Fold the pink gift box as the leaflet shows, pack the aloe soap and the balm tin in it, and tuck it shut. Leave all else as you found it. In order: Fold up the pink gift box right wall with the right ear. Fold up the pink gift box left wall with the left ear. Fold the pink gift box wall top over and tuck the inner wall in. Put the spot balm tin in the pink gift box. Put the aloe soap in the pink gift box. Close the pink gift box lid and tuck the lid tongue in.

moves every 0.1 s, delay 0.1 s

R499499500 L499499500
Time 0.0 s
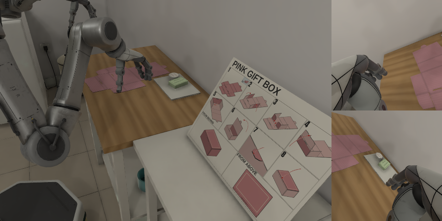C534 R473612456500600500567500574104t509490633i525612635m507613635r489613631e425617379 L410590553500600500433500426104t509510633i525388635m506387635r489387631e320575572

R499496500 L499496499
R499490500e501491501 L499490499e500491500
R499483499e499483500 L499483499e499484500
R499481499e499480500 L499481500e499481500
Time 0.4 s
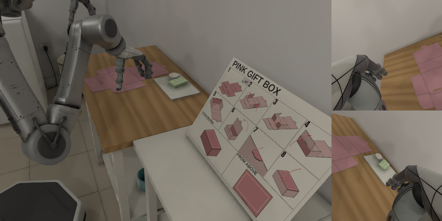C534 R473609457500600500567500574104t509490633i525612635m507613635r489613631e425616380 L410587553500600500433500426104t509510633i525388635m506387635r489387631e321574572

R498487499e500487501 L498487499e499487500
R499494500e501494501
L499499500
hold
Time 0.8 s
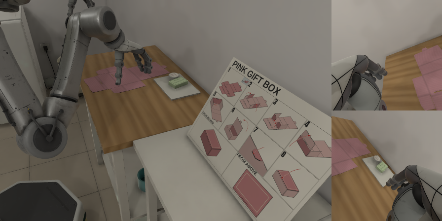C534 R473605456500600500567500574104t509490633i525612635m507613635r489613631e424610379 L410583553500600500433500426104t509510633i525388635m506387635r489387631e320568572

hold
hold
B501501498
B508508487
B519518470
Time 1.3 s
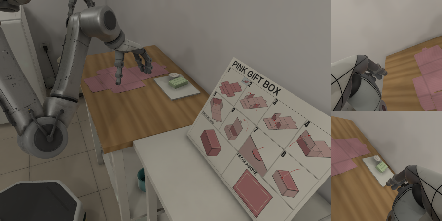C534 R473605456500600500567500574104t509490633i525612635m507613635r489613631e425610379 L410583553500600500433500426104t509510633i525388635m506387635r489387631e321568572

B529528453
B536534442
B540537437
B539536438
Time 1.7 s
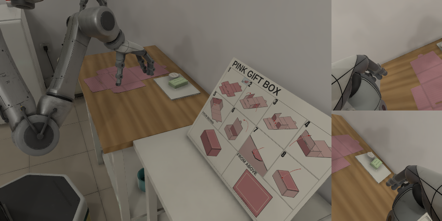C534 R475605454500600500576500565104t509490633i525612635m507613635r489613631e418610384 L424583558500600500424500435104t509510633i525388635m506387635r489387631e337568587

B532530447
B522521463
B511511482
hold
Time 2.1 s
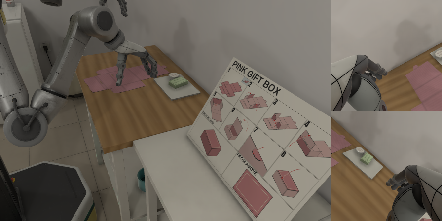C534 R477605452500600500585500553104t509490633i525612635m507613635r489613631e409610390 L443583563500600500415499447104t509510633i525388635m506387635r489387631e361568604

hold
hold
hold
hold
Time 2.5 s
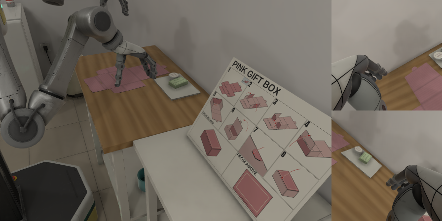C534 R476604450500600500585500552104t509490633i525612635m507613635r489613631e408610390 L443582561500600500415500448104t509510633i525388635m506387635r489387631e363568604

R499499501
hold
hold
hold
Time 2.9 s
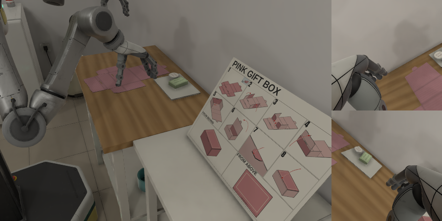C534 R477605451500600500585500552104t509490633i525612635m507613635r489613631e408610390 L443583562500600500415500448104t509510633i525388635m506387635r489387631e363568604

hold
R500504512501495500500t500502501i500498501m500497500r500497500 L501508502500506499500t500497501i500503501m500503500r500503500
R500508524501489499500t501506501i500494501m500494500r500494500 L503515503500511498500t501494501i500506501m500506500r500506500
R500510530501487499500t501509500i500491500m500491500r500491500 L503519504500513498500t501491500i500509500m500509500r500509500
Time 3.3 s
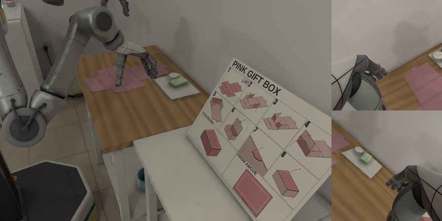C534 R477605453500600501584500555104t509491633i525612635m507612635r489612631e409610391 L444584562500600500413500450104t509509633i525388635m506388635r489387631e361569605

R501510530502487499500t502510500i500492499m500490500r500490500 L503519504500513498500t502490500i500510500m500510500r500510500
R501510529503487499500t502510500m500489500r500490500 L503520503499514498500t502491499i500509499m500511500r500511500
R501510529503487499500t502510500i500495499m500489500r500490500 L503519503499514497500t502491500i500509500m500511500r500511500
R500510530502486499500t502510500i500493500m500489500r500489500 L503519503499513497500t502490500i500510500m500511500r500511500
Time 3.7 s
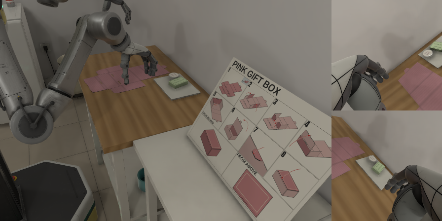C534 R478610465501600502572498570081t511503634i525600635m506600635r489600631e412611394 L446592563502600500405502468080t511497634i525401636m506400635r489400631e354571607

R501510530502486499500t502510500i500490500m500490500r500489500 L504519504500513497500t502490500i500510500m500511500r500510500
R501510530502487499500t502511500i500490500m500490500r500489500 L504520503500514497500t502489500i500511500m500511500r500510500
R501510530503487499500t502510500i500490500m500489500r500489500 L504519503500514497500t502489500i500511500m500511500r500510500
R501510530503487499500t501509500i500490500m500489500r500489500 L503519504499513498500t502491501i500511500m500510500r500511500
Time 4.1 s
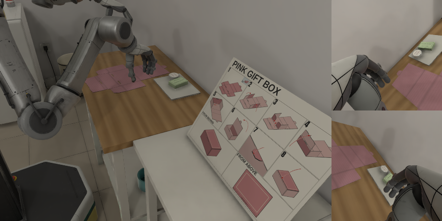C534 R478615478501600505557496582056t513516634i525589635m506586635r489586631e416610398 L448601564505600499401505488054t513485634i525414636m506415635r489414631e347572609

R501510530503486499500t501509500i500489500m500495500r500495500 L503519504499513498500t501491501i500505500m500505500r500505500
R501510530502486499500t500502500i500494500m500495500r500495500e512499515 L504519503499513497500t500498500i500505500m500505500r500505500
R502510529502487499500t500502500i500495500 L504519503500514497500t501497500
R501511529503487499500i500499500m500499500r500498500 L504519504500514497500t500496499i500504500
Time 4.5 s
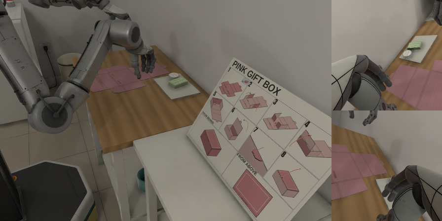C534 R479619491501600508539493592035t514526634i525577635m506576635r489576631e422610403 L450609566508600497401508507034t514474635i525424636m506424635r489423631e343572610

R501510529503487499500t501510498i500494499m500498499 L504519504500513498500t500499500i500501500
R501510530502487499500t500501500i500498500m500499500 L504519503499513498500t500499500
R502510530502487499500t500502500i500498500m500498500 L504519503499514498500
R502510530503486499500t500508498i500495499m500497499 L504519503500514498500
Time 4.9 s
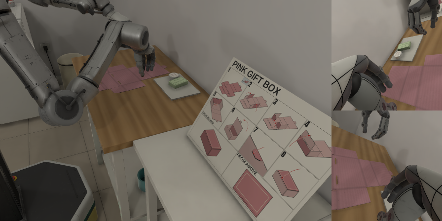C534 R480624504500599510520490597026t515531633i525573635m506573635r489574631e428608410 L452617567510599495404511527030t515472634i525427636m506427635r489425631e342570611

R501510529503486499500t500499500i500501500m500501500 L504519503500513498500
R501510529503487499500t499497501 L504519503500513498500e511487504
R501511529502488499500 L504519503500513497500
R501514526502489499500 L504521501499511498500
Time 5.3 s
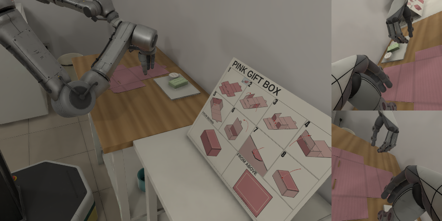C534 R481629518498599513500487599027t515530633i525573635m506573635r489574631e435605418 L454626569511599493412513546029t515472634i525427636m506427635r489426631e345566612

R499518523502490499500t500499500 L504524499499509498500
R498523518502493499500e500501520 L505526496500507499500
R497525514501496499500 L504528495500504500500
R497522507 L502523495500502500500
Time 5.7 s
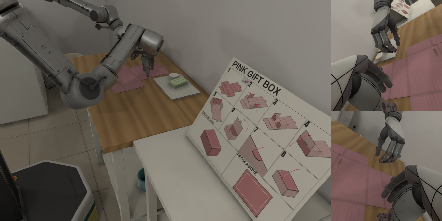C534 R481637528497599515486485598030t515528634i525574635m506574635r489574631e438604426 L457637569513599490420516558029t515472634i525427636m506427635r489426631e350565611

R498516502 L500517498
R499512499 L499512498
R499509499 L499509499
R499508499 L498508499t500501500
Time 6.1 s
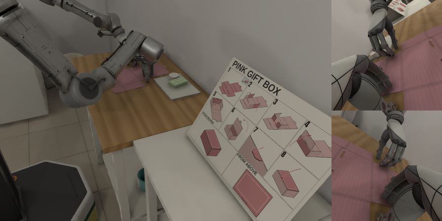C534 R480644530498599515484484598030t515528634i525574635m506574635r489574631e436605429 L458644568512599490421516559029t515472634i525427636m506427635r489426631e353568609

L499508499500500500500
hold
Rt500498501 Lt499503501
R498507499 L498506498
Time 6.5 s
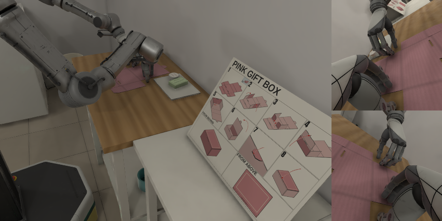C534 R480645530498599515484485598029t515529633i525574635m506574635r489574631e437605429 L457645568512599491421515559028t515470633i525427636m506427635r489426631e353569608

R492504496t499497501 L493504494t499504502
R485501492t499497502 L486501490
R477500487t499495502 L477500485t499505502
R471500483 L470501483t499506501
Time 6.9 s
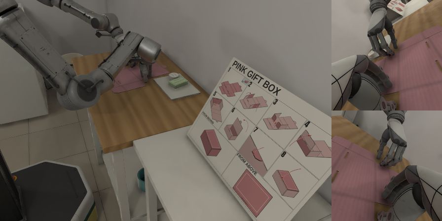C534 R477645528498599515484485598027t515530634i525574635m506574635r489574631e435606427 L455645566512599491421515560027t515470634i525427636m506427635r489426631e351569609

R468501481t499494501 L467501481t499506501
R469502481 L468501481
R471502482 L471502482
R473502484 L473502484
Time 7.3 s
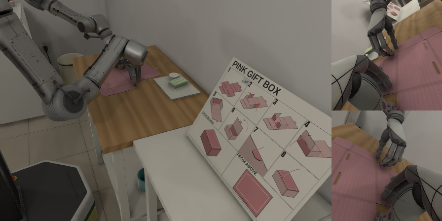C534 R465644521499599515484485598031t515527635i525574635m506574635r489574631e427610418 L442644559513599491421516559031t515473635i525427636m506427635r489426631e339574609

R478502486e482506488 L477502487t500503500
R483501489 L483501490
R491495495 L491495494
R497489497t500498500 L496489496500500501500t500502500
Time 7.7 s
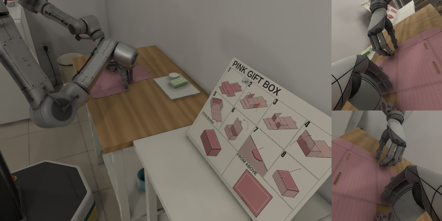C534 R457644516498599515484485598032t514526635i525574635m506574635r489574631e420612412 L434644554513599491421516559031t514474635i525427636m506427635r489426631e331577608

R494490489t500501499 L490490489503500504500t500499500
R485495478t501503499 L479495479506500508500t501497499
R480498471 L472499473508500510500
R480498471 L472500473508500510500
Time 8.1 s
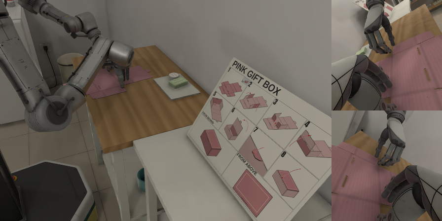C534 R453641511498599515484485598031t515527634i525574635m506574635r489574631e417612407 L428642549505600496420506560031t515473634i525427636m506427635r489426631e330578608

R481500472e481500475 L483506483
R483500475e481499478 L494511494
R489500484 L499512499500500501500
L500509500
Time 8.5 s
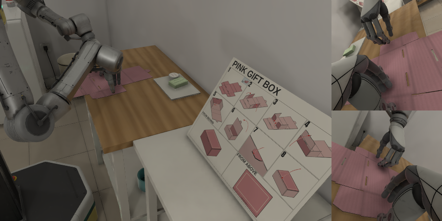C534 R445641499498599516484484598031t515527634i525574635m506574635r489574631e409612396 L422645543498600502420497560030t515473634i525427636m506427635r489426631e331582605

L499507501
Lm500499500
Li500497501m500498501
Lm500497501
R499500500 Li500496501
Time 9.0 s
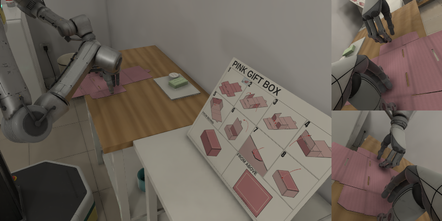C534 R445641499498599515484485598031t515527634i525574635m506574635r489574631e408612395 L422645543498600501420498560028t515472634i525429635m506428635r489426631e331582605

R500503500 L498508501m500497501
R500507500 L498510501i500495501
R499510501 Lm500496502
R499512502 Li500494502
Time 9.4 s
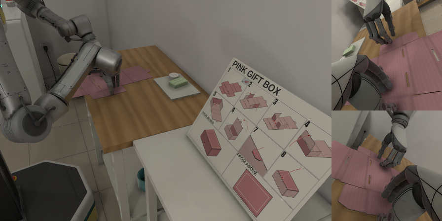C534 R445643499498599515484484598031t515527634i525574635m506574635r489574631e408612395 L422645542498600501420498560028t515473634i525429634m506428634r489426631e331583605

R498508504 Lm500497501
R497505505 Lt500495500i500499501m500499501
R496505507 Lt500493499i500501500m500501500
R494505508 Lt500493499
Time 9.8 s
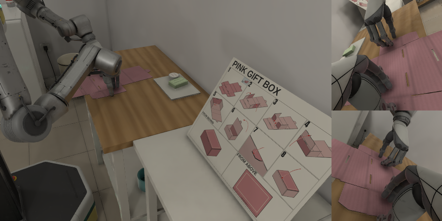C534 R444644500498599515484485598034t514524634i525574635m506574635r489574631e408612396 L422645542498600501420498560028t515473634i524429634m506428635r489426631e331583605

R493505509t501506500 Lt500494499m501500500
R494504508 Lt500495499i500500501m500499500
R496501504t501507500 Lt500496500i500499501
R498498501t502510499 Lm500499501
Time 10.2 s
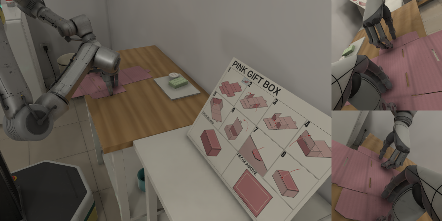C534 R443644503499599514484486598037t514521635i525574635m506574635r489574631e407613399 L422645542498600501420498560027t515472634i525429634m506428634r489426631e331583605

R498494501t502512498 Lt500497500
R497490502t502513498 Lm500499501
R496485504t502514498 Lt500498500i500498501
R495482507t503515497
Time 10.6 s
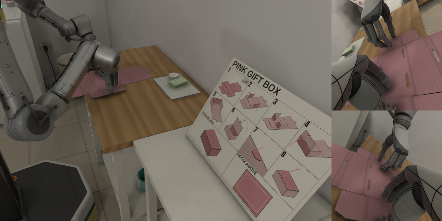C534 R443641503498599515484485598036t514522635i525574635m506574635r489574631e408613398 L422645542498600502420497560027t515472634i525430634m506428634r489426631e331583605

R493481511t503516497e501504512 Lt500499500i500497501
R492482512502500501500t503517496
R500491498507500502500t503518496
R509503481512500503500t503518496 Lm500498501
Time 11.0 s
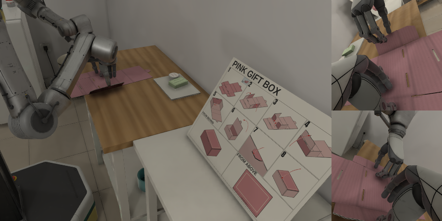C534 R441634506498599516484483597034t514524634i525574635m506574635r489574631e409614402 L422645542498600502420497560027t515472634i525430634m506428634r489426631e331583605

R513516475514500503500
R510522478514501502500t500500501
R504519490510501501500t498491502
R498513501505500501500t498489502
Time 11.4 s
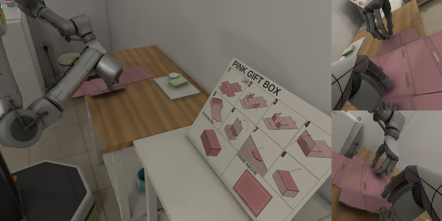C534 R445640498495594535485465593020t517538632i525574635m506574635r489574631e404611389 L422645542498600501420497560027t515472634i525429634m506428635r489426631e331583605

R493505513t499492501
R489498518t499496501e493508516
R489488518
R490481515
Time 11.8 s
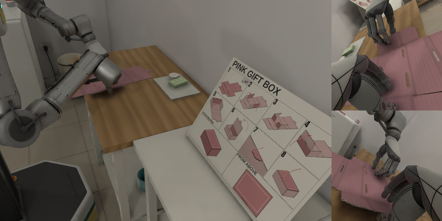C534 R442641503494593537485462592031t515527634i525574635m506574635r489574631e401612391 L422645542498600501420497560027t515472634i525429634m506428635r489426631e331583605

R490481517
R488485520
R486491523
R486497523t501503499
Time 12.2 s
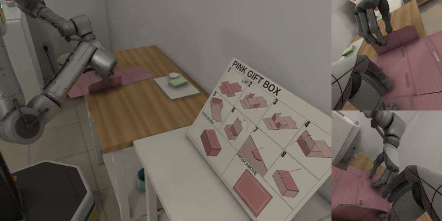C534 R438634511494593537485463592033t514525635i525574635m506574635r489574631e401615397 L422645542498600501420497560027t515472634i525429634m506428635r489426631e331583605

R487503520
R490506516t501504499e490506515
R493506511t501504500
R496503504
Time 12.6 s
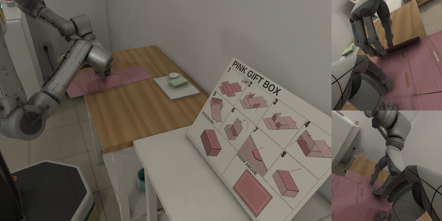C534 R433636518494593537485463592031t515527634i525574635m506574635r489574631e398617405 L422645542498600501420497560027t515472634i525429634m506428635r489426631e331583605

R501497489
R503492475
R500495466
R494502463
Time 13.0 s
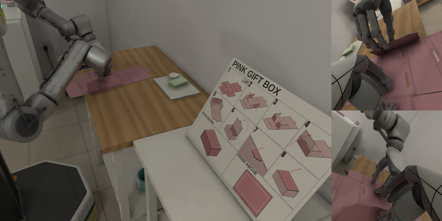C534 R433634512494593537485463592028t515530634i525574635m506574635r489574631e398617401 L422645542498600501420498560027t515472634i525429634m506428635r489426631e331583605

R487510467t500498500
R483516474e474493475
R482517486500500500500e476497487
R485515497
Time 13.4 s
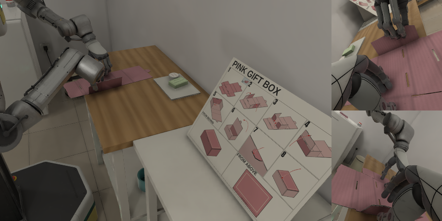C534 R427639499494593537486462592030t515528634i525574635m506574635r489574631e390613388 L422645542498600501420497560027t515472634i525429634m506428635r489426631e331583605

R488510506
R489504513
R490498520500501500500
R492495524500503500500
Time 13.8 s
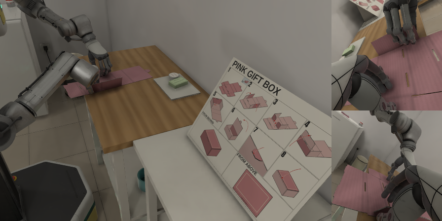C534 R422642503494593537485462592030t515528634i525574635m506574635r489574631e385614389 L422645542498600501420497560027t515472634i525429634m506428635r489426631e331583605

R497494526500503500500
R503494526500503500500e497509529
R510495524500503500500
R516497521500504500500
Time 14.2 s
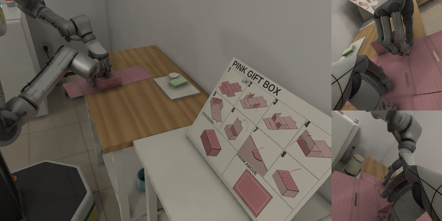C534 R422640514496593537490462592031t515527634i525574635m506574635r489574631e382617400 L422645542498600501420497560027t515472634i525429634m506428635r489426631e331583605

R518500515500504500500
R519502510500503499500
R518502505500503499500t500501500
R517502502500503500500
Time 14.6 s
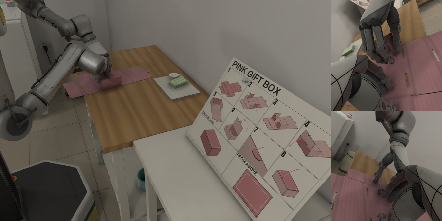C534 R430640520498593537494463593031t515527634i525574635m506574635r489574631e386619408 L422645542498600501420498560027t515472634i525429634m506428635r489426631e331583605

R512501500500503500500
R506501500500503500500
R502500500
hold
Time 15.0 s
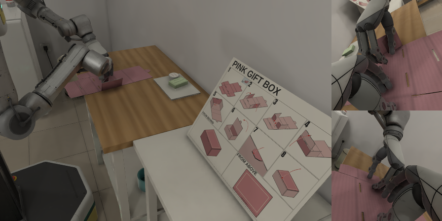C534 R434641520499593537498463593030t515528634i525574635m506574635r489574631e388619409 L422645542498600501420498560027t515472634i525429634m506428635r489426631e331583605

hold
hold
R481499495496497498500e489500499
R464496490492493497500e485500497
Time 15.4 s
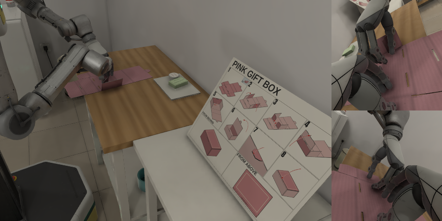C534 R434641520499593537498463593030t515528634i525574635m506574635r489574631e388619409 L422645542498600501420498560027t515472634i525429634m506428635r489426631e331583605

R464486487489491497500e496500497
R477475486489490497500e514500500
R498465484489490498500e536498504
R518464482488491498500
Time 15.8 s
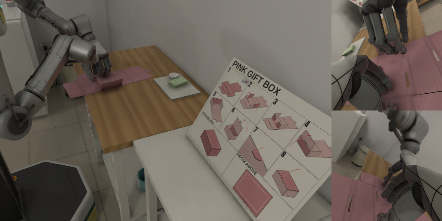C534 R421634514500597523484478596030t515528634i525574635m506574635r489574631e386619408 L422645543498600501420498560027t515471634i525429634m506427635r489426631e331583605

R536476485488491498500
R548491491488490498500
R553503502488490498500e562483517
R550512511489491498500e553483524
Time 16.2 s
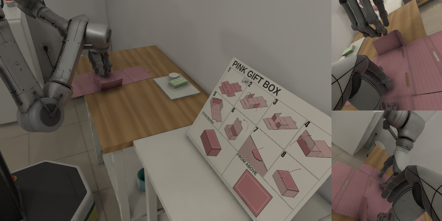C534 R438626508502600506470495595030t515528634i525574635m506574635r489574631e411616411 L422645542498600501420497560027t515472634i525429634m506428635r489426631e331583605

R536525515489491497500e537487524
R522535517489491496500
R503534523489491496500
R490528528490492497500
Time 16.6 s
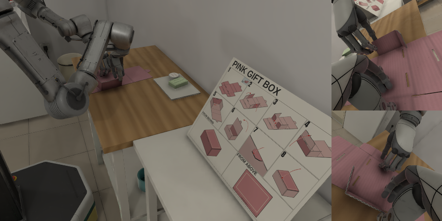C534 R451638514506599490458512590030t515528634i525574635m506574635r489574631e428610421 L422645542498600501420497560027t515472634i525430634m506428635r489426631e331583605

R489522520495495498500
R495517507499498499500 L497508502
R498510500 L498499502
Ri500504501r500499500 L497490504500500500500
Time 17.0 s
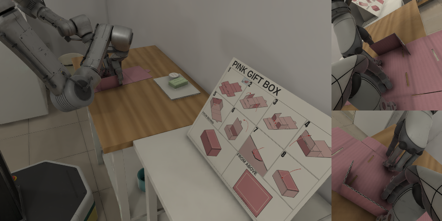C534 R448644521509598484452518586033t514522635i524571634m506572634r489574631e430609430 L422645543498600501420497560027t515471634i524428635m506427635r489426631e331583605

R500509498t501510498i500502501m500501501r500495500 L491488510497500496500t500501500i500499500
Rt502515497i500500501m500500501 L483493517494500492500
Rt502517497i500499501 L478498521493500490500
Rt502517497 L479499521493500490500
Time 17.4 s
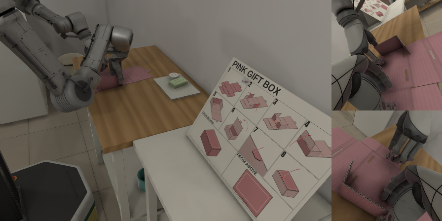C534 R448645521509598485452518586032t514522635i524570633m506570634r489570631e430609430 L417642548505600496420506560029t515472634i525426635m506426635r489426631e323579608

Rt502517497 L487500513495500494500
Rt502516497
Rt502515498i500501501 L500500500
Rt501514498
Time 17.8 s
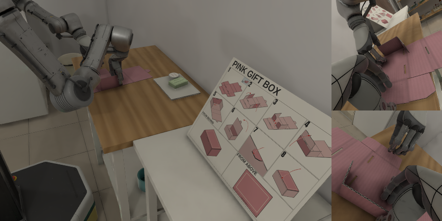C534 R448645521509598485452518586032t514522635i525569634m506570634r489569631e430609430 L413642552513599491421516559030t515472634i525426635m506426635r489426631e312575610

Rt501513498i500502501m500502501
Rt501512498
Rt501510498i500503501 L500502499
L500506499
L500509499
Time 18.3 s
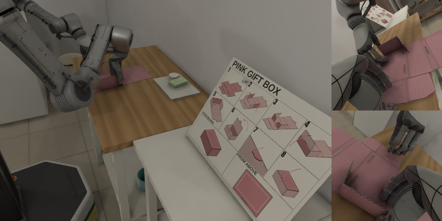C534 R448645521509598485452518586032t514521635i525569633m506570634r489569631e430609430 L413642552512599491421516559030t515472634i525426635m506426635r489426631e312575610

Rt502514498i500501501 L501509498
Rt502517497i500500501m500501500 L502507497
Rt502517497 L503505495
Rt502517497 L504505493
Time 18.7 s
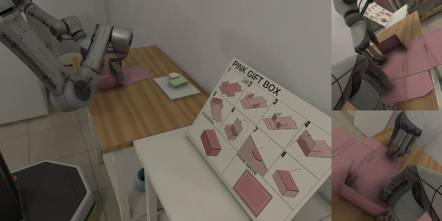C534 R448645521509598485452518586032t514522634i525569633m506570634r489569631e430609430 L413644552512599491421515559031t515473634i525426635m506426635r489426631e312577609

Rt502517497 L505505491
Rt502517497i500499501 L505505490
Rt502518497 L505505490t501495500
Rt502518497 L503503492t501494500
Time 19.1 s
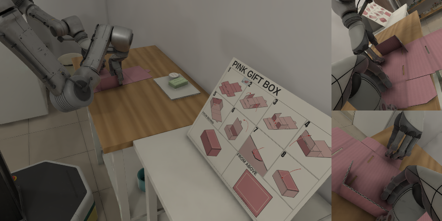C534 R448645521509598485452518586032t514522634i525569633m506570634r489569631e430609430 L415644549512599492421514560034t514476634i525426635m506426635r489426631e315579608

Rt502517497 L501499496t501493499
Rt502517497i500500501m500500501 L500496498t502491499
Rt502516497 L500492498
Rt502515497 L501487496499500499500t502490498
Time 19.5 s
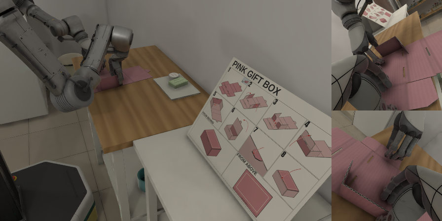C534 R448645521508598485452518586032t514522635i525569633m506570634r489569631e430609430 L416643548512599491421515560034t514477635i525426635m506426635r489426631e315579607

Rt502515498i500501501m500501501 L503483494t502489498
Rt502514498 L505481491
Rt502514498i500502501 L508480487t502488498
Rt501513498 L503485493498500497500t502487498
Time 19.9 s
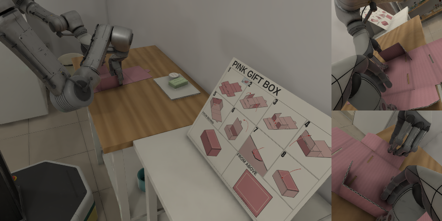C534 R448645521509598485452518586032t514521635i525569633m506570634r489569631e430609430 L416637546512599491421515560034t514476635i524426635m506426635r489426631e316578609

Rt501513498m500502501 L493497510494500493500t502487497
Rt501513498 L485510521491500490500t502489497
Rt501513498 L484519522491500488500t500498499
Rt501513498 L490521514493500490500t499506502
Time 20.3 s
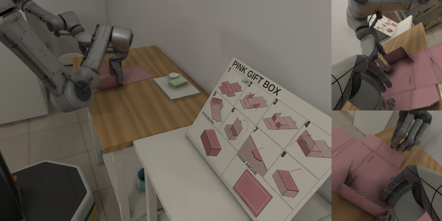C534 R448645521509598485452518586032t514522635i525569633m506570634r489569631e430609430 L414637550522596483424528558021t516464632i525426635m506426635r489426631e309574610

L498517503495500494500t498508502
L505509492t499506501
Rt501513498 L510501484
Rt501513498 L511493481
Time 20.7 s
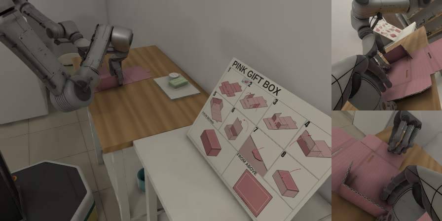C534 R448645521509598485452518586032t514522635i525569633m506570634r489569631e430609430 L414642550530593477426538556029t515472634i525426635m506426635r489426631e306574610

Rt501513498 L509484483
Rt501513498 L509480484
L511482481t500499500
L513488478
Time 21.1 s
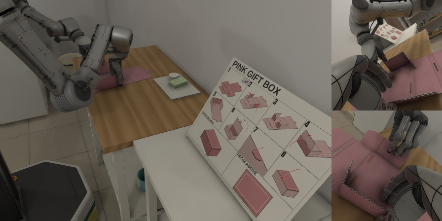C534 R448645521509598485452518586032t514522635i525569633m506570634r489569631e430609430 L418636543530593477426537556031t515474634i525426635m506426635r489426631e308580606

L514494476
L513501478
L511505481t501497500
L508506486t501496500
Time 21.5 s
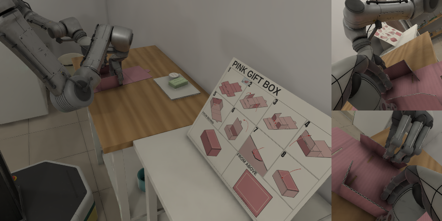C534 R448645521509598485452518586032t514522635i525569633m506570634r489569631e430609430 L423635534529593477426537556032t514474634i525426635m506426635r489426631e313588601

L505505491
L496501500
L485494510
L475493515
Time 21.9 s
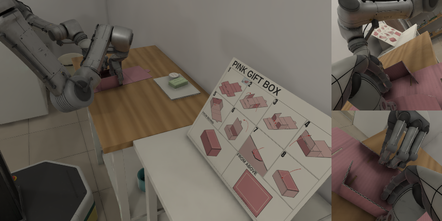C534 R448645521509598485452517586032t514522635i525569633m506571634r489569631e430609430 L423636532530593477426537556029t515471634i525426635m506426635r489426631e314591598

L468498514
L465506508t500501500
L466513501
L473517494
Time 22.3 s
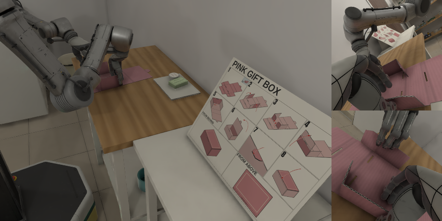C534 R448645521509598485452518586032t514522635i525569633m506570634r489569631e430609430 L410636537530593477426538556029t515471634i525426635m506426635r489426631e302584601

L484517489t500501500
L495512486
L504506485
L511501482500496500500
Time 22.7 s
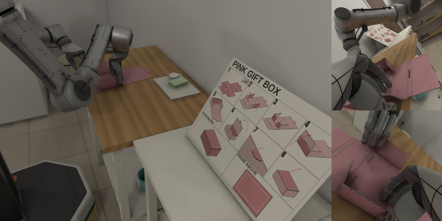C534 R448645521509598485452518586032t514522635i525569633m506570634r489569631e430609430 L404642533530593477426538556030t515472634i525426635m506426635r489426631e295587597

L516497480500489500500
Rt501514498 L520494483500485500500
L524493489501483500500
L527494496501482500500
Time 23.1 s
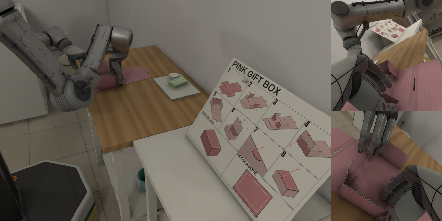C534 R448645521509598485452518586032t514522635i525569633m506571634r489569631e430609430 L411641526533593481418538544031t515473635i524426635m506426635r489426631e294600582

L528496502501482499500
L525499507501482499500t500498499
L522501511500482500500
L517502514500482500500
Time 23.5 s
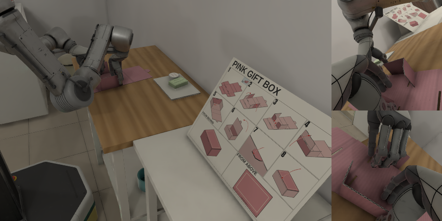C534 R448645521509598485452518586032t514522635i525570633m506571634r489569631e430609430 L422640528536593491410537522030t515473634i524426635m506426635r489426631e297613560

L512503516501483500500t500499500
L508502514501483499500
L504501510501482500500e502507452
L502500506501486500500e502504463
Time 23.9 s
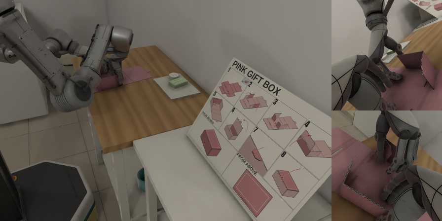C534 R448645521509598485452518586032t514522635i525570633m506571634r489569631e430609430 L427641534538593499407538499029t515472634i524426635m506426635r489426631e300618542

L501500502501493500500e501502482
Lt500501500
hold
hold
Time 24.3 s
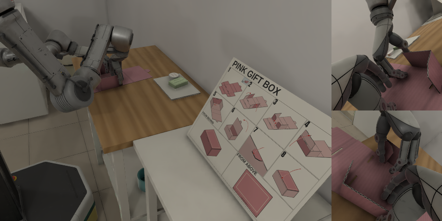C534 R448645521509598485452517586032t514522635i525570633m506571634r489569631e430609430 L427641535537593503408537490029t515472634i524426635m506426635r489426631e300619532

L486499488500494502500e490499490
Rt501512498 L474497477499489504500t500501501e482497482
L472489477498486504500e484496484
Rt501512498i500502501 L476482486498486505500e492498493
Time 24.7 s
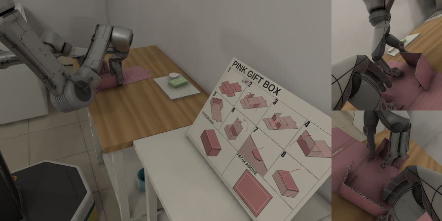C534 R448645521509598485452517586032t514522635i525570633m506571634r489569631e430609430 L420640530533594506408534480030t515473634i524426635m506426635r489426631e296618528

Rt501512498 L479474491498486505500e501500499
Rt501512498 L478472491497486505500e505502501
Rt501513498i500501501 L471483486497486505500e497499500
Rt501513498m500501501 L463499480498486505500e485496498
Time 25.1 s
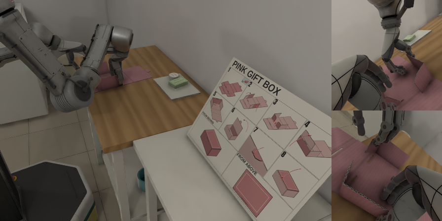C534 R448645521509598485452517586032t514522635i525570633m506571634r489569631e430609430 L410630525526596509412527460030t515473635i524426635m506426635r489426631e295618527

Rt501514498 L460515478498486506500e477493493
Rt501513498 L463525480498486506500e475491482
L471528485498486506500
L479526490498487505500
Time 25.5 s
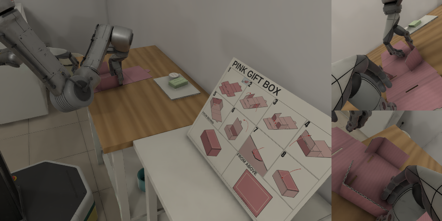C534 R448645521509598485452518586032t514522635i525570633m506571634r489569631e430609430 L394637517517598511421520442030t515473635i524426635m506426635r489426631e286615523

L491521496
L500516501499497502500
L507508505
L509502505500500500500
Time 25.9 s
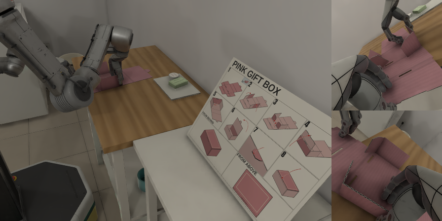C534 R448645521509598485452517586032t514522635i525570633m506571634r489569631e430609430 L391645516512599510426515434030t515473635i524426635m506426635r489426631e283613516

Rt501512498 L508499504t500499499
Rt501512498i500502501 L505497503
Rt501512498 L503493502
Rt501512498 L502488502t501494499e505502501
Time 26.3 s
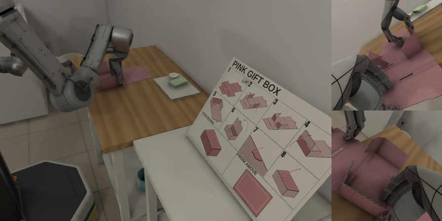C534 R448645521509598485452517586032t514522635i525570633m506571634r489569631e430609430 L394645517512599510426516435035t514477635i524426635m506426635r489426631e286614517

L503484502t501492499
L505482504t502491499
L510480506t502490499
L515480509t502489498
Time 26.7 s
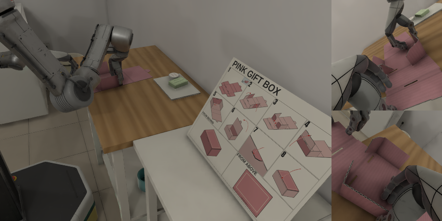C534 R448645521509598485452518586032t514522635i525570633m506571634r489569631e430609430 L395638518512599510426516435036t514478635i524426635m506426635r489426631e288615516

L519484511t502487498e525507503
L522489513t503484497e529509515
Rt501512498i500501501 L522497513t503482497e528508523
Rt501513498 L518501511501500499500t503481497e518505519
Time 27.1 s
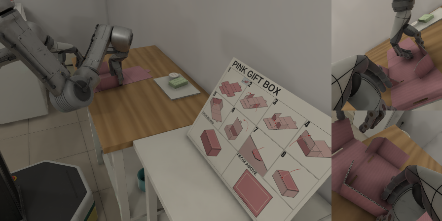C534 R448645521509598485452518586032t514522635i524570633m506571634r489569631e430609430 L402631522511599510426515435036t514479635i524426635m506426635r489426631e298618517

Rt501513498 L497501498505498494500t503486498e489499507
Rt501513498 L473496484510496489500t501497500
L458502479512495487500t499507502e448486501
L458515482512495488500t498510502e450484509
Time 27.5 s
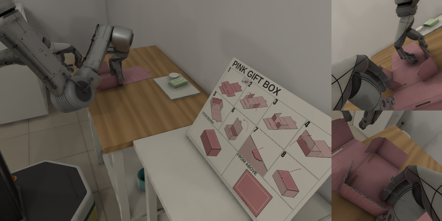C534 R448645521509598485452517586032t514522635i525570633m506571634r489569631e430609430 L398630520520596519430528434019t517461632i524426635m506426635r489426631e295618521

L475530492512496488500t498509502e469489516
L495539503511496489500t499505501e492497517
Rt501512498 L513536513508496492500e512505513
Rt501512498 L525527519505496495500e523508508
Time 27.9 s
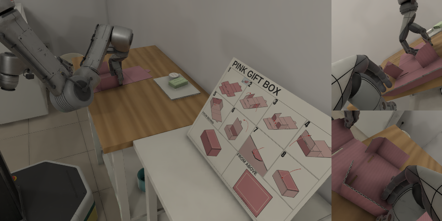C534 R448645521509598485452518586032t514523635i525570633m506571634r489569631e430609430 L391642519533587537441550436029t515471634i524426635m506426635r489426631e282614526

Rt501511498 L526515517e523508505
Rt501511498 L520505513500498500500e518505503
Rt501511498 L511494507499497500500
Rt501512498 L505485504499494500500
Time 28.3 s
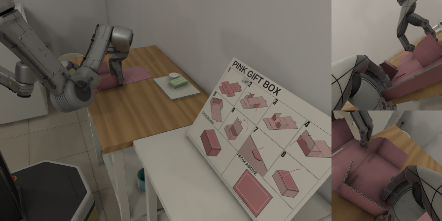C534 R448645521509598485452517586032t514522635i525570633m506570634r489569631e430609430 L401647526534585541446553435029t515472634i524426635m506426635r489426631e291617528

Rt501513498i500501501 L504479505497490501500
Rt501514498 L506477508495486501500
Rt502515497i500500501 L509477512493485502500
R499508498498500499500t502516497 L511479514492486502500t501496499
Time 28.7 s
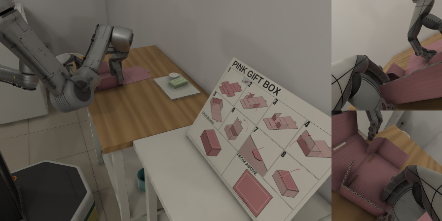C534 R448645521509599485452517586033t514522635i525571633m506571634r489569631e430609430 L403639528527587540456549425033t514476635i524426635m506426635r489426631e296618521

Rt501515497i500499501m500500501 L508487510494491501500t501495499
Rt501515497 L502495504t501495499
Rt501514497 L499499501500499500500
Rt501514498i500500501
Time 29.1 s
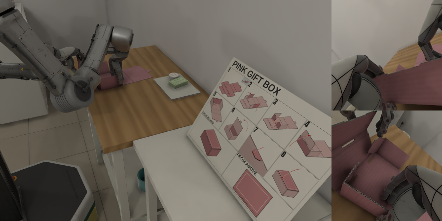C534 R448645521509598485452517586031t514523635i525570634m506571634r489569631e430609430 L405634531522590537464542417030t515473634i524426635m506426635r489426631e302618513

Rt501513498
Rt501512498i500501501m500501500 L502496504498498500500t500501499i500497500m500496500r500497500
Rt501511498i500502501 L507491512492494500500t499505499i500493500m500493500r500493500
Rt501510498m500502500 L510489517487491500500t498510499i500490500m500490500r500490500e523502493
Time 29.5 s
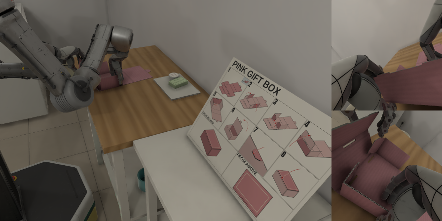C534 R448645521509598485452517586032t514523635i524570633m506570634r489569631e430609430 L406634533521591535466540415033t515474634i524425635m506424635r489424631e303618512

Rt501510498m500502501 L510491518485490500500t498513500i500489501m500490500r500489500e527504501
Rt501511498 L509495516485491499500t498513500i500491501m500491500r500491500e525504508
Rt501514498i500500501m500501501 L506498513484493499500t499509500i500494500e521503511
Rt502516497i500499501m500500501 L504499511483494498500t499505500e516502513
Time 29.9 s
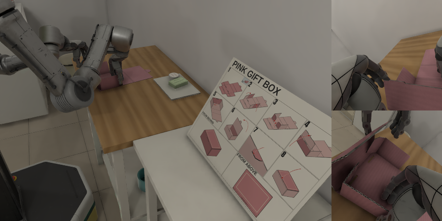C534 R448645521509598485452518586032t514522635i524570633m506571634r489569631e430609430 L410631539518597516478520405062t512490634i525412636m506412636r489411631e313620512

Rt502516497 L503501510483495498500e512502515
Rt502515497i500500501 L503503509482497498500t500499500e508502512
Rt501514498m500501501 L502505508482498498500t501497500e505501509
Rt501513498i500501501 L501505507482500497500t501495500e502501513
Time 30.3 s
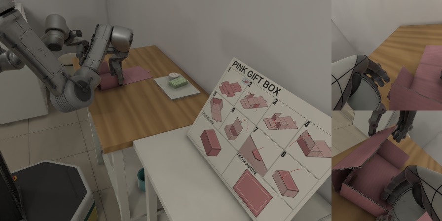C534 R448645521509598485452517586031t514522635i524570633m506570634r489569631e430609430 L411632542521597492484495401068t511494633i525410635m506410635r489410631e318620518

Rt501512498 L501505506483502497500t501494500e499501514
Rt501511498i500502501m500502501 L502505505483504497500t501494500e498501514
Rt501511498 L503504503484506497500t501494500e496500519
L504504501487508496500t501495500e492500528
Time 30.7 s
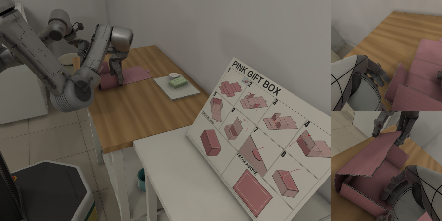C534 R448645521509598485452518586032t514522635i524570633m506570634r489569631e430609430 L413635542524591466479471407064t512490633i525410635m506410635r489410631e318621523

L505502500490511494500e488499534
Rt501511498 L507501498494514492500t501497500e485498539
Rt501512498i500501501 L509499496497516491500e487496536
Rt501512498 L508497496497512494500e495496529
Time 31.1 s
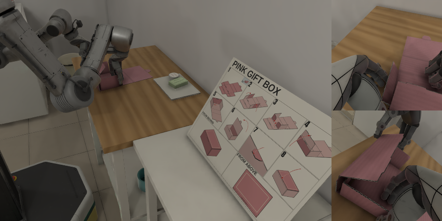C534 R448645521509598485452518586032t514522635i524570633m506570634r489569631e430609430 L415635541524584451461462416061t512487633i524410635m506410635r489410631e313620536

Rt501513498 L505496499493502501500t500498501e507497518
Rt501513498 L504495503490496506500e517499508
Rt501513498 L508493506490495506500i501501500e522499508
L511495507494497504500e519498513
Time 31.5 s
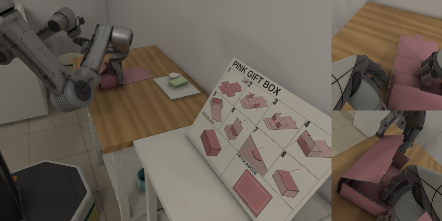C534 R448645521509598485452518586032t514522635i524570633m506570634r489569631e430609430 L417633541521578441459453422061t512488634i524410635m506410635r489410631e315619545

L511499507499500501500e512498512
L509502505504501498500e504499508
L506506503508502496500e496499504
L503508501510502495500t500498499
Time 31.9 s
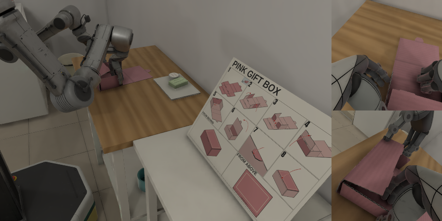C534 R448645521509598485452518586032t514522635i524570633m506570634r489569631e430609430 L422633543521578442459453422062t512488634i525411635m506410635r489410631e320619549

L500511499509502495500t501496499
Rt501512498 L498513497508501496500t501494500i499501500m500501500
Lt501486501i499505500m500502500
Lt501484499i499507499m500504499
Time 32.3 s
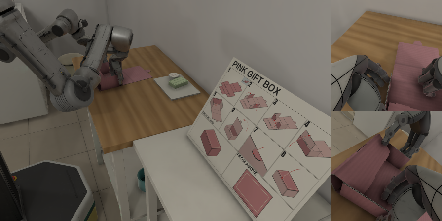C534 R448645521509598485452518586032t514522635i524570633m506570634r489569631e430609430 L422635544525583449455464419064t512492633i525411635m506411635r489410631e317618549

Lt501487500i500505500m500502500
L499507499502500499500t501490500i500501500
Lt500496500i500498500m500499500
Lt499500500i501497500m500498500
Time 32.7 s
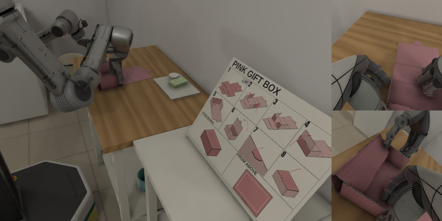C534 R448645521509598485452518586032t514522635i524570633m506570634r489569631e430609430 L422636544525583450455464418053t513483634i524416635m506413635r489410631e316618549

Lt499501500i501497500
hold
R499506496499503499500t501511498i500502501 L499504499t499501500i500498500
R496497492500513499500t501507499i500505502m500505501r500504500 L501505500t499502500
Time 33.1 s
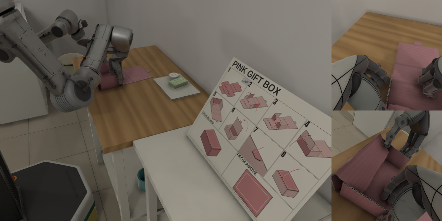C534 R448645521509598485453518586032t514522635i524570633m506570634r489569631e430609430 L423636544525583450455464418056t513484634i525413635m506412635r489410631e316618549

R493487488502523499500t500500499i500510502m501510501r500511500e474513489 L502505501m500499500
R491478488503528498500t499493500i501511501m500511501r500514500e468515491
R490474490503529498500t499491500i500508500e468513495 Li500499500
R491474494504529499500i500504500m500504500e469511501
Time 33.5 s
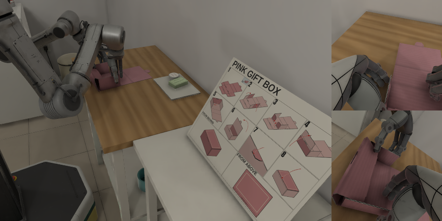C534 R446639517505599486483515597044t514521634i525581635m506582635r489582631e421613426 L423637545525583450455465418059t513487633i525412635m506411635r489410631e316619549

R492475496504529499500t500498500e478507500
R489478497503530498500e486504497
R484482497503530498500e489503495
R480486497504529499500e488503495 Lt500501500i500499500
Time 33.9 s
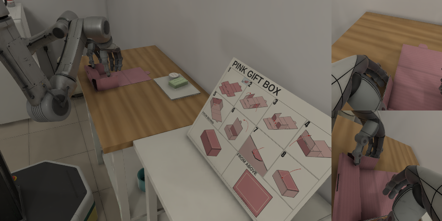C534 R442629516501599490526509596050t513518634i525583635m506584635r489584631e411617425 L423637545525583451455465418060t513487634i525411635m506411635r489410631e316619549

R477490497504528499500e485504497
R476496497504528499500e488503497 Lt500502501
R478502498504528499500e491502497
R480506498504528499500e480504502 L500500499
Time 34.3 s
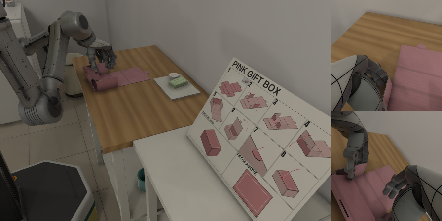C534 R433626515500600496563503577050t513518634i525583635m506584635r489584631e405618423 L423637545525583451454465418062t512488634i525410635m506411635r489410631e316619549

R481507498503526499500e469506507
R488504498502516499500
hold
hold
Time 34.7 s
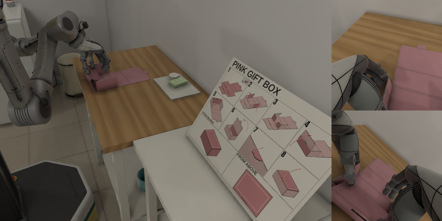C534 R427628515501600501583499555050t513518634i525583635m506584635r489584631e396620425 L423637544525583451454465418062t512489634i525410635m506411635r489410631e316619549

hold
Lt500499499
hold
R498499499 L499499499
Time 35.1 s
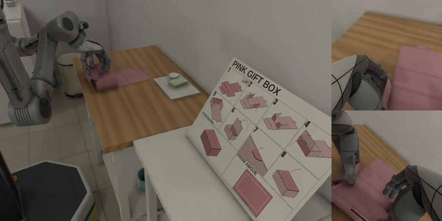C534 R427628515500600500583499555050t513518634i525583635m506584635r489584631e396620425 L423637544525583451454465418062t512488634i525410635m506411635r489410631e316619549

L499499499
R499500499
R499500499
hold
Rt500501500
R494502497500502500500t501504500i500497500m500496500r500496500 Lt500500501
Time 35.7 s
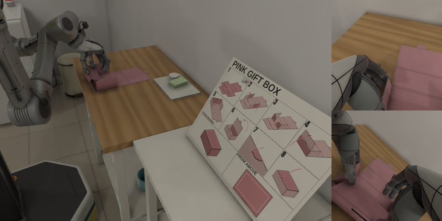C534 R426628515500600500583500556050t513518634i525583635m506584635r489584631e395620424 L423637544525583451454465418061t512488633i525410635m506411635r489410631e316619549

R486506493500504500500t501508500i500493500m500493500r500493500
R484511492500504500500t502510500i500490500m500490500
R489516494t501504500i500495500m500495500r500495500
R497519497t501503500i500496500m500496500r500495500
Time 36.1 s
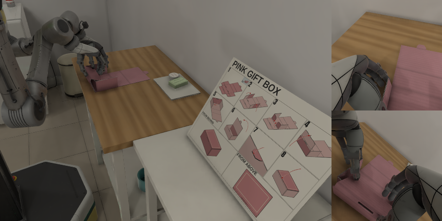C534 R422631513500600500585500552036t514525634i525577635m506577635r489578631e391620422 L423637544525583451454465418061t512488634i525410635m506411635r489410631e316619549

R502520500t500502500m500499500r500494500
R504518501t500506498i500496499m500498499r500494500 L497496498497501501500
R503515501t500505498 L492490497493503504500
R502510501t500506499i500496500m500498500r500497500e504500497 L487488494491503506500
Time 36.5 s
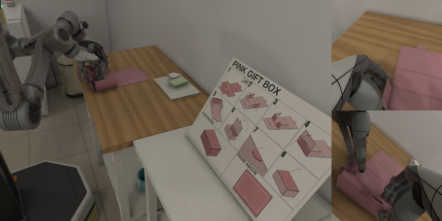C534 R422639512500600500586500552028t515529634i525572635m506574635r489571631e389620419 L423637544524583449454464419062t512488634i525410635m506411635r489410631e316618549

R501505500t500506499i500497500m500498500e504500499 L485490491492501505500
Rt500507499i500497499m500498500e502500500 L488494492495499503500i500502500
R500500500t500509498i500497499m500497499r500498499 L494497495i500504501
Rt501510498 Li500506501
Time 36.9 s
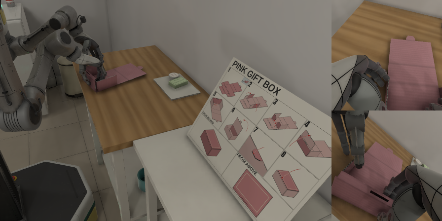C534 R423641513500600500586500552024t515530633i525568634m506571635r489569632e390620418 L417633541519578440456452424064t512488634i525406635m506411635r489410631e316619549

Rt500508499m500499500 Li499508501
Rt500505500i500502501m500501501r500499500 Li499510500
Rt500503500i500503501m500502501 Li499510500
R500500500t500502500r499500500 Li499509499
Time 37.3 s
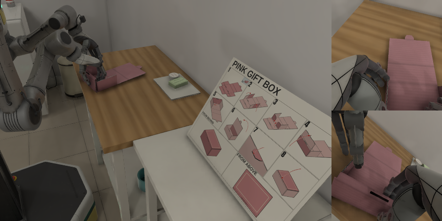C534 R423641513500600500585500552022t515530634i525567634m506570634r489569631e390620418 L417632541518578440456452424063t512488634i525408636m506411635r489410631e316619549

Rt500501499i500502500
Ri500502500m500501500 L497499499499495501500
Rt500501499 L494499501498488501500i500503500
Rt500501500r501500500 L492500502497484501500m501499500
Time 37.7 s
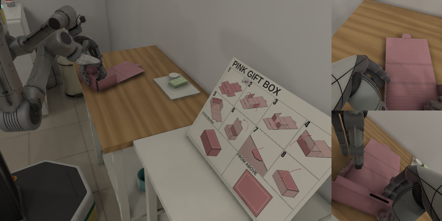C534 R423642513500600500586500552027t515528634i525570635m506571635r488569631e390620418 L417632541519578440458451423060t512488634i525413635m506411635r489410631e316619548

Rt500504500 L491500502497484501500i500501500e492501489
Rt501507499i500498500m500499500 L490500497499489501500i499499500e490500496
Rt501507499 L488500492501496500500i499498500e488499496
Rt500505499i500499500 L491500491e491500495
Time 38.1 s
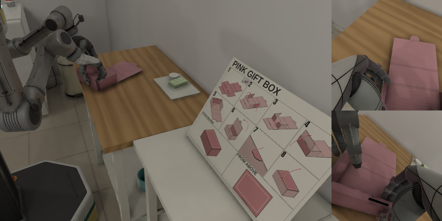C534 R423641513500600500586500552027t515528634i525571635m506572635r489570631e390620418 L414632542531576443476448418060t512488634i525414635m507409635r489410631e312620543

Rt500503499 Li500499500
Ri500501500 Li500499500
Rt500502500m500501500 Lm501504500
Rt500502500i500501500 Li499499500
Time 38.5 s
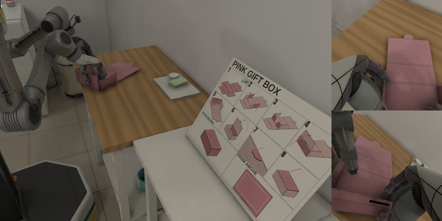C534 R423642513500600500585500552026t515528634i525570635m506571635r489571631e390620418 L411632540531577444476449417062t512488634i525411635m506408635r489410631e310620541

R499499500500501500500
Lm501505500
Ri500501500
Lm501506500
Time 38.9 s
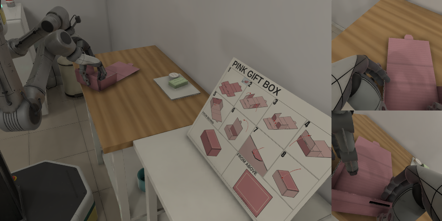C534 R423642513500600500586500551029t515527634i525571635m506572635r489571631e390620418 L411633540531577444476449417063t512488634i525411635m506408635r489410631e310620541

Rt501506499i500499500m500499500 L500499501i499499500m501507500
Rt502517496i499493498m500496499r500498499 L504498511
Rt503528491i499486496m500493498r500496499 L507497522m501506500
R502500501500499500500t503532488i498485495m500492497r500495499e509499499 L508497525500503500500m500502500
R504500501500498500500t502524490e516498498 L508497519500507500500m499498500
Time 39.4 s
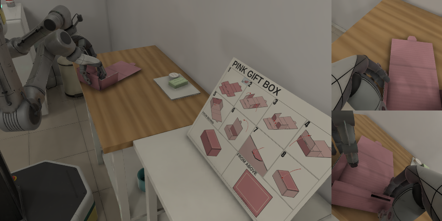C534 R423642513500600500586500551012t517537632i524564633m506568634r489572632e390620418 L413632544531576443476449418060t512488634i524410635m507414635r489410631e312619544

R504500501500498500500t501521492i499487496m500493498r500495499e513498498 L506499507500508500500m499496500
R503500500500498500500t501520492i499486495m499492498 L505500496500508500500i501501500
R503499501500498500500t501520492 L503500490499508500500
R504499501500498500500t501518493i498487496 L503500490499507500500
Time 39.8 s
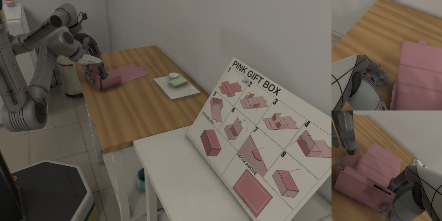C534 R425642514500600500584500554007t517542632i524563633m506566634r489568631e395620417 L416632548524576440467448421061t512488634i524410635m506411635r489410631e315618551

Rt500515494i499491497m500494498
Rt500512496i500493498m501496499r500498500
Rt499510497i500494498m501497499r500499500
Rt499507498i500496499m500498500
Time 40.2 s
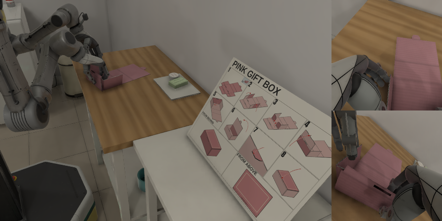C534 R426642514500600500583500555007t517540632i524562634m506565634r489567631e396619417 L417632546520576438462448424062t512488634i525410635m506411635r489410631e316618552

Rt499504499i500497500m500499500 L499500498501500500500t500502499i500498500m500498500r500498500
Rt499503499i500498499r499500500 L499500494502497499500
Rt499502499m500499499 L498499491504494498500m500498500
Rt499503500i500498500m500499500r500499500 L497499489505492497500
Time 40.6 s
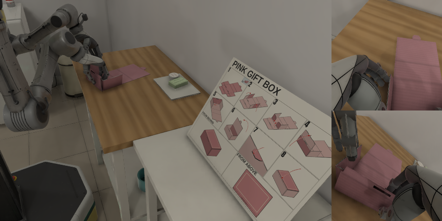C534 R426642514500600500583500555009t517539633i524563635m507565635r489567631e396619417 L417632545522577439463449422064t512489634i525409635m506409635r489408631e316618551

Rt499503500i500498500 L497500490505492498500
Rt499505499i500496499 L499502493504495498500
Rt499503499i500498499 L500504497504499499500
Rt499502500 L500505500504501499500
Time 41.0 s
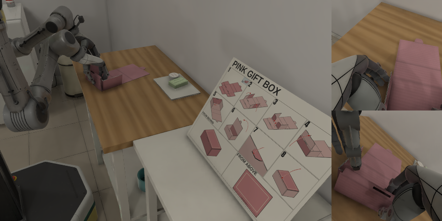C534 R426642514500600500583500555010t517538634i525563635m507565635r489567632e396619417 L416633542530580447470456416066t512490633i525408635m506408635r489408631e313619544

Rt499501500i500499500 L499504500504501498500
Rt499501500 L500504499504502497500
Rt499500499i500500501 L500505498504503498500t500498501
L500507498503503498500e494499506
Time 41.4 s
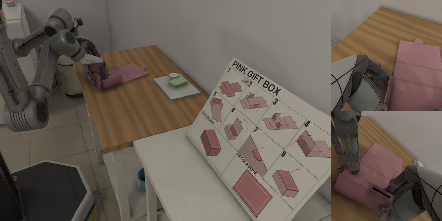C534 R426642514500600500583500555011t516537634i525563635m507565635r489566632e396619417 L417634542531582451467461414068t512493633i525408635m506408635r489408631e311619545

Rt500501500 L501508498502503498500t501494501
Lt501494501i500501500r500501500
Rt500502500i500500499 L500507498t501487501i500504500m500502500r500505500
Lt501486501
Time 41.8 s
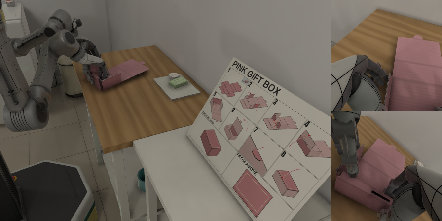C534 R426642514500600500583500555014t516534635i525563636m507565635r489566632e396620418 L417635542531581451463462415074t511499633i525408635m506408635r489408631e310618547

Lt501486501r500504500
L500506498t501486501
Lt501486501
L502505499t501486501
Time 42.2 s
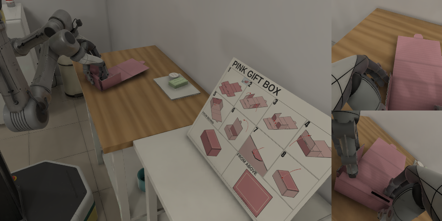C534 R426642514500600500583500555014t516534635i525564635m507565635r489566631e396620418 L417635542531581450463462415072t510499633i525411635m506410635r489413631e310619547

L504503500t501486501
L505502501t501486501
L505502501t501487500
L503503501t501489500
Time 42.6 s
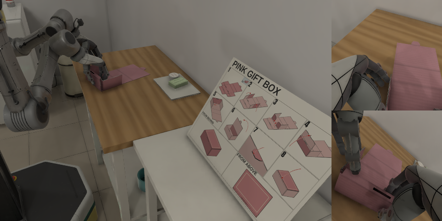C534 R426642514500600500583500555013t516535634i525564635m507565635r489566632e396620418 L418634543530581451463462415069t511496634i525411635m506410635r489413631e312619548

L502503500t501488500
Lt501488500
Lt501488500
Ri500500501m500499500 Lt501488501
R500499499500498500500t500498500i500503501m500502500r500502500 Lt501488501
R501498499500495500500t498491500i500511501m500510500r500505500 Lt501488501
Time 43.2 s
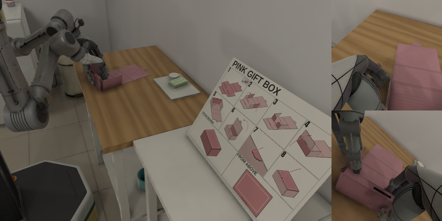C534 R426642514500600500583500555013t516535634i525564635m507565635r489566632e396620418 L419634544530582451463463415070t511497633i525412635m506410635r489413631e312619548

R502491499500494500500t497484500i500513500m500515500r500514500 Lt501488500
R503483500500494500500t498485500i500515500m500515500r500511500 Lt501488500
R504474500500495500500m500509500r500512499 Lt501489500
R504467501500494500500r500506500e517497510 Lt501491500
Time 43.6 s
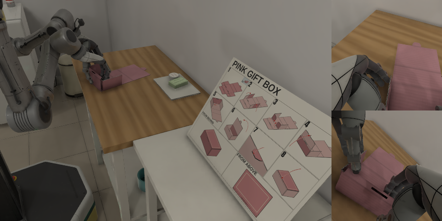C534 R427638514500600500579500562042t514521634i525578636m507580636r489578632e400619417 L419634544531582451463463415067t511494634i525412635m506410635r489413631e313619548

R505471501500490500500e523495507 Lt500492500
R507482502498485500500 Lt500494500i500499500
R508489501497481501500 Lt500495500m500499500
R508490501497480501500 Lt500496500i500498500
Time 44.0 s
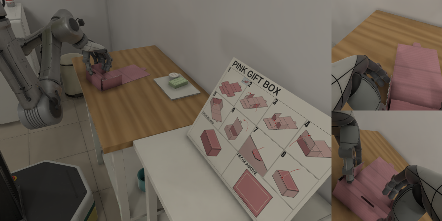C534 R429627515500600499569501573050t513518634i525583636m507584636r489584632e409617419 L419634544531582451463463415067t511494634i525412635m506410635r489413631e313619548

R510492501497480501500
R513496502498480500500 Lt501495501i500498500m500499500r500494500
R515498503498480500500 Lt501494501m500499500
R515498503497481501500 Lt501492501
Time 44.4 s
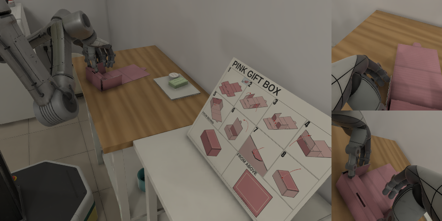C534 R434625516501600494544505590050t513518634i525583636m507584636r489584632e422612418 L419634544531582451463463415069t511495633i525410635m506409635r489412631e313619548

R515500503497481501500 Lt501491500
R516502503498480501500
R517503503498480501500 Lt502490500
R517503503498481501500
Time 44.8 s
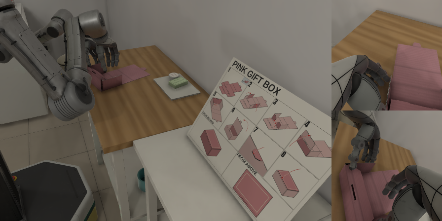C534 R440625517503599490516509598050t513518634i525583636m507584636r489584632e435605416 L419634544531582451463463415069t511494634i525409635m506409635r489408631e313619548

R515506502498481501500 Lt502489500
R513509501497480501500
R511510501497480500500 Lt502488500
R510510501498481500500
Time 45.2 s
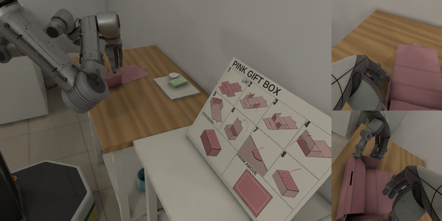C534 R447628518505599487487513598050t513518634i525583636m507584636r489584632e446597416 L419634543531582451463463415068t512493634i525409635m506409635r489408631e313619548

R507512501498481501500 Lt502488500
R504514501497480501500 Lt502488500
R502515502497480501500 Lt502487500
R501515502498481500500
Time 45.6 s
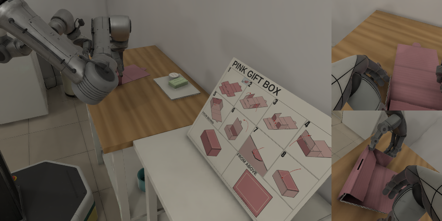C534 R450633518509598485459517589050t513518634i525583636m507584636r489584632e453591419 L419634543531582451463463415067t512492634i525409635m506409635r489408631e312619548

R498517503499487500500
R494519506499494500500
R493517506 Lt502487500
R496513503 Lt502487500
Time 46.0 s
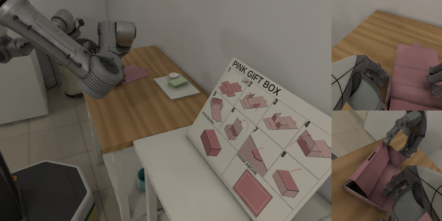C534 R450641520511598485442519579050t513518634i525583636m507584636r489584632e455589423 L419634543531582451463463415066t512491634i525409635m506409635r489408631e312619548

R499510500 Lt502486500
R500510499i500501500
R501510498 L500504501502500500500
Ri500504500 L500504501
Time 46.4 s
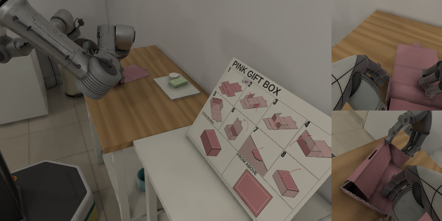C534 R449644521511598486442518579048t513518634i525581635m507582635r489584632e453591424 L419634543531582451463463415065t512490634i525409635m506409635r489408631e313619548

R502510497
Ri500506501m500503501
Rt500501499i500504501m500502501r500499500
R501509498i500499501m500497501r500495500 L500503500
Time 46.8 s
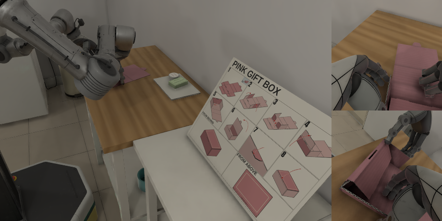C534 R449644521510599487442517579047t513517634i525580634m507582634r489584632e453591424 L419634543531582452464463414065t512490634i525409635m506409635r489408631e313619548

R500509499t500501500i500498501 L501502498
R500509499m500497501r500494500
R501509499i500498501m500497501r500494500 L502502497
R500509499m500497501 L502503497
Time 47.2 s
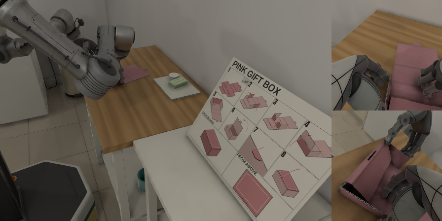C534 R448644522510599486442517579043t513517634i525576634m507577634r489578632e453591425 L419634543531582452464463414064t512489634i525408635m506409635r489408631e313619547

R500509499t500501500i500499502
R501509499t501510499i499501501m500501501r500497500 L501505498t502490500
R501509499t502524496i499495499m500498499 L501507497t502491500
R501509498t503535491i498489497m500495498 L501508497
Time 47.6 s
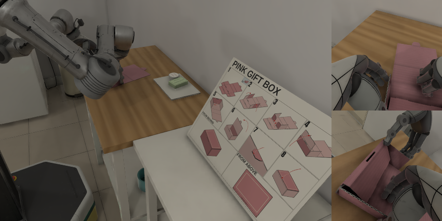C534 R447644523510599486442517579038t513518634i525572634m507573634r489573632e453592426 L419634542531582452463464414063t512487634i525408635m506409635r489408631e313619547

Rt503534490i498488497 Lt501492500
Rt503532491i499490498m499494500r500499500 L501507498501500500500t501493500
Rt502526492i500496499r500497500
Rt501520495i500501501m500498501 Lt501493499
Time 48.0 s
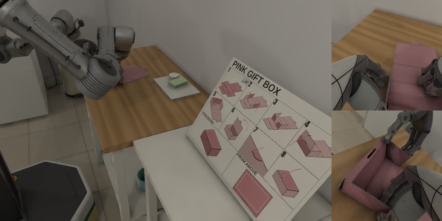C534 R449645522512598485442519579017t515529632i523559631m506567632r489572631e453592425 L419635542530582451463463415063t512488634i525408635m506409635r489408631e313619547

Rt500513497i501505502m500502501 Lt501494499
R495505502t500508499i501507503m500504502
R494498498501508501500t500507499i501507502m500506502r500501501 L499505498501498500500t501494500
R492488492503520501500t500503500i501511503m501509503r500505501 L497505497500495501500
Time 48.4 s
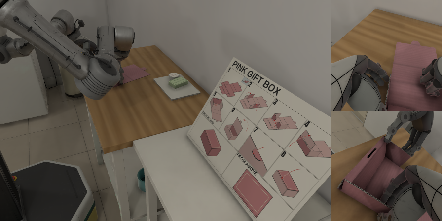C534 R449645522512598485443519580019t515528633i524561632m506565632r489568631e453592425 L419635542530582451463463415064t512489633i525408635m506409635r489408631e313619547

R491480488504527500500t500499501i501512503m501509503r500507500 L497504496501495501500
R491475488504528499500t499497501i501509502m500506501r500506500 Lt501494501
R492475491504529499500t499496501
R493477494504529500500t500498500i500502500e473520492
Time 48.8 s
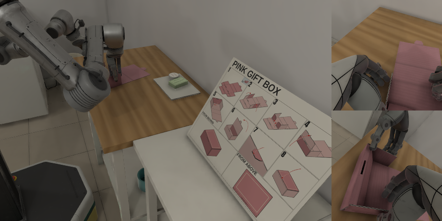C534 R445637518507599487476514596033t515526634i525575636m506575635r489576632e446597416 L418635542531582452468461414062t512487634i525409635m506409635r489408631e313619545

R495484497503520500500r500501500 L500505499501500500500t500498500
R497493499501509499500
Lt500498500
L499504498
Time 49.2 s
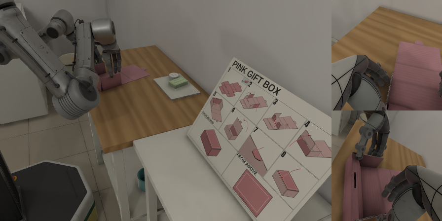C534 R443632517504599489500511599035t514525634i525576635m506576635r489577632e438603414 L419635542531582451468461414063t512488634i525409635m506409635r489408631e313619545

L499499500500500500500t500498500
hold
hold
L499501499
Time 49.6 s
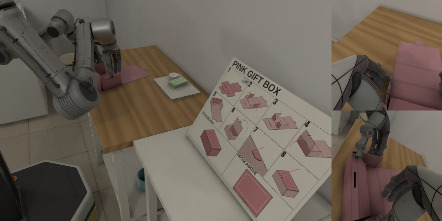C534 R444632517504599489500511599035t514525634i525576635m506576635r489577632e438603414 L419635542531581451468460414064t512489634i525409635m506409635r489408631e314620545

hold
Lt500498500
R496498499501505500500
R490494498503516500500 L499503499501500500500t500499501
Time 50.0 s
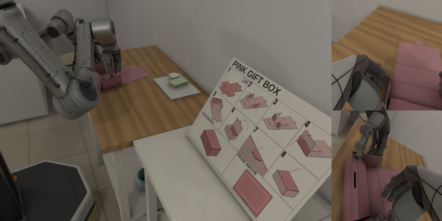C534 R444632517504599489501511599035t514525634i525576635m506576635r489577632e438603414 L419635542531582451468460414064t512489634i525409635m506409635r489408631e314619545

R484491497504525500500 L499505499502500499500
R482489497504528500500 L499506499
R481492497504529500500 L499506498502500500500
R482498497503529499500 Lt501497500
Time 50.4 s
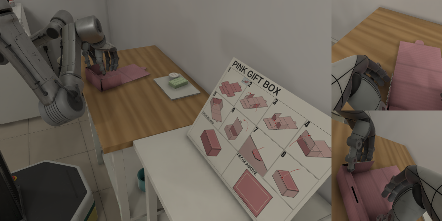C534 R437628516500600494535505593035t514525634i525576635m506576635r489577632e426610415 L419635542531582452467461414067t512492635i525409635m506409635r489408631e313619545

R482503497503529499500 Lt501496500
R482505497503528499500 Lt501495499
R484505497503523499500
R491503498502512499500 Lt501494500
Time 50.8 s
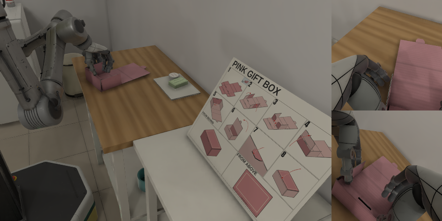C534 R430629515499600500570501572035t514525634i525576635m506576635r489577632e407618419 L419635542531582451468461414067t512492634i525409635m506409635r489408631e313619545

Lt501494500
hold
R500499500 Lt501494500
Lt501494501
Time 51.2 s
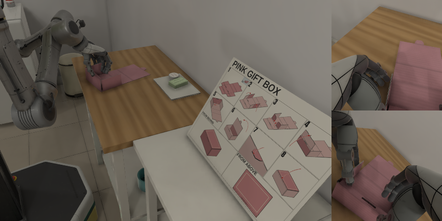C534 R429630515500600501574500567035t514525634i525576635m506576635r489577632e401619420 L419635542531582452468461414066t512491633i525409635m506409635r489408631e314619545

hold
R500499500
Lt501493500
hold
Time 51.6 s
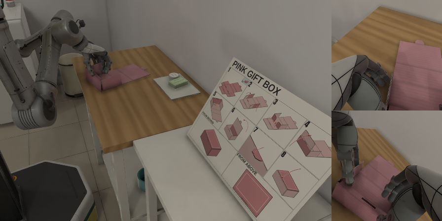C534 R429630515500600501574500567035t514525634i525576635m506576635r489577632e402619420 L419635542531582452468461414066t512491634i525409635m506409635r489408631e314619545

hold
hold
hold
Lt501493501
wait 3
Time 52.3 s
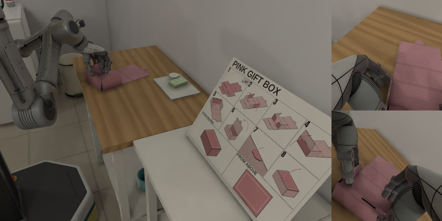C534 R429630515500600501574500567035t514525634i525576635m506576635r489577632e402619420 L419635542531582451468461414066t512490634i525409635m506409635r489408631e314619545

hold
Lt501493500
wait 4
Lt501492499
hold
hold
hold
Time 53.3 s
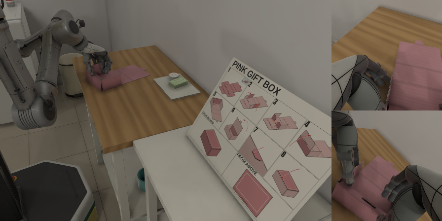C534 R429630515500600501574500567035t514525634i525576635m506576635r489577632e402619420 L419635542531582451468461414065t512490633i525409635m506409635r489408631e314619545

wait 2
R498513498500501500500t500502500i500497500m500498500r500497500 L500505499503501499500t501494501i500498500m500498500r500499500
R497526497t501505500i500495500m500495500r500494500 L500505499503502498500
R497528497500501500500i500495500 Lt501494501r500499500
R497522497t501504500i500495500m500495500r500494500
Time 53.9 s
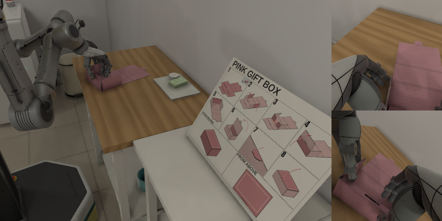C534 R428635514500600500575500567031t515527634i525573635m506574635r489574632e400619417 L419635542531582452466462414067t512491634i525407635m506407635r489407631e313619545

R498513498t501504500i500495500m500495500r500494500
R498505498500500500500i500499500m500498500r500494500 L499505498
Rt501511497i499493498m500498499r500497500 L498502497
R497502498t502524492i498486495m500495497r500496498 L497500497
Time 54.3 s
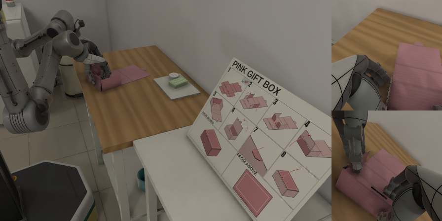C534 R428641514500600501575500566024t515530634i525571636m506570635r489567632e397619415 L419635542531582452466462414068t512491634i525407635m506407635r489407631e313619545

R497502498t504533487i498481493m500491497r500494498e502500498 L497498497
Rt503532487m500492497 L497497497t501496500
R498499499t501522491i498485495m500494499r500496499 L497498497
Rt501522491i498484494m500494498r500495498 L497499498501501500500t500499499i500501500
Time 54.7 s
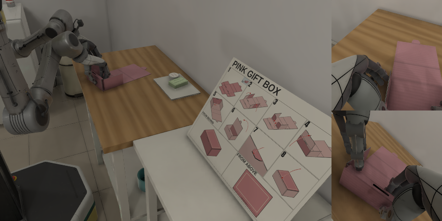C534 R427642513500600500575500566007t517541631i524564634m506565633r489564631e398619414 L418634541531582452466463414064t512487634i525406635m506407635r489407631e313620545

R498499498t501522491m500493498 Lt500501499
R498500498t501524490i498483494m500493498 Lt500502500
Rt501525490 L499500499t499504500
Rt501525489m499493497 L499501499t499504500
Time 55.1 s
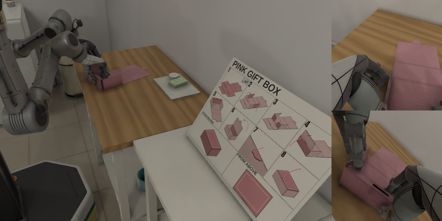C534 R427641513500600500575500566007t517540632i524563634m507563634r489563630e397619413 L418634541531583453465464414064t512487634i525407635m506407635r489407631e312620545

R499501500t500525489i498483493 L499503499
R499502500t500525489m500492497 L499504500
Rt500525489 L500505500t500501500
Rt500525489 L500507499
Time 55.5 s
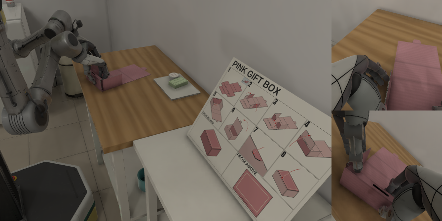C534 R426641513500600501575500566007t517540632i524563634m506563634r489563630e397619413 L417635541531583453465463414068t512491634i525407635m506407635r489407631e312619545

R500502500t500525489
Rt500525489r500497499 Lt500497501
Rt499526489i498484494 L500505498t501496501
Rt499526489 Lt501495501
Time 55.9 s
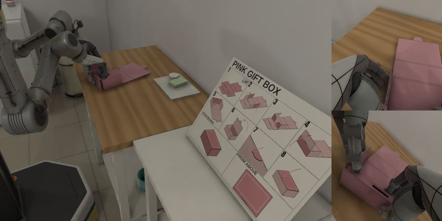C534 R426641513500600501575500566007t517540633i524563634m507563634r489562630e397619413 L417635541530582452465462414072t511495633i525407635m506407635r489407631e312619545

Rt499526488m499493496 Lt501493501
Rt499515495i499491497m500496498r500499500 L500505499t501494501i500499500m500498500r500498500
Rt500502500i500499500m500499500r500499500 Lt501493501
Rt500499500i500501500m500501500r500501500 L501506499
Rm500501500 Lt501491501i500499500
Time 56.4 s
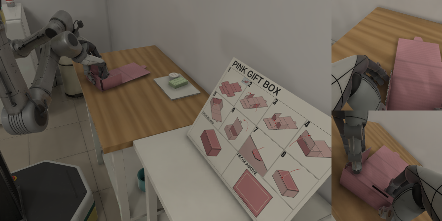C534 R426641513500600501575500566008t517538633i524563635m507563634r489562631e397619413 L418636541530582451465462414075t511497634i525406635m506405635r489405631e312619545

Rt500500499i500501499m500501500r500502500 Lt502489501
Ri500501499m500502500r500502500 L500505498
Rt500497499i500505500m500505500r500505500 Lt502487501
R501499500t498491501i500510501m500509501r500510500 L500506498t502486500
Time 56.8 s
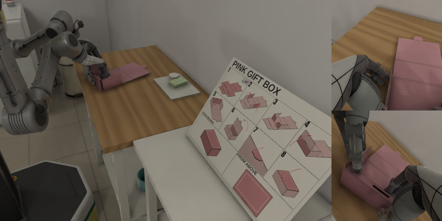C534 R426642513500600500575500566012t516537633i524565634m507564634r489564631e397619413 L418636541530582451465462415076t511498634i525405635m506405635r489405631e312619545

R502494501t498486501i501512501m500512501r500511501 L500506499t502485500
R501483501t498487501i501513501m500512501r500512501 L501506499t503484500
R501471500t498488500i501512500m500512500r500512501 L501505499
R502462500t498489500i500512500m500511500r500513500 L499501498t503484500
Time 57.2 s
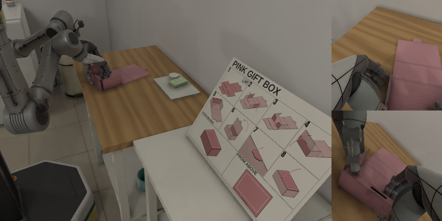C534 R427639513500600500575500566037t514524634i525578635m507577635r489576631e398619415 L418636542530582451465461415075t511497634i525405635m506405635r489405631e313619545

R512463502t498489500i500511500m500511500r500512500e518498521 L499497498t503483500
R530474506t498489500i500511500m500511500r500511500e528495519 L499493498t503484500
R544486509t499491500m500509500r500508500e532492516 L495493503502499499500
R549493510t499495500r500505500e532491512 L486495512501499500500t500497500e486497508
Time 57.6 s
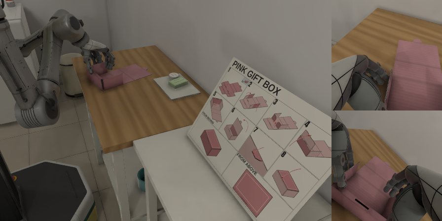C534 R433625515500600501575500566066t512510634i525593635m507592635r489592632e405619422 L418634541530582452465463414063t513484634i525405635m506405635r489405631e313620545

R550497510e531490510 L478497519500499500500t498509500e479495512
R549500511500501499500e529489509 L477498523500499500500t498512500e477494513
R549502512500502499500e527489510 L482499520
R551503512501503499500e527488511 L491499511t499505500
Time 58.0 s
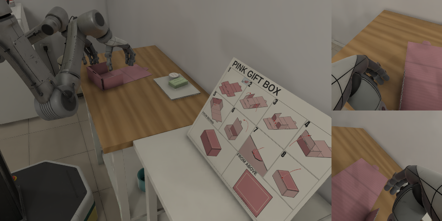C534 R454624519499600500575501566075t511505634i525596635m507597635r489597632e418615428 L411633548531583453467463413066t512488634i525405635m506405635r489405631e305618549

R551503512
R550503511501502499500
R550503511501503499500
R550503512
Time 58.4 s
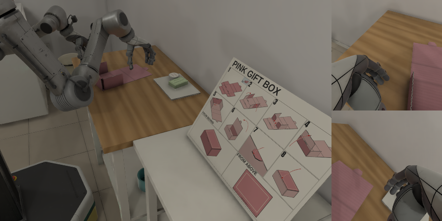C534 R476625525499600500577501564075t511505634i525596635m507597635r489597632e430609433 L409633551531583453467463413071t512493634i525405635m506405635r489405631e303617550

R550503512500502499500
R550504512500502499500
R548504512501502499500
R545502511501502498500
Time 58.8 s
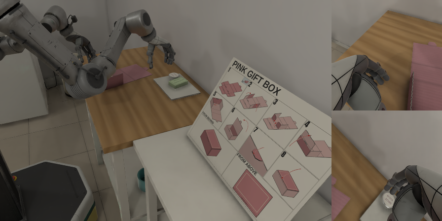C534 R497627531498600499579502561075t511505634i525596635m507597635r489597632e440602441 L409633551531583453467463413071t512493634i525405635m506405635r489405631e303617550

R535501508501502498500
R517500503
R504500500
hold
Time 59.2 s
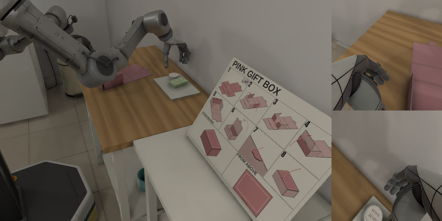C534 R512628534499600500580501560075t511505634i525596635m507597635r489597632e446596446 L409633551531583453467463413071t512493634i525405635m506405635r489405631e303617550

hold
hold
hold
R499500500
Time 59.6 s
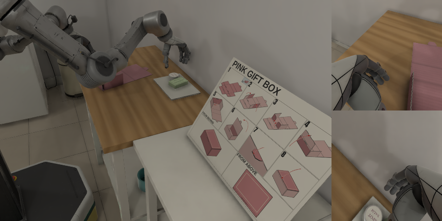C534 R512628534500600500580500559075t511505634i525596635m507597635r489597632e446596446 L409633551531583453467463413071t512493634i525405635m506405635r489405631e303617550

R499500499
R499500499
hold
hold
R499512498500501500500t501505500i500496500m500497500r500498500
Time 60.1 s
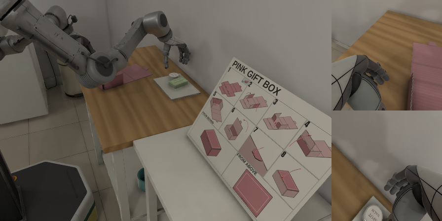C534 R512628534500600500580500559075t511505634i525596635m507597635r489597632e446596446 L409633551531583453467463413071t512493634i525405635m506405635r489405631e303617550

R499524496500502500500t501508500i500492500m500493500r500494500
R499528496500502500500t502510500i500489500m500490500r500491500
R500523498t502511500i500489500m500489500r500489500e496503499
R499519498t502511500i500489500m500489500r500489500e498502499
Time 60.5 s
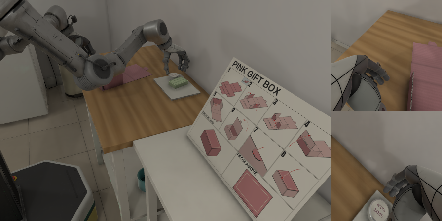C534 R512638533499600500582501558057t513514634i525587635m507588635r489590632e443598446 L409633551531583453467463413071t512493634i525405635m506405635r489405631e303617550

R499514498t502509500i500490500m500489500r500489500e498501500
R499507499t500503500i500496500m500495500r500495500
R499503499t500501500i499499500m500501500r500495500
R499502499500501500500t500509499i499496499m500499499
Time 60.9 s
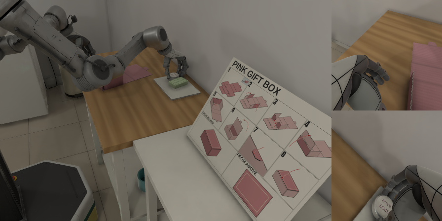C534 R512643533500600500582500558045t513519634i526580636m507580636r489578632e442599446 L409633551531583453467463413071t512493634i525405635m506405635r489405631e303617550

Rt501515497i499492498m500497498
Rt501516497i499491498m500495499
Rt501517497i499489498m500494499r500499500
Rt501516497r500498500
Rt501516497
Rt501516497
R500498499t501516497
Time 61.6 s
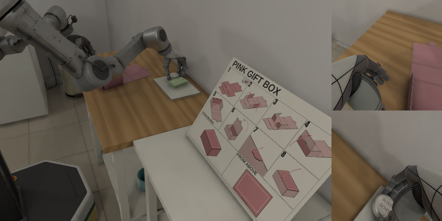C534 R512643533500600500582500557043t514521634i525580635m507581635r489574632e442599446 L409633551531583453467463413071t512493634i525405635m506405635r489405631e303617550

R500490499t501516497
R499481499t501516497
R493471499t501517497
R489467498t501517497
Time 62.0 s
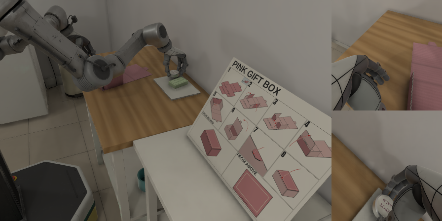C534 R512638533500600500582500557043t514521634i525579635m507581635r489574632e443598445 L409633551531583453467463413071t512493634i525405635m506405635r489405631e303617550

R491477498t501517497
R496491499t501517497
Rt501516497
Rt501516497
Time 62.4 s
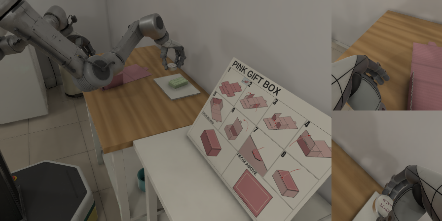C534 R509631533500600500582500557043t514521634i525579635m507581635r489574632e443598444 L409633551531583453467463413071t512493634i525405635m506405635r489405631e303617550

R496499500500499500500t501517497
R479497499500496500500t501517497
R461497498500494500500t501517497
R450497498500492500500t501516497
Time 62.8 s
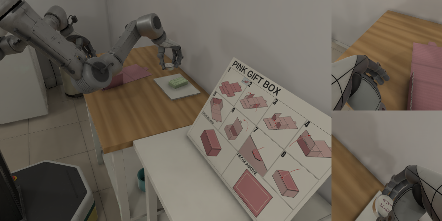C534 R504630533500600500580500560043t514521634i525580635m507581635r489574632e442599443 L409633551531583453467463413071t512493634i525405635m506405635r489405631e303617550

R446497498500491500500t501516497
R445497497500491501500t501516497e482514486
R445497497500491501500t501516497e483512487
R445497498500491501500t501516497e482511489
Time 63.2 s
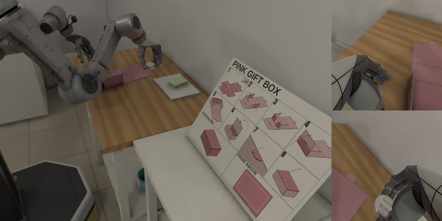C534 R481629532500600501572499569043t514521634i525580635m507581635r489574632e433606437 L409633551531583453467463413071t512493634i525405635m506405635r489405631e303617550

R444498497499491501500t501516497e481511491
R445500494499492501500t501516497e479511490
R446503491500493501500t501516497e477512487
R450510485t501517497e473512481
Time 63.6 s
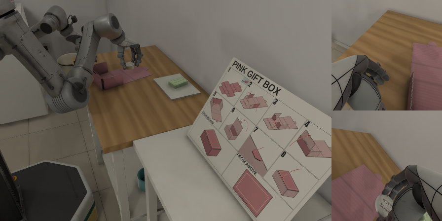C534 R458629530500600500563500577043t514521634i525580635m507581635r489574632e425611432 L409633551531583453467463413071t512493634i525405635m506405635r489405631e303617550

R457518480t501517497
R471526484t501516497
R486530492t501516497
R495527497t501516497
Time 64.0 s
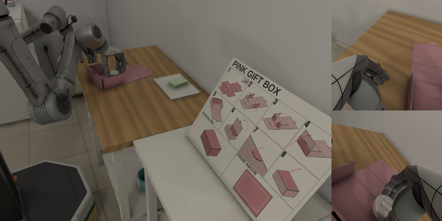C534 R443637524500600501562500579043t514521634i525580635m507581635r489574632e413616423 L409633551531583453467463413071t512493634i525405635m506405635r489405631e303617550

R498520499t501517497
R499510499t501517497
Rt501516497
Rt501516497
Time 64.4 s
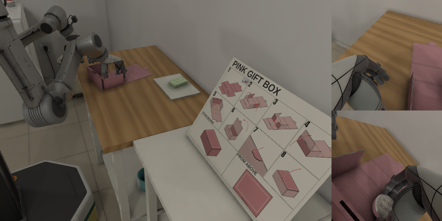C534 R443645523499600500562500579043t514521634i525580635m507581635r489574632e410617420 L409633551531583453467463413071t512493634i525405635m506405635r489405631e303617550

Rt501516497
Rt501517497
Rt501517497
Rt501516497
R500498499t501516497
Rt501516497
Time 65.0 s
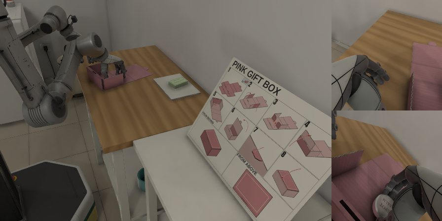C534 R443645523499600500562500579043t514521634i525580635m507581635r489574632e410617420 L409633551531583453467463413071t512493634i525405635m506405635r489405631e303617550

Rt501517497
Rt501517497
Rt501516497
Rt500508499i499495500m500497500
Rt500501500i500499500m500499500
Rt500499500i500501500m500501500r500501500
hold
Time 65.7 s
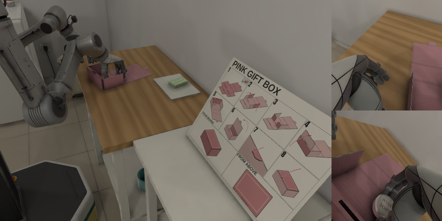C534 R443644523499600500562500579044t514520634i525580636m507581636r489574632e410617420 L409633551531583453467463413071t512493634i525405635m506405635r489405631e303617550

Rt500499500i500501500m500501500r500502500
Ri500501500m500501500r500502500
Rt499495500i500505500m500505500r500505500
Rt499493500i500508500m500508500r500511500
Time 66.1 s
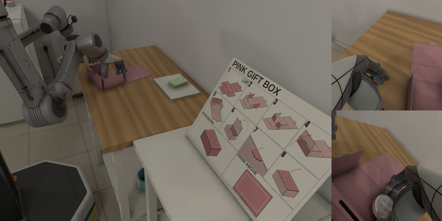C534 R443644523499600500562500579047t513519634i526582635m507582636r489576632e410617420 L409633551531583453467463413071t512493634i525405635m506405635r489405631e303617550

Rt498491500i499510500m500510500r500513500
Rt498490500i499511500m500510500r500515500
Rr500512500
hold
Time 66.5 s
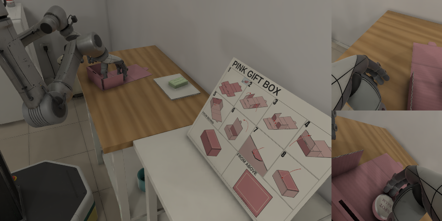C534 R443644523499600500562500579068t512509634i525593636m507593636r489590632e410617420 L409633551531583453467463413071t512493634i525405635m506405635r489405631e303617550

hold
hold
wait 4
R500496500
R501490501
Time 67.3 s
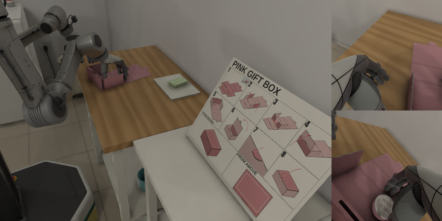C534 R443644523499600500562500579076t511505634i525597636m507597636r489597632e410617420 L409633551531583453467463413071t512493634i525405635m506405635r489405631e303617550

R504477502
R507463503500499499500
R515462503500495499500
R526475500499488499500
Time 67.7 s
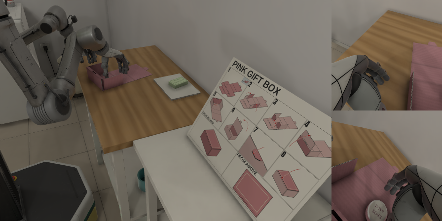C534 R445635524500600501561500579076t511505634i525597636m507597636r489598632e413616424 L409633551531583453467463413071t512493634i525405635m506405635r489405631e303617550

R534488497499483499500
R537495496500481499500
R537498495501481499500
R537498495501481499500
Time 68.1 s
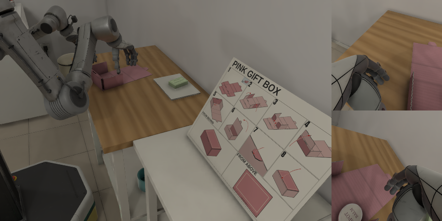C534 R458629524501600499542500591076t511505634i525597636m507597636r489598632e429609421 L409633551531583453467463413071t512493634i525405635m506405635r489405631e303617550

R537499495501481499500
R537499495501480499500
R537499495501481499500
R538498495501481498500
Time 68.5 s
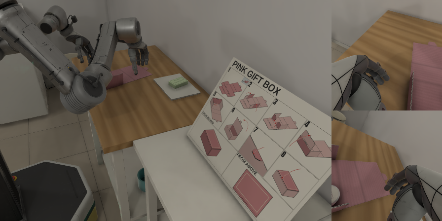C534 R473629522503600500515499599076t511505634i525597636m507597636r489598632e445598416 L409633551531583453467463413071t512493634i525405635m506405635r489405631e303617550

R538499495500481498500
R537499495500481499500
R537498495500481499500
R537498495501481499500
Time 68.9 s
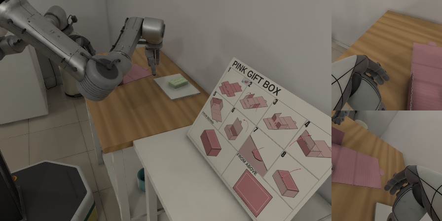C534 R489628521505600501486499599076t511505634i525597636m507597636r489598632e457586416 L409633551531583453467463413071t512493634i525405635m506405635r489405631e303617550

R537498496501481499500
R536498496500481498500
R535498496500481498500
R536498496500481498500
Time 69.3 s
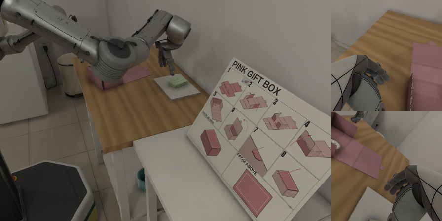C534 R506628519506600504459499591076t511505634i525597636m507597636r489598632e466575424 L409633551531583453467463413071t512493634i525405635m506405635r489405631e303617550

R528498497500486498500
R512498498500493499500
hold
hold
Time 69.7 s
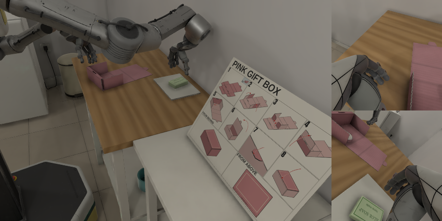C534 R517628518506600506441499581076t511505634i525597636m507597636r489598632e470567436 L409633551531583453467463413071t512493634i525405635m506405635r489405631e303617550

hold
hold
hold
R499499501
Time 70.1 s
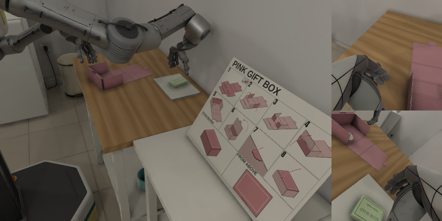C534 R517628518507600506441499581076t511505634i525597636m507597636r489598632e470567436 L409633551531583453467463413071t512493634i525405635m506405635r489405631e303617550

hold
R498499500
hold
hold
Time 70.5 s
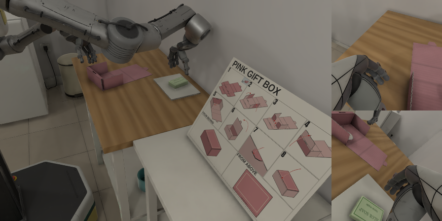C534 R517628518507600506441499581076t511505634i525597636m507597636r489598632e470567436 L409633551531583453467463413071t512493634i525405635m506405635r489405631e303617550

R499512498i500499500m500498500r500499500
R498524497t501504500i500495500m500495500r500496500
R497528497500501500500t501507500i500492500m500492500r500492500
R498524498t502510500i500490500m500490500r500490500
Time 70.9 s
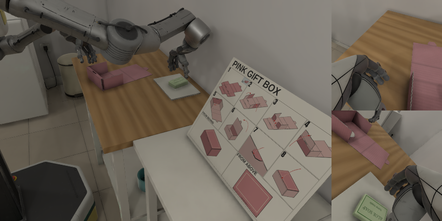C534 R517633518506600506441499581073t511505634i525595636m507595636r489596632e469569437 L409633551531583453467463413071t512493634i525405635m506405635r489405631e303617550

R498519499t502510500i500490500m500489500r500489500
R499513499t502510500i500489500m500489500r500490500
R499507499t502510500i500490500m500495500r500490500
Rt500501500i500495500m500500499r500494499
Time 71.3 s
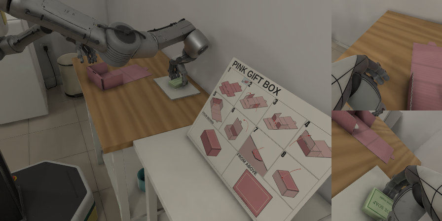C534 R517642517506600506442499581049t513517634i525582636m507582636r489583632e467572440 L409633551531583453467463413071t512493634i525405635m506405635r489405631e303617550

R499500499t500503499i500499499m500498499r500499499
Rt501511498i500496499m500496499r500498499
Rt501518497i499493498m500494499
Rt501518497i499492499r500498500
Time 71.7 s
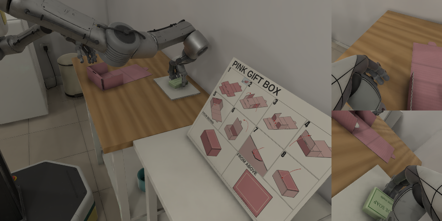C534 R516643517507600506442499581046t513518634i525580635m507580635r489581631e467572440 L409633551531583453467463413071t512493634i525405635m506405635r489405631e303617550

Rt501518497i499490499m500493499
Rt501518497
Rt501518497
R499498500t501518497
R499491500t501518497
R498481500t501518497
R493470501t501518497
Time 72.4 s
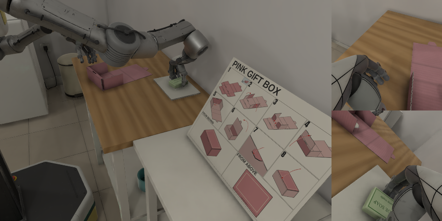C534 R517642517507600506442499582045t513518634i525579636m507580636r489581632e467572440 L409633551531583453467463413071t512493634i525405635m506405635r489405631e303617550

R489466501t501518497
R491477501t501518497
R495491500t501518497
Rt501518497
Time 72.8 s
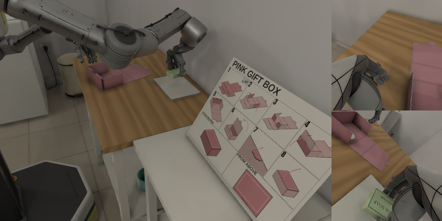C534 R514630518507600506442500582045t513518634i525579636m507580636r489581632e469571433 L409633551531583453467463413071t512493634i525405635m506405635r489405631e303617550

Rt501518497
R497499501500501500500t501518497
R488498503500508500500t501518497
R477498506499515500500t501518497
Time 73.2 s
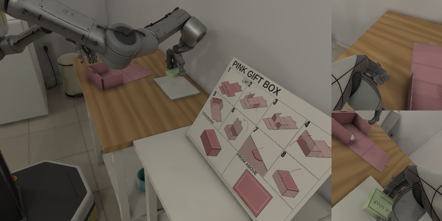C534 R513630518507600505443499582045t513518634i525579636m507580636r489581632e469571433 L409633551531583453467463413071t512493634i525405635m506405635r489405631e303617550

R471498507500518500500t501518497
R469498509501519500500t501518497
R469499509500519500500t501518497e488516483
R470499509500519500500t501518497
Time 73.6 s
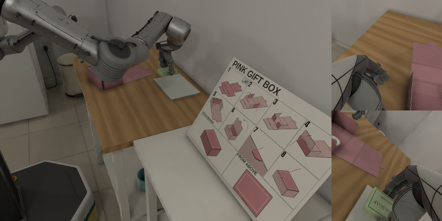C534 R503630521508600503464500593045t513518634i525579636m507580636r489581632e464578424 L409633551531583453467463413071t512493634i525405635m506405635r489405631e303617550

R471498509501518500500t501518497
R470498509501518500500t501518497m499493498
R470498508500519500500t501518497
R470498509500519500500t501518497
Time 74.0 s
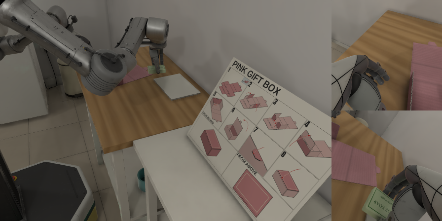C534 R491630525508600501491500600045t513518634i525579636m507580636r489581632e458586419 L409633551531583453467463413071t512493634i525405635m506405635r489405631e303617550

R470498509500519500500t501518497
R470499509500519500500t501518497
R471499509500519500500t501518497
R471499509500519499500t501518497
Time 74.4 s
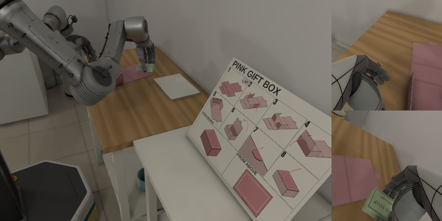C534 R478629528508600499520500598045t513518634i524579636m506580635r488581632e448596422 L409633551531583453467463413071t512493634i525405635m506405635r489405631e303617550

R470499509499518499500t501518497
R470499508499518500500t501518497
R471498508499519500500t501518497
R470499508499519500500t501518497
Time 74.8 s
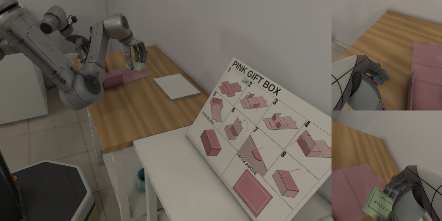C534 R466629532507600497546499589045t513518634i524579636m506580635r488581632e436605429 L409633551531583453467463413071t512493634i525405635m506405635r489405631e303617550

R470499509499519500500t501518497i500491498
R470500509499518500500t501518497e478508524
R466500509499518500500t500518497e490502521
R462503507499516500500t500518497e496500518
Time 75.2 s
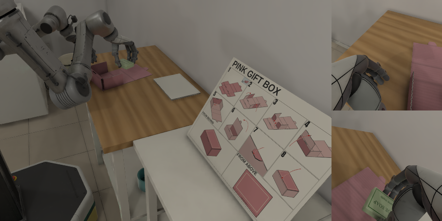C534 R454628536506600495569500572045t513518634i525579636m506580635r489581632e425611439 L409633551531583453467463413071t512493634i525405635m506405635r489405631e303617550

R457509504499510500500t500518497e488504511
R454516501499504500500t500518497e479508505
R466525499t500518497m500493498
R482531498t500518497
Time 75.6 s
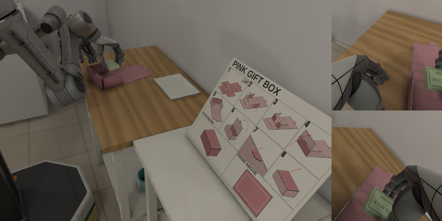C534 R437632538505600494580500560045t513518634i525579636m506580635r489581632e419613443 L409633551531583453467463413071t512493634i525405635m506405635r489405631e303617550

R495528498t500518497
R499520499t500518497
R500510499t500518497
Rt500518497
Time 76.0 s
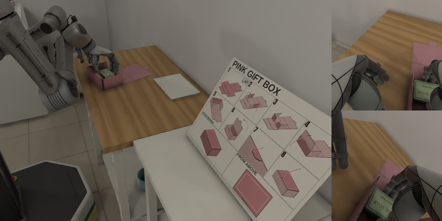C534 R432643538505600493580500560045t513518634i525579635m506580635r489581632e415615440 L409633551531583453467463413071t512493634i525405635m506405635r489405631e303617550

Rt500518497
Rt500518497
Rt500518497
Rt500518497
Rt500518497
R500498499t500518497
Rt500518497i499491498
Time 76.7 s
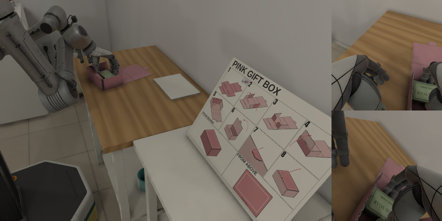C534 R432644537505600493580500560045t513518634i525579635m506580635r489581632e414615440 L409633551531583453467463413071t512493634i525405635m506405635r489405631e303617550

Rt500518497
Rt500518497
Rt500518497
Rt500509499i500496499m500497499r500499500 Lt500497500i500503500m500503500r500503500
Rt500499500i500500501m500499500r500500501 Lt500494500m500502500
Ri500501500m500501500r500501500 Lt500498500i500501500m500501500r500501500
Lt500498500i500502500m500501500r500501500
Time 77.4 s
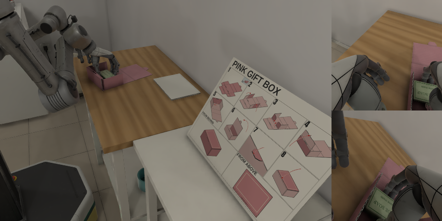C534 R432644537505600493580500560047t513517634i525579636m507580635r489581632e414615440 L409633551531583453467463413067t512490634i525408635m506407635r489407631e303617550

Rt500500499i500501500m500501500r500502499 Lt500501500i500501500
Rt500499500i500501500m500501500r500502500
Rt499496500i500504500m500504500r500504500
hold
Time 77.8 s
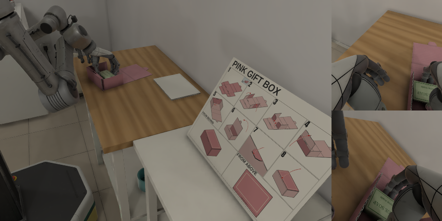C534 R432644537505600493580500560050t513515633i525581636m507581636r488583631e414615440 L409633551531583453467463413065t512489634i525409635m506408635r489408631e303617550

Rt500499500i500504500m500504500r500503500
Rt500502500
hold
Rt500502500
hold
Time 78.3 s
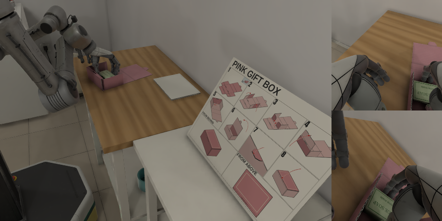C534 R432644537505600493580500560055t513515634i525586636m507586636r488587632e415615440 L409633551531583453467463413065t512489634i525409635m506408635r489408631e303617550

Rt500501500
R500496499
R501490500
R505483501
R510478503e512494509
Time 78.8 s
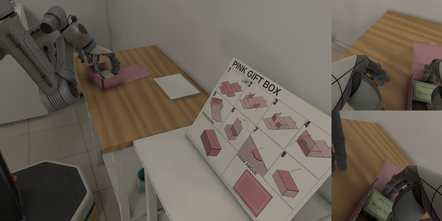C534 R433642538505600493580500560055t513515634i525586636m507586636r488587632e415615440 L409633551531583453467463413065t512489634i525409635m506408635r489408631e303617550

R520481507500500502500
R533490512499500506500e523488514
R542497516499500509500e539479514
R545499518499500510500e552470512
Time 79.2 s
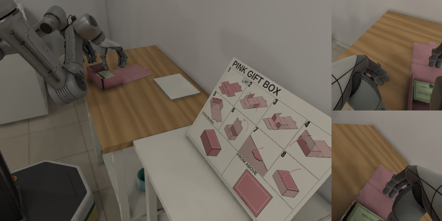C534 R443636542499600492579506560055t513515634i525586636m507586636r488587632e421611445 L409633551531583453467463413065t512489634i525409635m506408635r489408631e303617550

R544499519499500509500e543470516 L506499492502500497500
R542499522499500507500e536470520 L517496480506501492500
R540499524498500506500e532468524 L522496473508501490500
R540500525498500505500e524470529 L519499476506501491500
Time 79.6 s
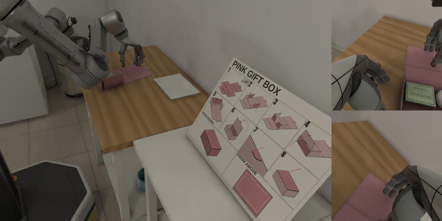C534 R461636551487598489578517560055t513515634i525586636m507586636r488587632e440599452 L414632547536583457464470412065t512489634i525409635m506408635r489408631e304618548

R536505524498500504500 L512504484504501494500
R528514520498500502500 L505509493
R518514513499500501500 L501508498
R507508505 L499507499
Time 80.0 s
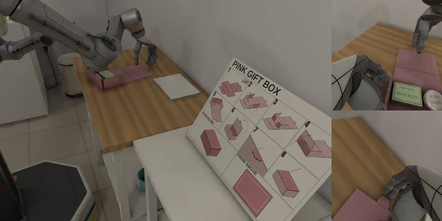C534 R475640560480597484576525559055t513515634i525586636m507586636r488587632e446588465 L419633542541582461461477411068t512492634i525409635m506408635r489408631e305619543

R502502500
Lt501494501
Lt501493501
Lt501492501
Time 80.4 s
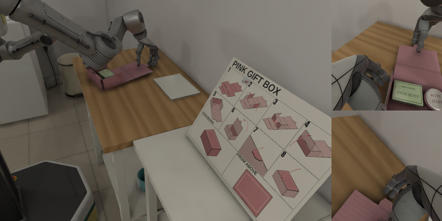C534 R476641561480597485577525559055t513515634i525586636m507586636r488587632e446587467 L418634541541582460461476411069t511493634i525409635m506408635r489408631e305619543

R501501497500501500500
R502503495499502502500 L499503499t501493500
R501502495497502504500 L499503498t501493500
R499499497496501506500 L498503498t501493500
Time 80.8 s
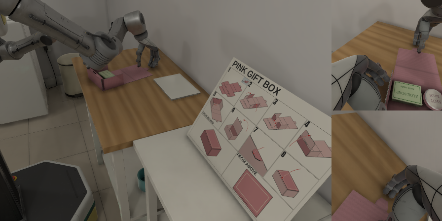C534 R476642560478596484577527558055t513515634i525586636m507586636r488587632e446587466 L418634541541582460461476411067t512491634i525409635m506408635r489408631e305619543

R494498496497500504500 Lt501493500
R490499492499500501500
R490501491504500494500 L501504501
R493503493508500489500 L503504502
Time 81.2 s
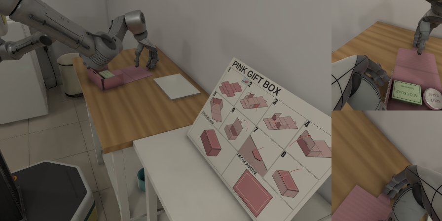C534 R474642558475595482577531556055t513515634i525586636m507586636r488587632e446587467 L418634541541582460461476411066t512490634i525409635m506408635r489408631e305619542

R494504495510500486500 L504504503
R494504496511500485500 L504504503
R493504495511500486500e492516476 L503504502t501492501
R492502494509500488500 Lt502490501
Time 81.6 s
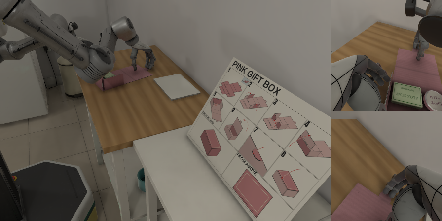C534 R472644556495600496580506559055t513515634i525586636m507586636r488587632e442595456 L419634542541582460461476411069t511493634i525409635m506408635r489408631e306619543

R492500494507500490500 Lt502488501
R492498494506500492500
R492497493 Lt502487500
R492497493 Lt502487500
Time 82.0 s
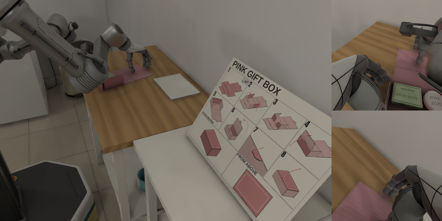C534 R469643554508599506580489559055t513515634i525586636m507586636r488587632e439601448 L419634542541582460461476411069t511493634i525409635m506408635r489408631e306619543

R493499495499500502500 Lt502487500
R495501496497500505500 Lt502486500
R497502498495500506500
R498502499495499506500 Lt502486499
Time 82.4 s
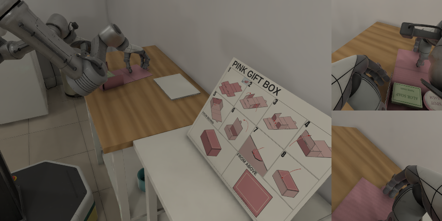C534 R466643552504600504581494559055t513515634i525586636m507586636r488587632e438602446 L420634542541582460461476411068t512492634i525409635m506408635r489408631e306619543

Lt502486499
R500500500499500502500 Lt502486499
R503493502498500503500
R508486505497500505500 Lt502485499
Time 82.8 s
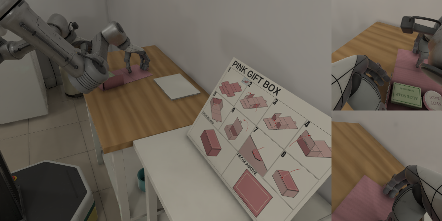C534 R466644552499600500580501560055t513515634i525586636m507586636r488587632e439601448 L420634542541582460461476411067t512491634i525409635m506408635r489408631e307619543

R515485506494500507500
R521489505492500510500
R527495497491500512500e520477516 Lt502486500
R529501488491500512500
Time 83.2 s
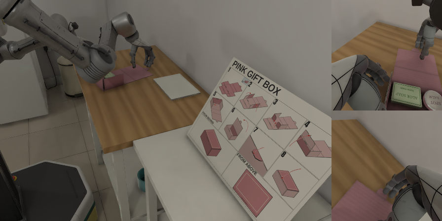C534 R472639554487599490579516559055t513515634i525586636m507586636r488587632e444595455 L420634542541582460461476411064t512488634i525409635m506408635r489408631e307619543

R522505486492500511500 L498504499
R511507489494500509500 L496504497
R501504493495500506500 L494504496t502489500
R495501495496500505500 L494504496t501491500
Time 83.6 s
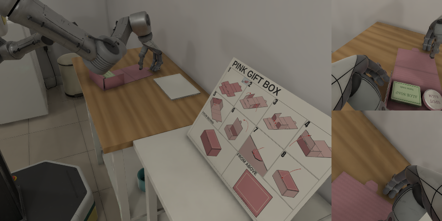C534 R480641548472594480575535556055t513515634i525586636m507586636r488587632e450588459 L419634541541582460461476411061t513485634i525408635m506408635r489408631e306619543

R490498493497500505500 L495504498t501494500
R488497491497501504500 Lt500497500
R491498493 Lt500499500
Lt500501500
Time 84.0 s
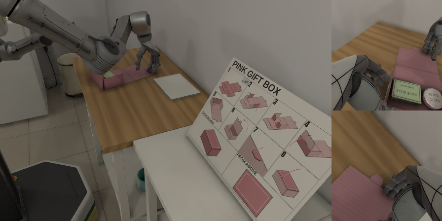C534 R475641545466591476573542554055t513515634i525586636m507587636r488587632e450588458 L418634541542582460462476411057t513482634i525408635m506408635r489408631e305619542

Lt500503500
Lt499504500
Lt499504500
Lt499503500
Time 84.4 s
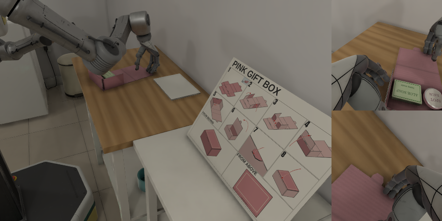C534 R475641545466591475573542554055t513515634i525586636m507587636r488587632e449588458 L418634541542582460461476411062t513486634i525409635m506408635r489408631e305619542

Lt500502500
Lt500502500
Lt500502501
R503499501 Lt500502501
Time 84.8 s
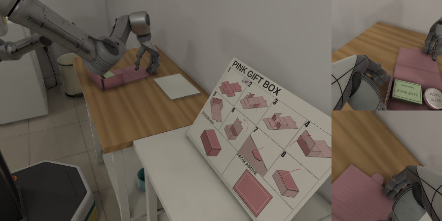C534 R475641545466591475573542554055t513515634i525586636m507587636r488587632e449588458 L418634541542582460461477411064t512489633i525409635m506408635r489408631e304619542

R510498506501501499500
R516497512501501498500 Lt500502500
R517497518502501497500 L498504498
R511498522503501496500
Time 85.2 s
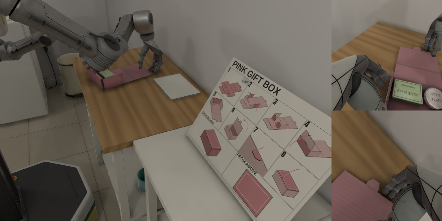C534 R480640549467591476574540553055t513515634i525586636m507587636r488587632e450586462 L418634541541582461461477411066t512490634i525409635m506408635r489408631e304619542

R498500524503500496500 L497503498
R490501521502500497500
R487502514502500498500
R490502507
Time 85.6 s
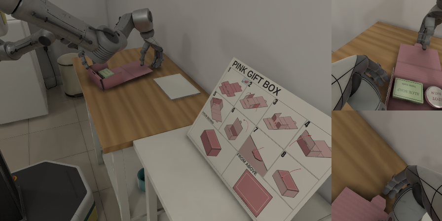C534 R480641559471593479576536554055t513515634i525586636m507587636r488587632e448583470 L417634541541582460461477411067t512491634i525409635m506408635r489408631e304619541

R495502502501500499500 Lt500499501
hold
hold
hold
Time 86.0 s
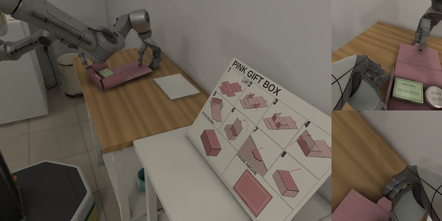C534 R478642560472594480576534555055t513515634i525586636m507587636r488587632e447584471 L417634541541582460461477411066t512491634i525409635m506408635r489408631e304619541

R496499496 Lt500499500
R493499494499500501500
R491500493 Lt500498500
R491500493501500499500 L500503499
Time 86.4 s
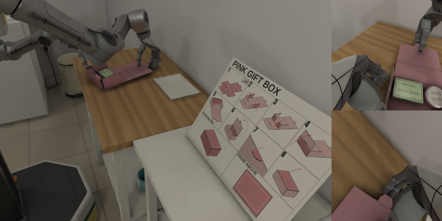C534 R476641559471594480576535554055t513515634i525586636m507587636r488587632e446585469 L417634541541582460461476411066t512490634i525409635m506408635r489408631e304619541

R493501494503500495500e500508486 L501503500
R495501496505500493500 L502504501
R497502497506500492500 L503504502
R497503497507500491500 L504504502e504500505
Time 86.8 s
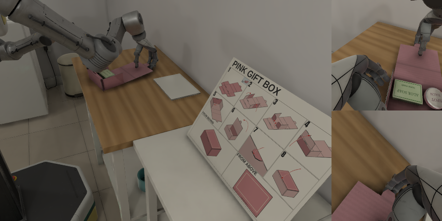C534 R474642557478596485579526556055t513515634i525586636m507587636r488587632e446589464 L418634541541582460461476411066t512490634i525409635m506408635r489408631e304619542

R496504497508500489500 L504504502e504500505
R495504496509500487500 L503504502e503500503
R493503494510500487500 Lt501496500e501500500
R491502493509500488500 Lt501494500
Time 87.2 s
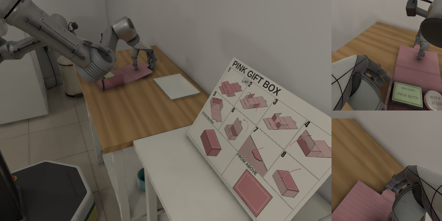C534 R473644556495600497581506558056t513515634i525587636m507587636r488587632e443595456 L419634542541582460461476411069t511493634i525409635m506408635r489408631e306619543

R491500493507500490500
R492498494505500492500i500498499 Lt501493500
R491498494503500496500 Lt501493500
R491499494m500499499
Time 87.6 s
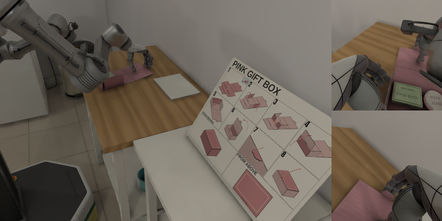C534 R470643554509599506581489558054t513517634i525587635m507587636r488587632e439600449 L419634542541582460461476411068t512492634i525409635m506408635r489408631e306619543

R492500494498500503500m500498499 Lt501493501
R494500496496499505500 Lt501493501
R497501498496500506500m500499500
R499502499496500506500 Lt501493500
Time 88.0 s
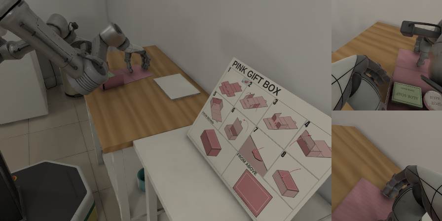C534 R467643552504600503581495558054t513516634i525586635m507586635r488587632e439601447 L419634542541582460461476411066t512491634i525409635m506408635r489408631e306619543

R499502499i500501500
R500499499499500502500 Lt501493500
R503492502498500503500
R509486505496500505500i500500501
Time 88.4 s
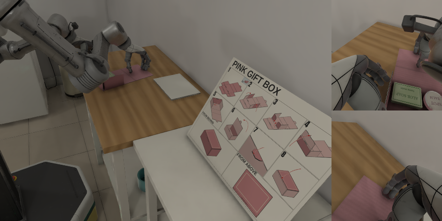C534 R467644552499600500581501558054t513516634i525586635m507586635r488587632e439600449 L420634542541582460461476411065t512490634i525409635m506408635r489408631e306619543

R516485506494500507500e517481518
R522489504492500510500
R527495495491500512500 L499504499
R528501487491500513500 L497504498
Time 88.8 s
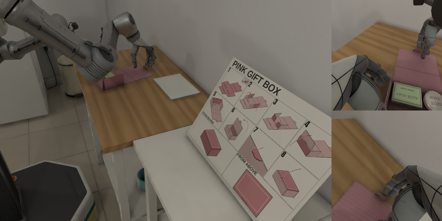C534 R474639554487599490580517557054t513516634i525586636m507586635r488587632e445593455 L420634542541582460461476411065t512490634i525409635m506408635r489408631e306619543

R521506486492500513500 L494503495
R511507490493500511500 L491503494
R503503495495500506500 L493503496t500498500
R500500498
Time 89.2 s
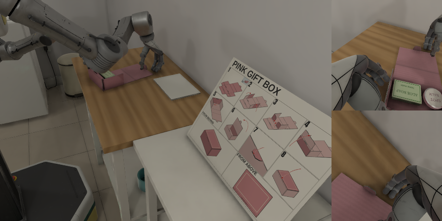C534 R481642548470593479575537554054t513516634i525586636m507586635r488587632e450587460 L418634540541582460461476411061t513485634i525409635m506408635r489408631e305619542

L498504499t500500501
Lt500501501
Lt500502501
hold
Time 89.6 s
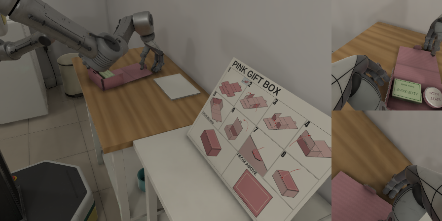C534 R481641548469593478575538554054t513516634i525586636m507586635r488587632e450586461 L417634540542582460461477411062t512486634i525409635m506408635r489408631e304619541

L498504499t500502500
R499499499500500501500 L496504498t500502500
R498499499 L496503497t500502500
R497499498499500501500 L497503498
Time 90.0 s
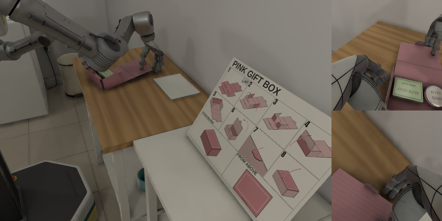C534 R481641548469592478575538554054t513516634i525586636m507586635r488587632e450586461 L417634540541582460461476411065t512490634i525409635m506408635r489408631e303619541

R496499497499500501500
R495499496499500501500
R493499494499500502500
R490498492499500502500
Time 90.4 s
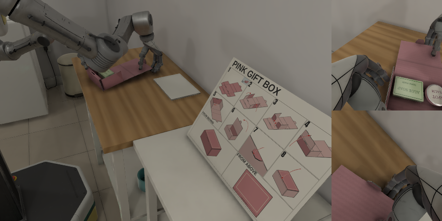C534 R479641547467592477574540553054t513516634i525586636m507586635r488587632e450587460 L416634540541582460461477411066t512490634i525409635m506408635r489408631e303619541

R491498493499500502500
R495499496499500501500
Lt500499500
hold
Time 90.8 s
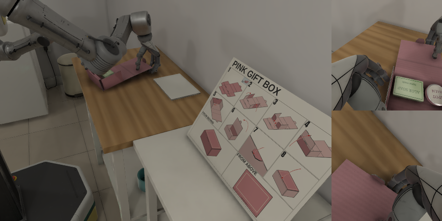C534 R476641545465591476574542553054t513516634i525586636m507586635r488587632e450588458 L416634540541582460461477411066t512491634i525409635m506408635r489408631e303619541

Ri500499500r500499500
R499498499503500496500t501504500i500496500m500497500r500496500 L501502500t500499500
R499498499508500489500t501507500i500493499m500493500r500493500 L503503502
R497494497511500485500t502510500i500490499m500490500r500490500 L504503503
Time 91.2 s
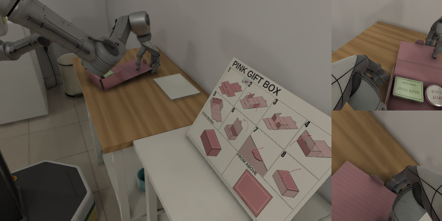C534 R476641545469593478575538554050t513518634i525584636m507584635r488584632e449589457 L417634540541582460461477411066t512490634i525409635m506408635r489408631e303619541

R494488496511500484500t501509500i500495500m500495500r500494500 L505503503t500498500
R492484494511500484500t500503500i500496500m500496500r500495500e495512473 L505503503
R490483493512500484500t500502500i500502500m500497500e494512472 L505504504
R488483491512500484500t500502500i500498500m500499500 L504504503t501496500
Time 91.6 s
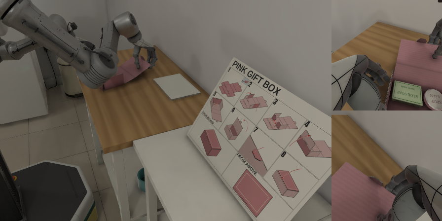C534 R475636544492600494581509558034t515526634i525577635m507576635r489576632e447595446 L419634542541582460461476411068t512492634i525409635m506408635r489408631e305619542

R486483489511500484500t501511498i499493499m500497499r500497499 L502503501
R483484488511500484500t502520495i499487498m500495499r500496499 Lt501494501
R480485486511500485500t501518495m500495499 Lt501494501
R473482482508500490500t498491502i500501501m500501501r500501500 Lt501493501
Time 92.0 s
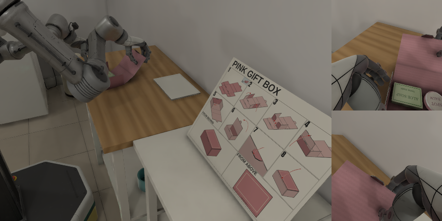C534 R470628540516598511580481557015t517540631i524571634m507571634r489573631e442600435 L420634542541582460461476411068t512492634i525409635m506408635r489408631e306619543

R465477476t497482504e489508480
R461476472498500502500t497484504i501506502e493505487
R460480471493500508500t499495501i501503501e494505496 Lt501494500
R460487472490500513500i500501500e493506503 Lt501494500
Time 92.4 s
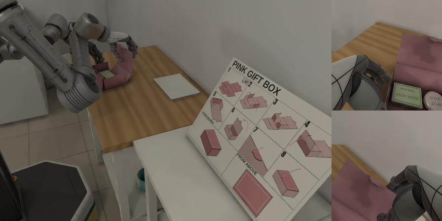C534 R456619530519597515579476556032t515526635i525574636m507574635r488575631e437604426 L420634542541582460461476411066t512491634i525409635m506408635r489408631e306619543

R461492473488500516500t500502500i500499499e491506507
R463500474488500516500e488507506 Lt501494500
R465508476489499515500
R475511484491496514500 Lt501494500
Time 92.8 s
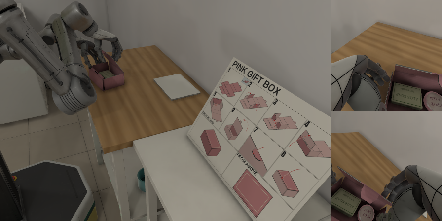C534 R439618518498600500581501558030t515528635i525574635m507574635r489574631e433607427 L420634542541582460461476411066t512490634i525409635m506408635r489408631e307619543

R489510494495490514500
R500508501499490509500
R505506503503495502500
R506504504505497498500
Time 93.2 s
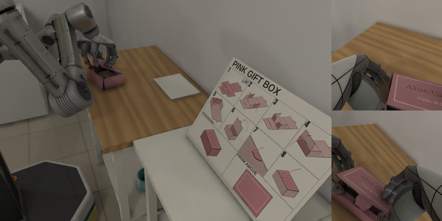C534 R435622516484599494573516566030t515527635i525574635m506573635r489574631e431608425 L420634542541582460461476411066t512490634i525409635m506408635r489408631e307619543

R506504505506495499500t500501499
R505503504506494499500
R504503503t501504499 Lt501494501
R502502501
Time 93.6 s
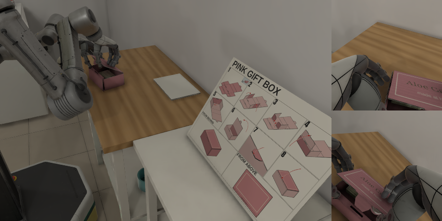C534 R437623518487599501569509572032t514525634i525574635m506573635r489574631e431608420 L420634542541582460461476411065t512490634i525409635m506408635r489408631e307619543

Rr500499500
R500501500t501507499i499497500m500499500r500495500
Rt501509498i499496499m500498500
Rt501508498
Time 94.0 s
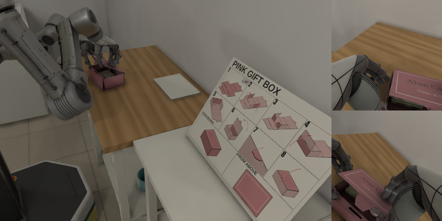C534 R438623519487599501569508572031t515527634i525573635m506574635r489571631e432608420 L420634542541582460461476411065t512490634i525409635m506408635r489408631e307619543

R498502499500500500500t500507499r500498500
R496505497502500498500t500506499
R494507495504501496500t500507499 Lt501495500
R493507495505501496500t501507499
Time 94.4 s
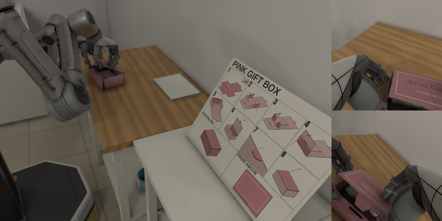C534 R437623518489599504569505572030t515527634i524572635m506574635r489569631e431608418 L420634542541582460461476411065t512490634i525409635m506408635r489408631e307619543

R494508495505501496500t500507499
R495507496504500496500t500506499i500499500
R496507497503500497500t500506499
Rt500505499m500498500 Lt501495499
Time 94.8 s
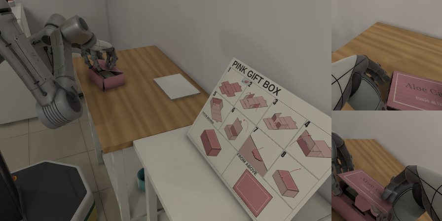C534 R435625517497599511570494571030t515527634i524571635m506575635r489568631e426610412 L420634542541582460461476411065t512489634i525409635m506408635r489408631e307619543

Rt500505499i500501500
Rt500504499
Lt501495500
R500502500
R501501502497500503500t500503500i500502501m500499501r500502500
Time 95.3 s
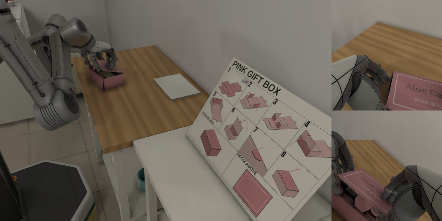C534 R435626517498599512570493571031t514526634i524572635m506574634r489568631e424610411 L420634542541582460461476411066t512490633i525409635m506408635r489408631e307619543

R502501503495500505500t500501500i501503501m500501501r500506500 Lt501494501
Rt500500499i501504501m500502501r500508500 Lt501495501
Rt500501499
R499501500i500502500m500502501
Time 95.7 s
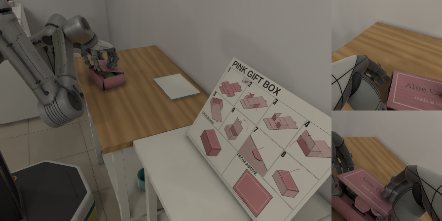C534 R436626517494599508570498571036t514523634i525575636m506575634r489575631e426610414 L420634542541582460461476411066t512490634i525409635m506408635r489408631e307619543

Rt501503500
Rm501502502
Rt501504500m501502502
hold
hold
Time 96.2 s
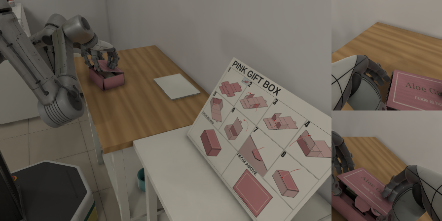C534 R436626517494599508570498571037t514523634i525577636m506576635r489577631e426610414 L420634542541582460461476411065t512490634i525409635m506408635r489408631e307619543

R499502501t500502499i500502500m500503501r500502500
R500504501
R500504501i500501500m500503501
R500504501
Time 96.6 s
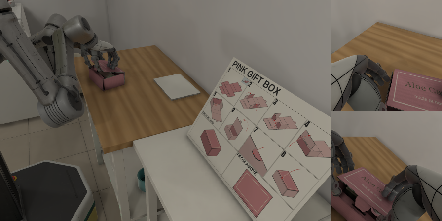C534 R436626517494599508570498571039t514524634i525578636m506579636r488578631e426610414 L420634542541582460461476411065t512490634i525409635m506408635r489408631e307619543

Rt500501500
hold
Rm501500500
Rt500500499m501499500
Rt500499500
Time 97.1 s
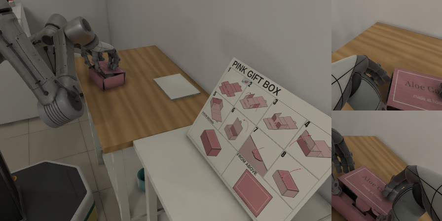C534 R436627518493599508570499571039t514524634i525578636m507580636r488579631e426610414 L420634542541582460461476411066t512490634i525409635m506408635r489408631e307619543

R499500499m500499499
R498500499m500499499
R498501499
Rm499499500
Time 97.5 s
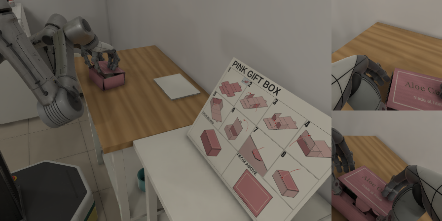C534 R436627517493599508570499571039t514523634i525578636m507579635r488579631e426610413 L420634542541582460461476411066t512490634i525409635m506408635r489408631e307619543

R499502499
R499502499m499499500e503498498
R499502499 Lt501494501
R499502499
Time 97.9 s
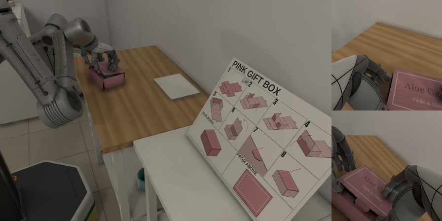C534 R436628517493599508570499571039t514523634i525578636m506578635r488579631e426610413 L420634542541582460461476411066t512490634i525409635m506408635r489408631e307619543

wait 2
Lt501495500
hold
L498504500t500498500i500497500m500498500r500497500
R499500500500500501500m501500501 L491500501t500499500i500496500m500496500r500496500e491499503
R499501499499500501500 L482495505t500501500m500497500e483497505
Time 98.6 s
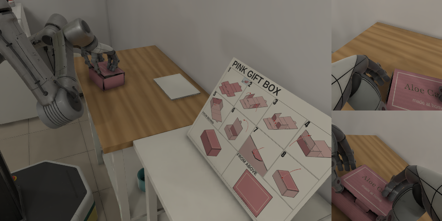C534 R435629517493599508570499571039t514523634i525578636m506578635r488579631e426610412 L420634542541582460461476411066t512490634i525408635m506408635r489407631e306619543

R497501499498500502500 L476490515t500502500e478494510
R496501499498500503500 L474486524t499503500e477491516
R497501499498500503500 L476487531t499503500e477490522
R498503499497500503500 L478488535e479489525
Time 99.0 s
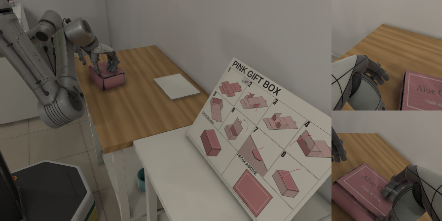C534 R435629517490599506570502571039t514523634i525578636m507578636r488579631e426610413 L411630548541582461461477411070t512491634i525405635m506405635r489404631e298617547

R498504499497500504500m499499500 L479488536e479487525
R499504499497500504500 L481489533t500501499e481487522
R499505499498500504500 L488492520e488491514
R499506499498500503500m500500501 Le496497505
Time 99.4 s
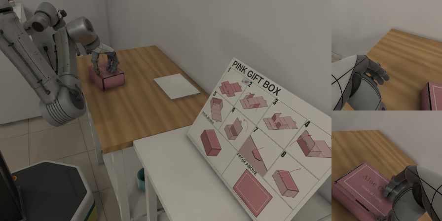C534 R435629517486599503570508571039t514523634i525578636m507578635r488579631e428609415 L402626563541582461461477411072t511493634i525405635m506405635r489404631e289611557

R499506498
R499506498499500502500
R498506498m500501502
Rm500502503
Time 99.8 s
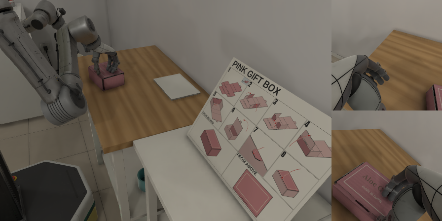C534 R435630517484599502570510571038t514523634i525578636m507577634r488579631e428609415 L401625565541582461461477411073t511494633i525405635m506405635r489404631e288611558

R498504498t500498500i500503500m500504503r500503500
R498498497t500497500i499504500m500506503
R498489497i500503500m500507503
R502478494m499506502
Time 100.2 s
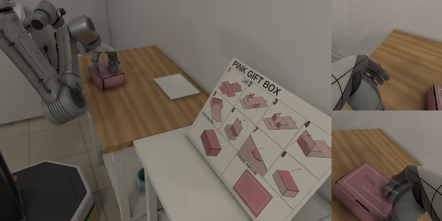C534 R435629516484599501570511571043t514521634i525581636m507580636r488581631e428609415 L401625565541582461461477411073t511494633i525405635m506405635r489404631e288611558

R506471489m500501499
R513473478m500498498
R518477469
R520481465
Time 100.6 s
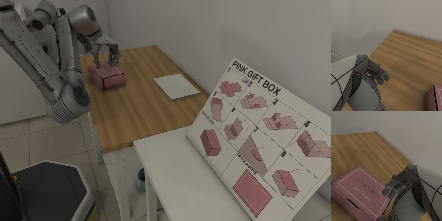C534 R439618510483599501570511571045t514520634i525582636m506582636r488581631e432607414 L401625565541582461461477411073t511494633i525405635m506405635r489404631e288611558

R519483468m500499500
R512489480
hold
hold
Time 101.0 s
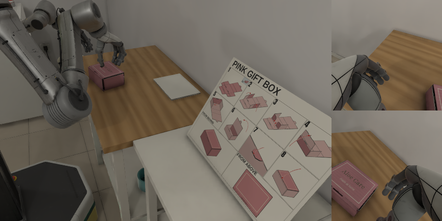C534 R445612499483599501569511571045t514520634i525582636m506581635r488581631e435602403 L401625564541582461461477411073t511494633i525405635m506405635r489404631e288611558

hold
hold
hold
R499500499
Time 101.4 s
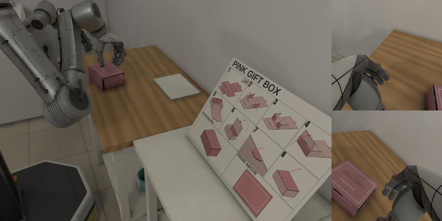C534 R445612499483599501569511571045t514520634i525582636m506581635r488581631e435602403 L401625564541582461461477411073t511494633i525405635m506405635r489404631e288611558

hold
hold
hold
hold
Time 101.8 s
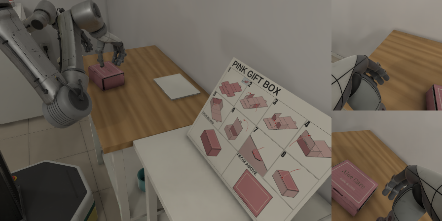C534 R445613499483599501569511571045t514520634i525582636m506581635r488581631e435602403 L401625564541582461461477411073t511494633i525405635m506405635r489404631e288611558

hold
hold
hold
hold
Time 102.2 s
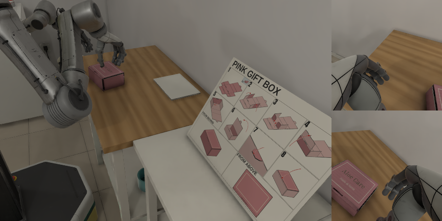C534 R445613499483599501569511571045t514520634i525582636m506581635r488581631e435602403 L401625564541582461461477411073t511494633i525405635m506405635r489404631e288611558

done
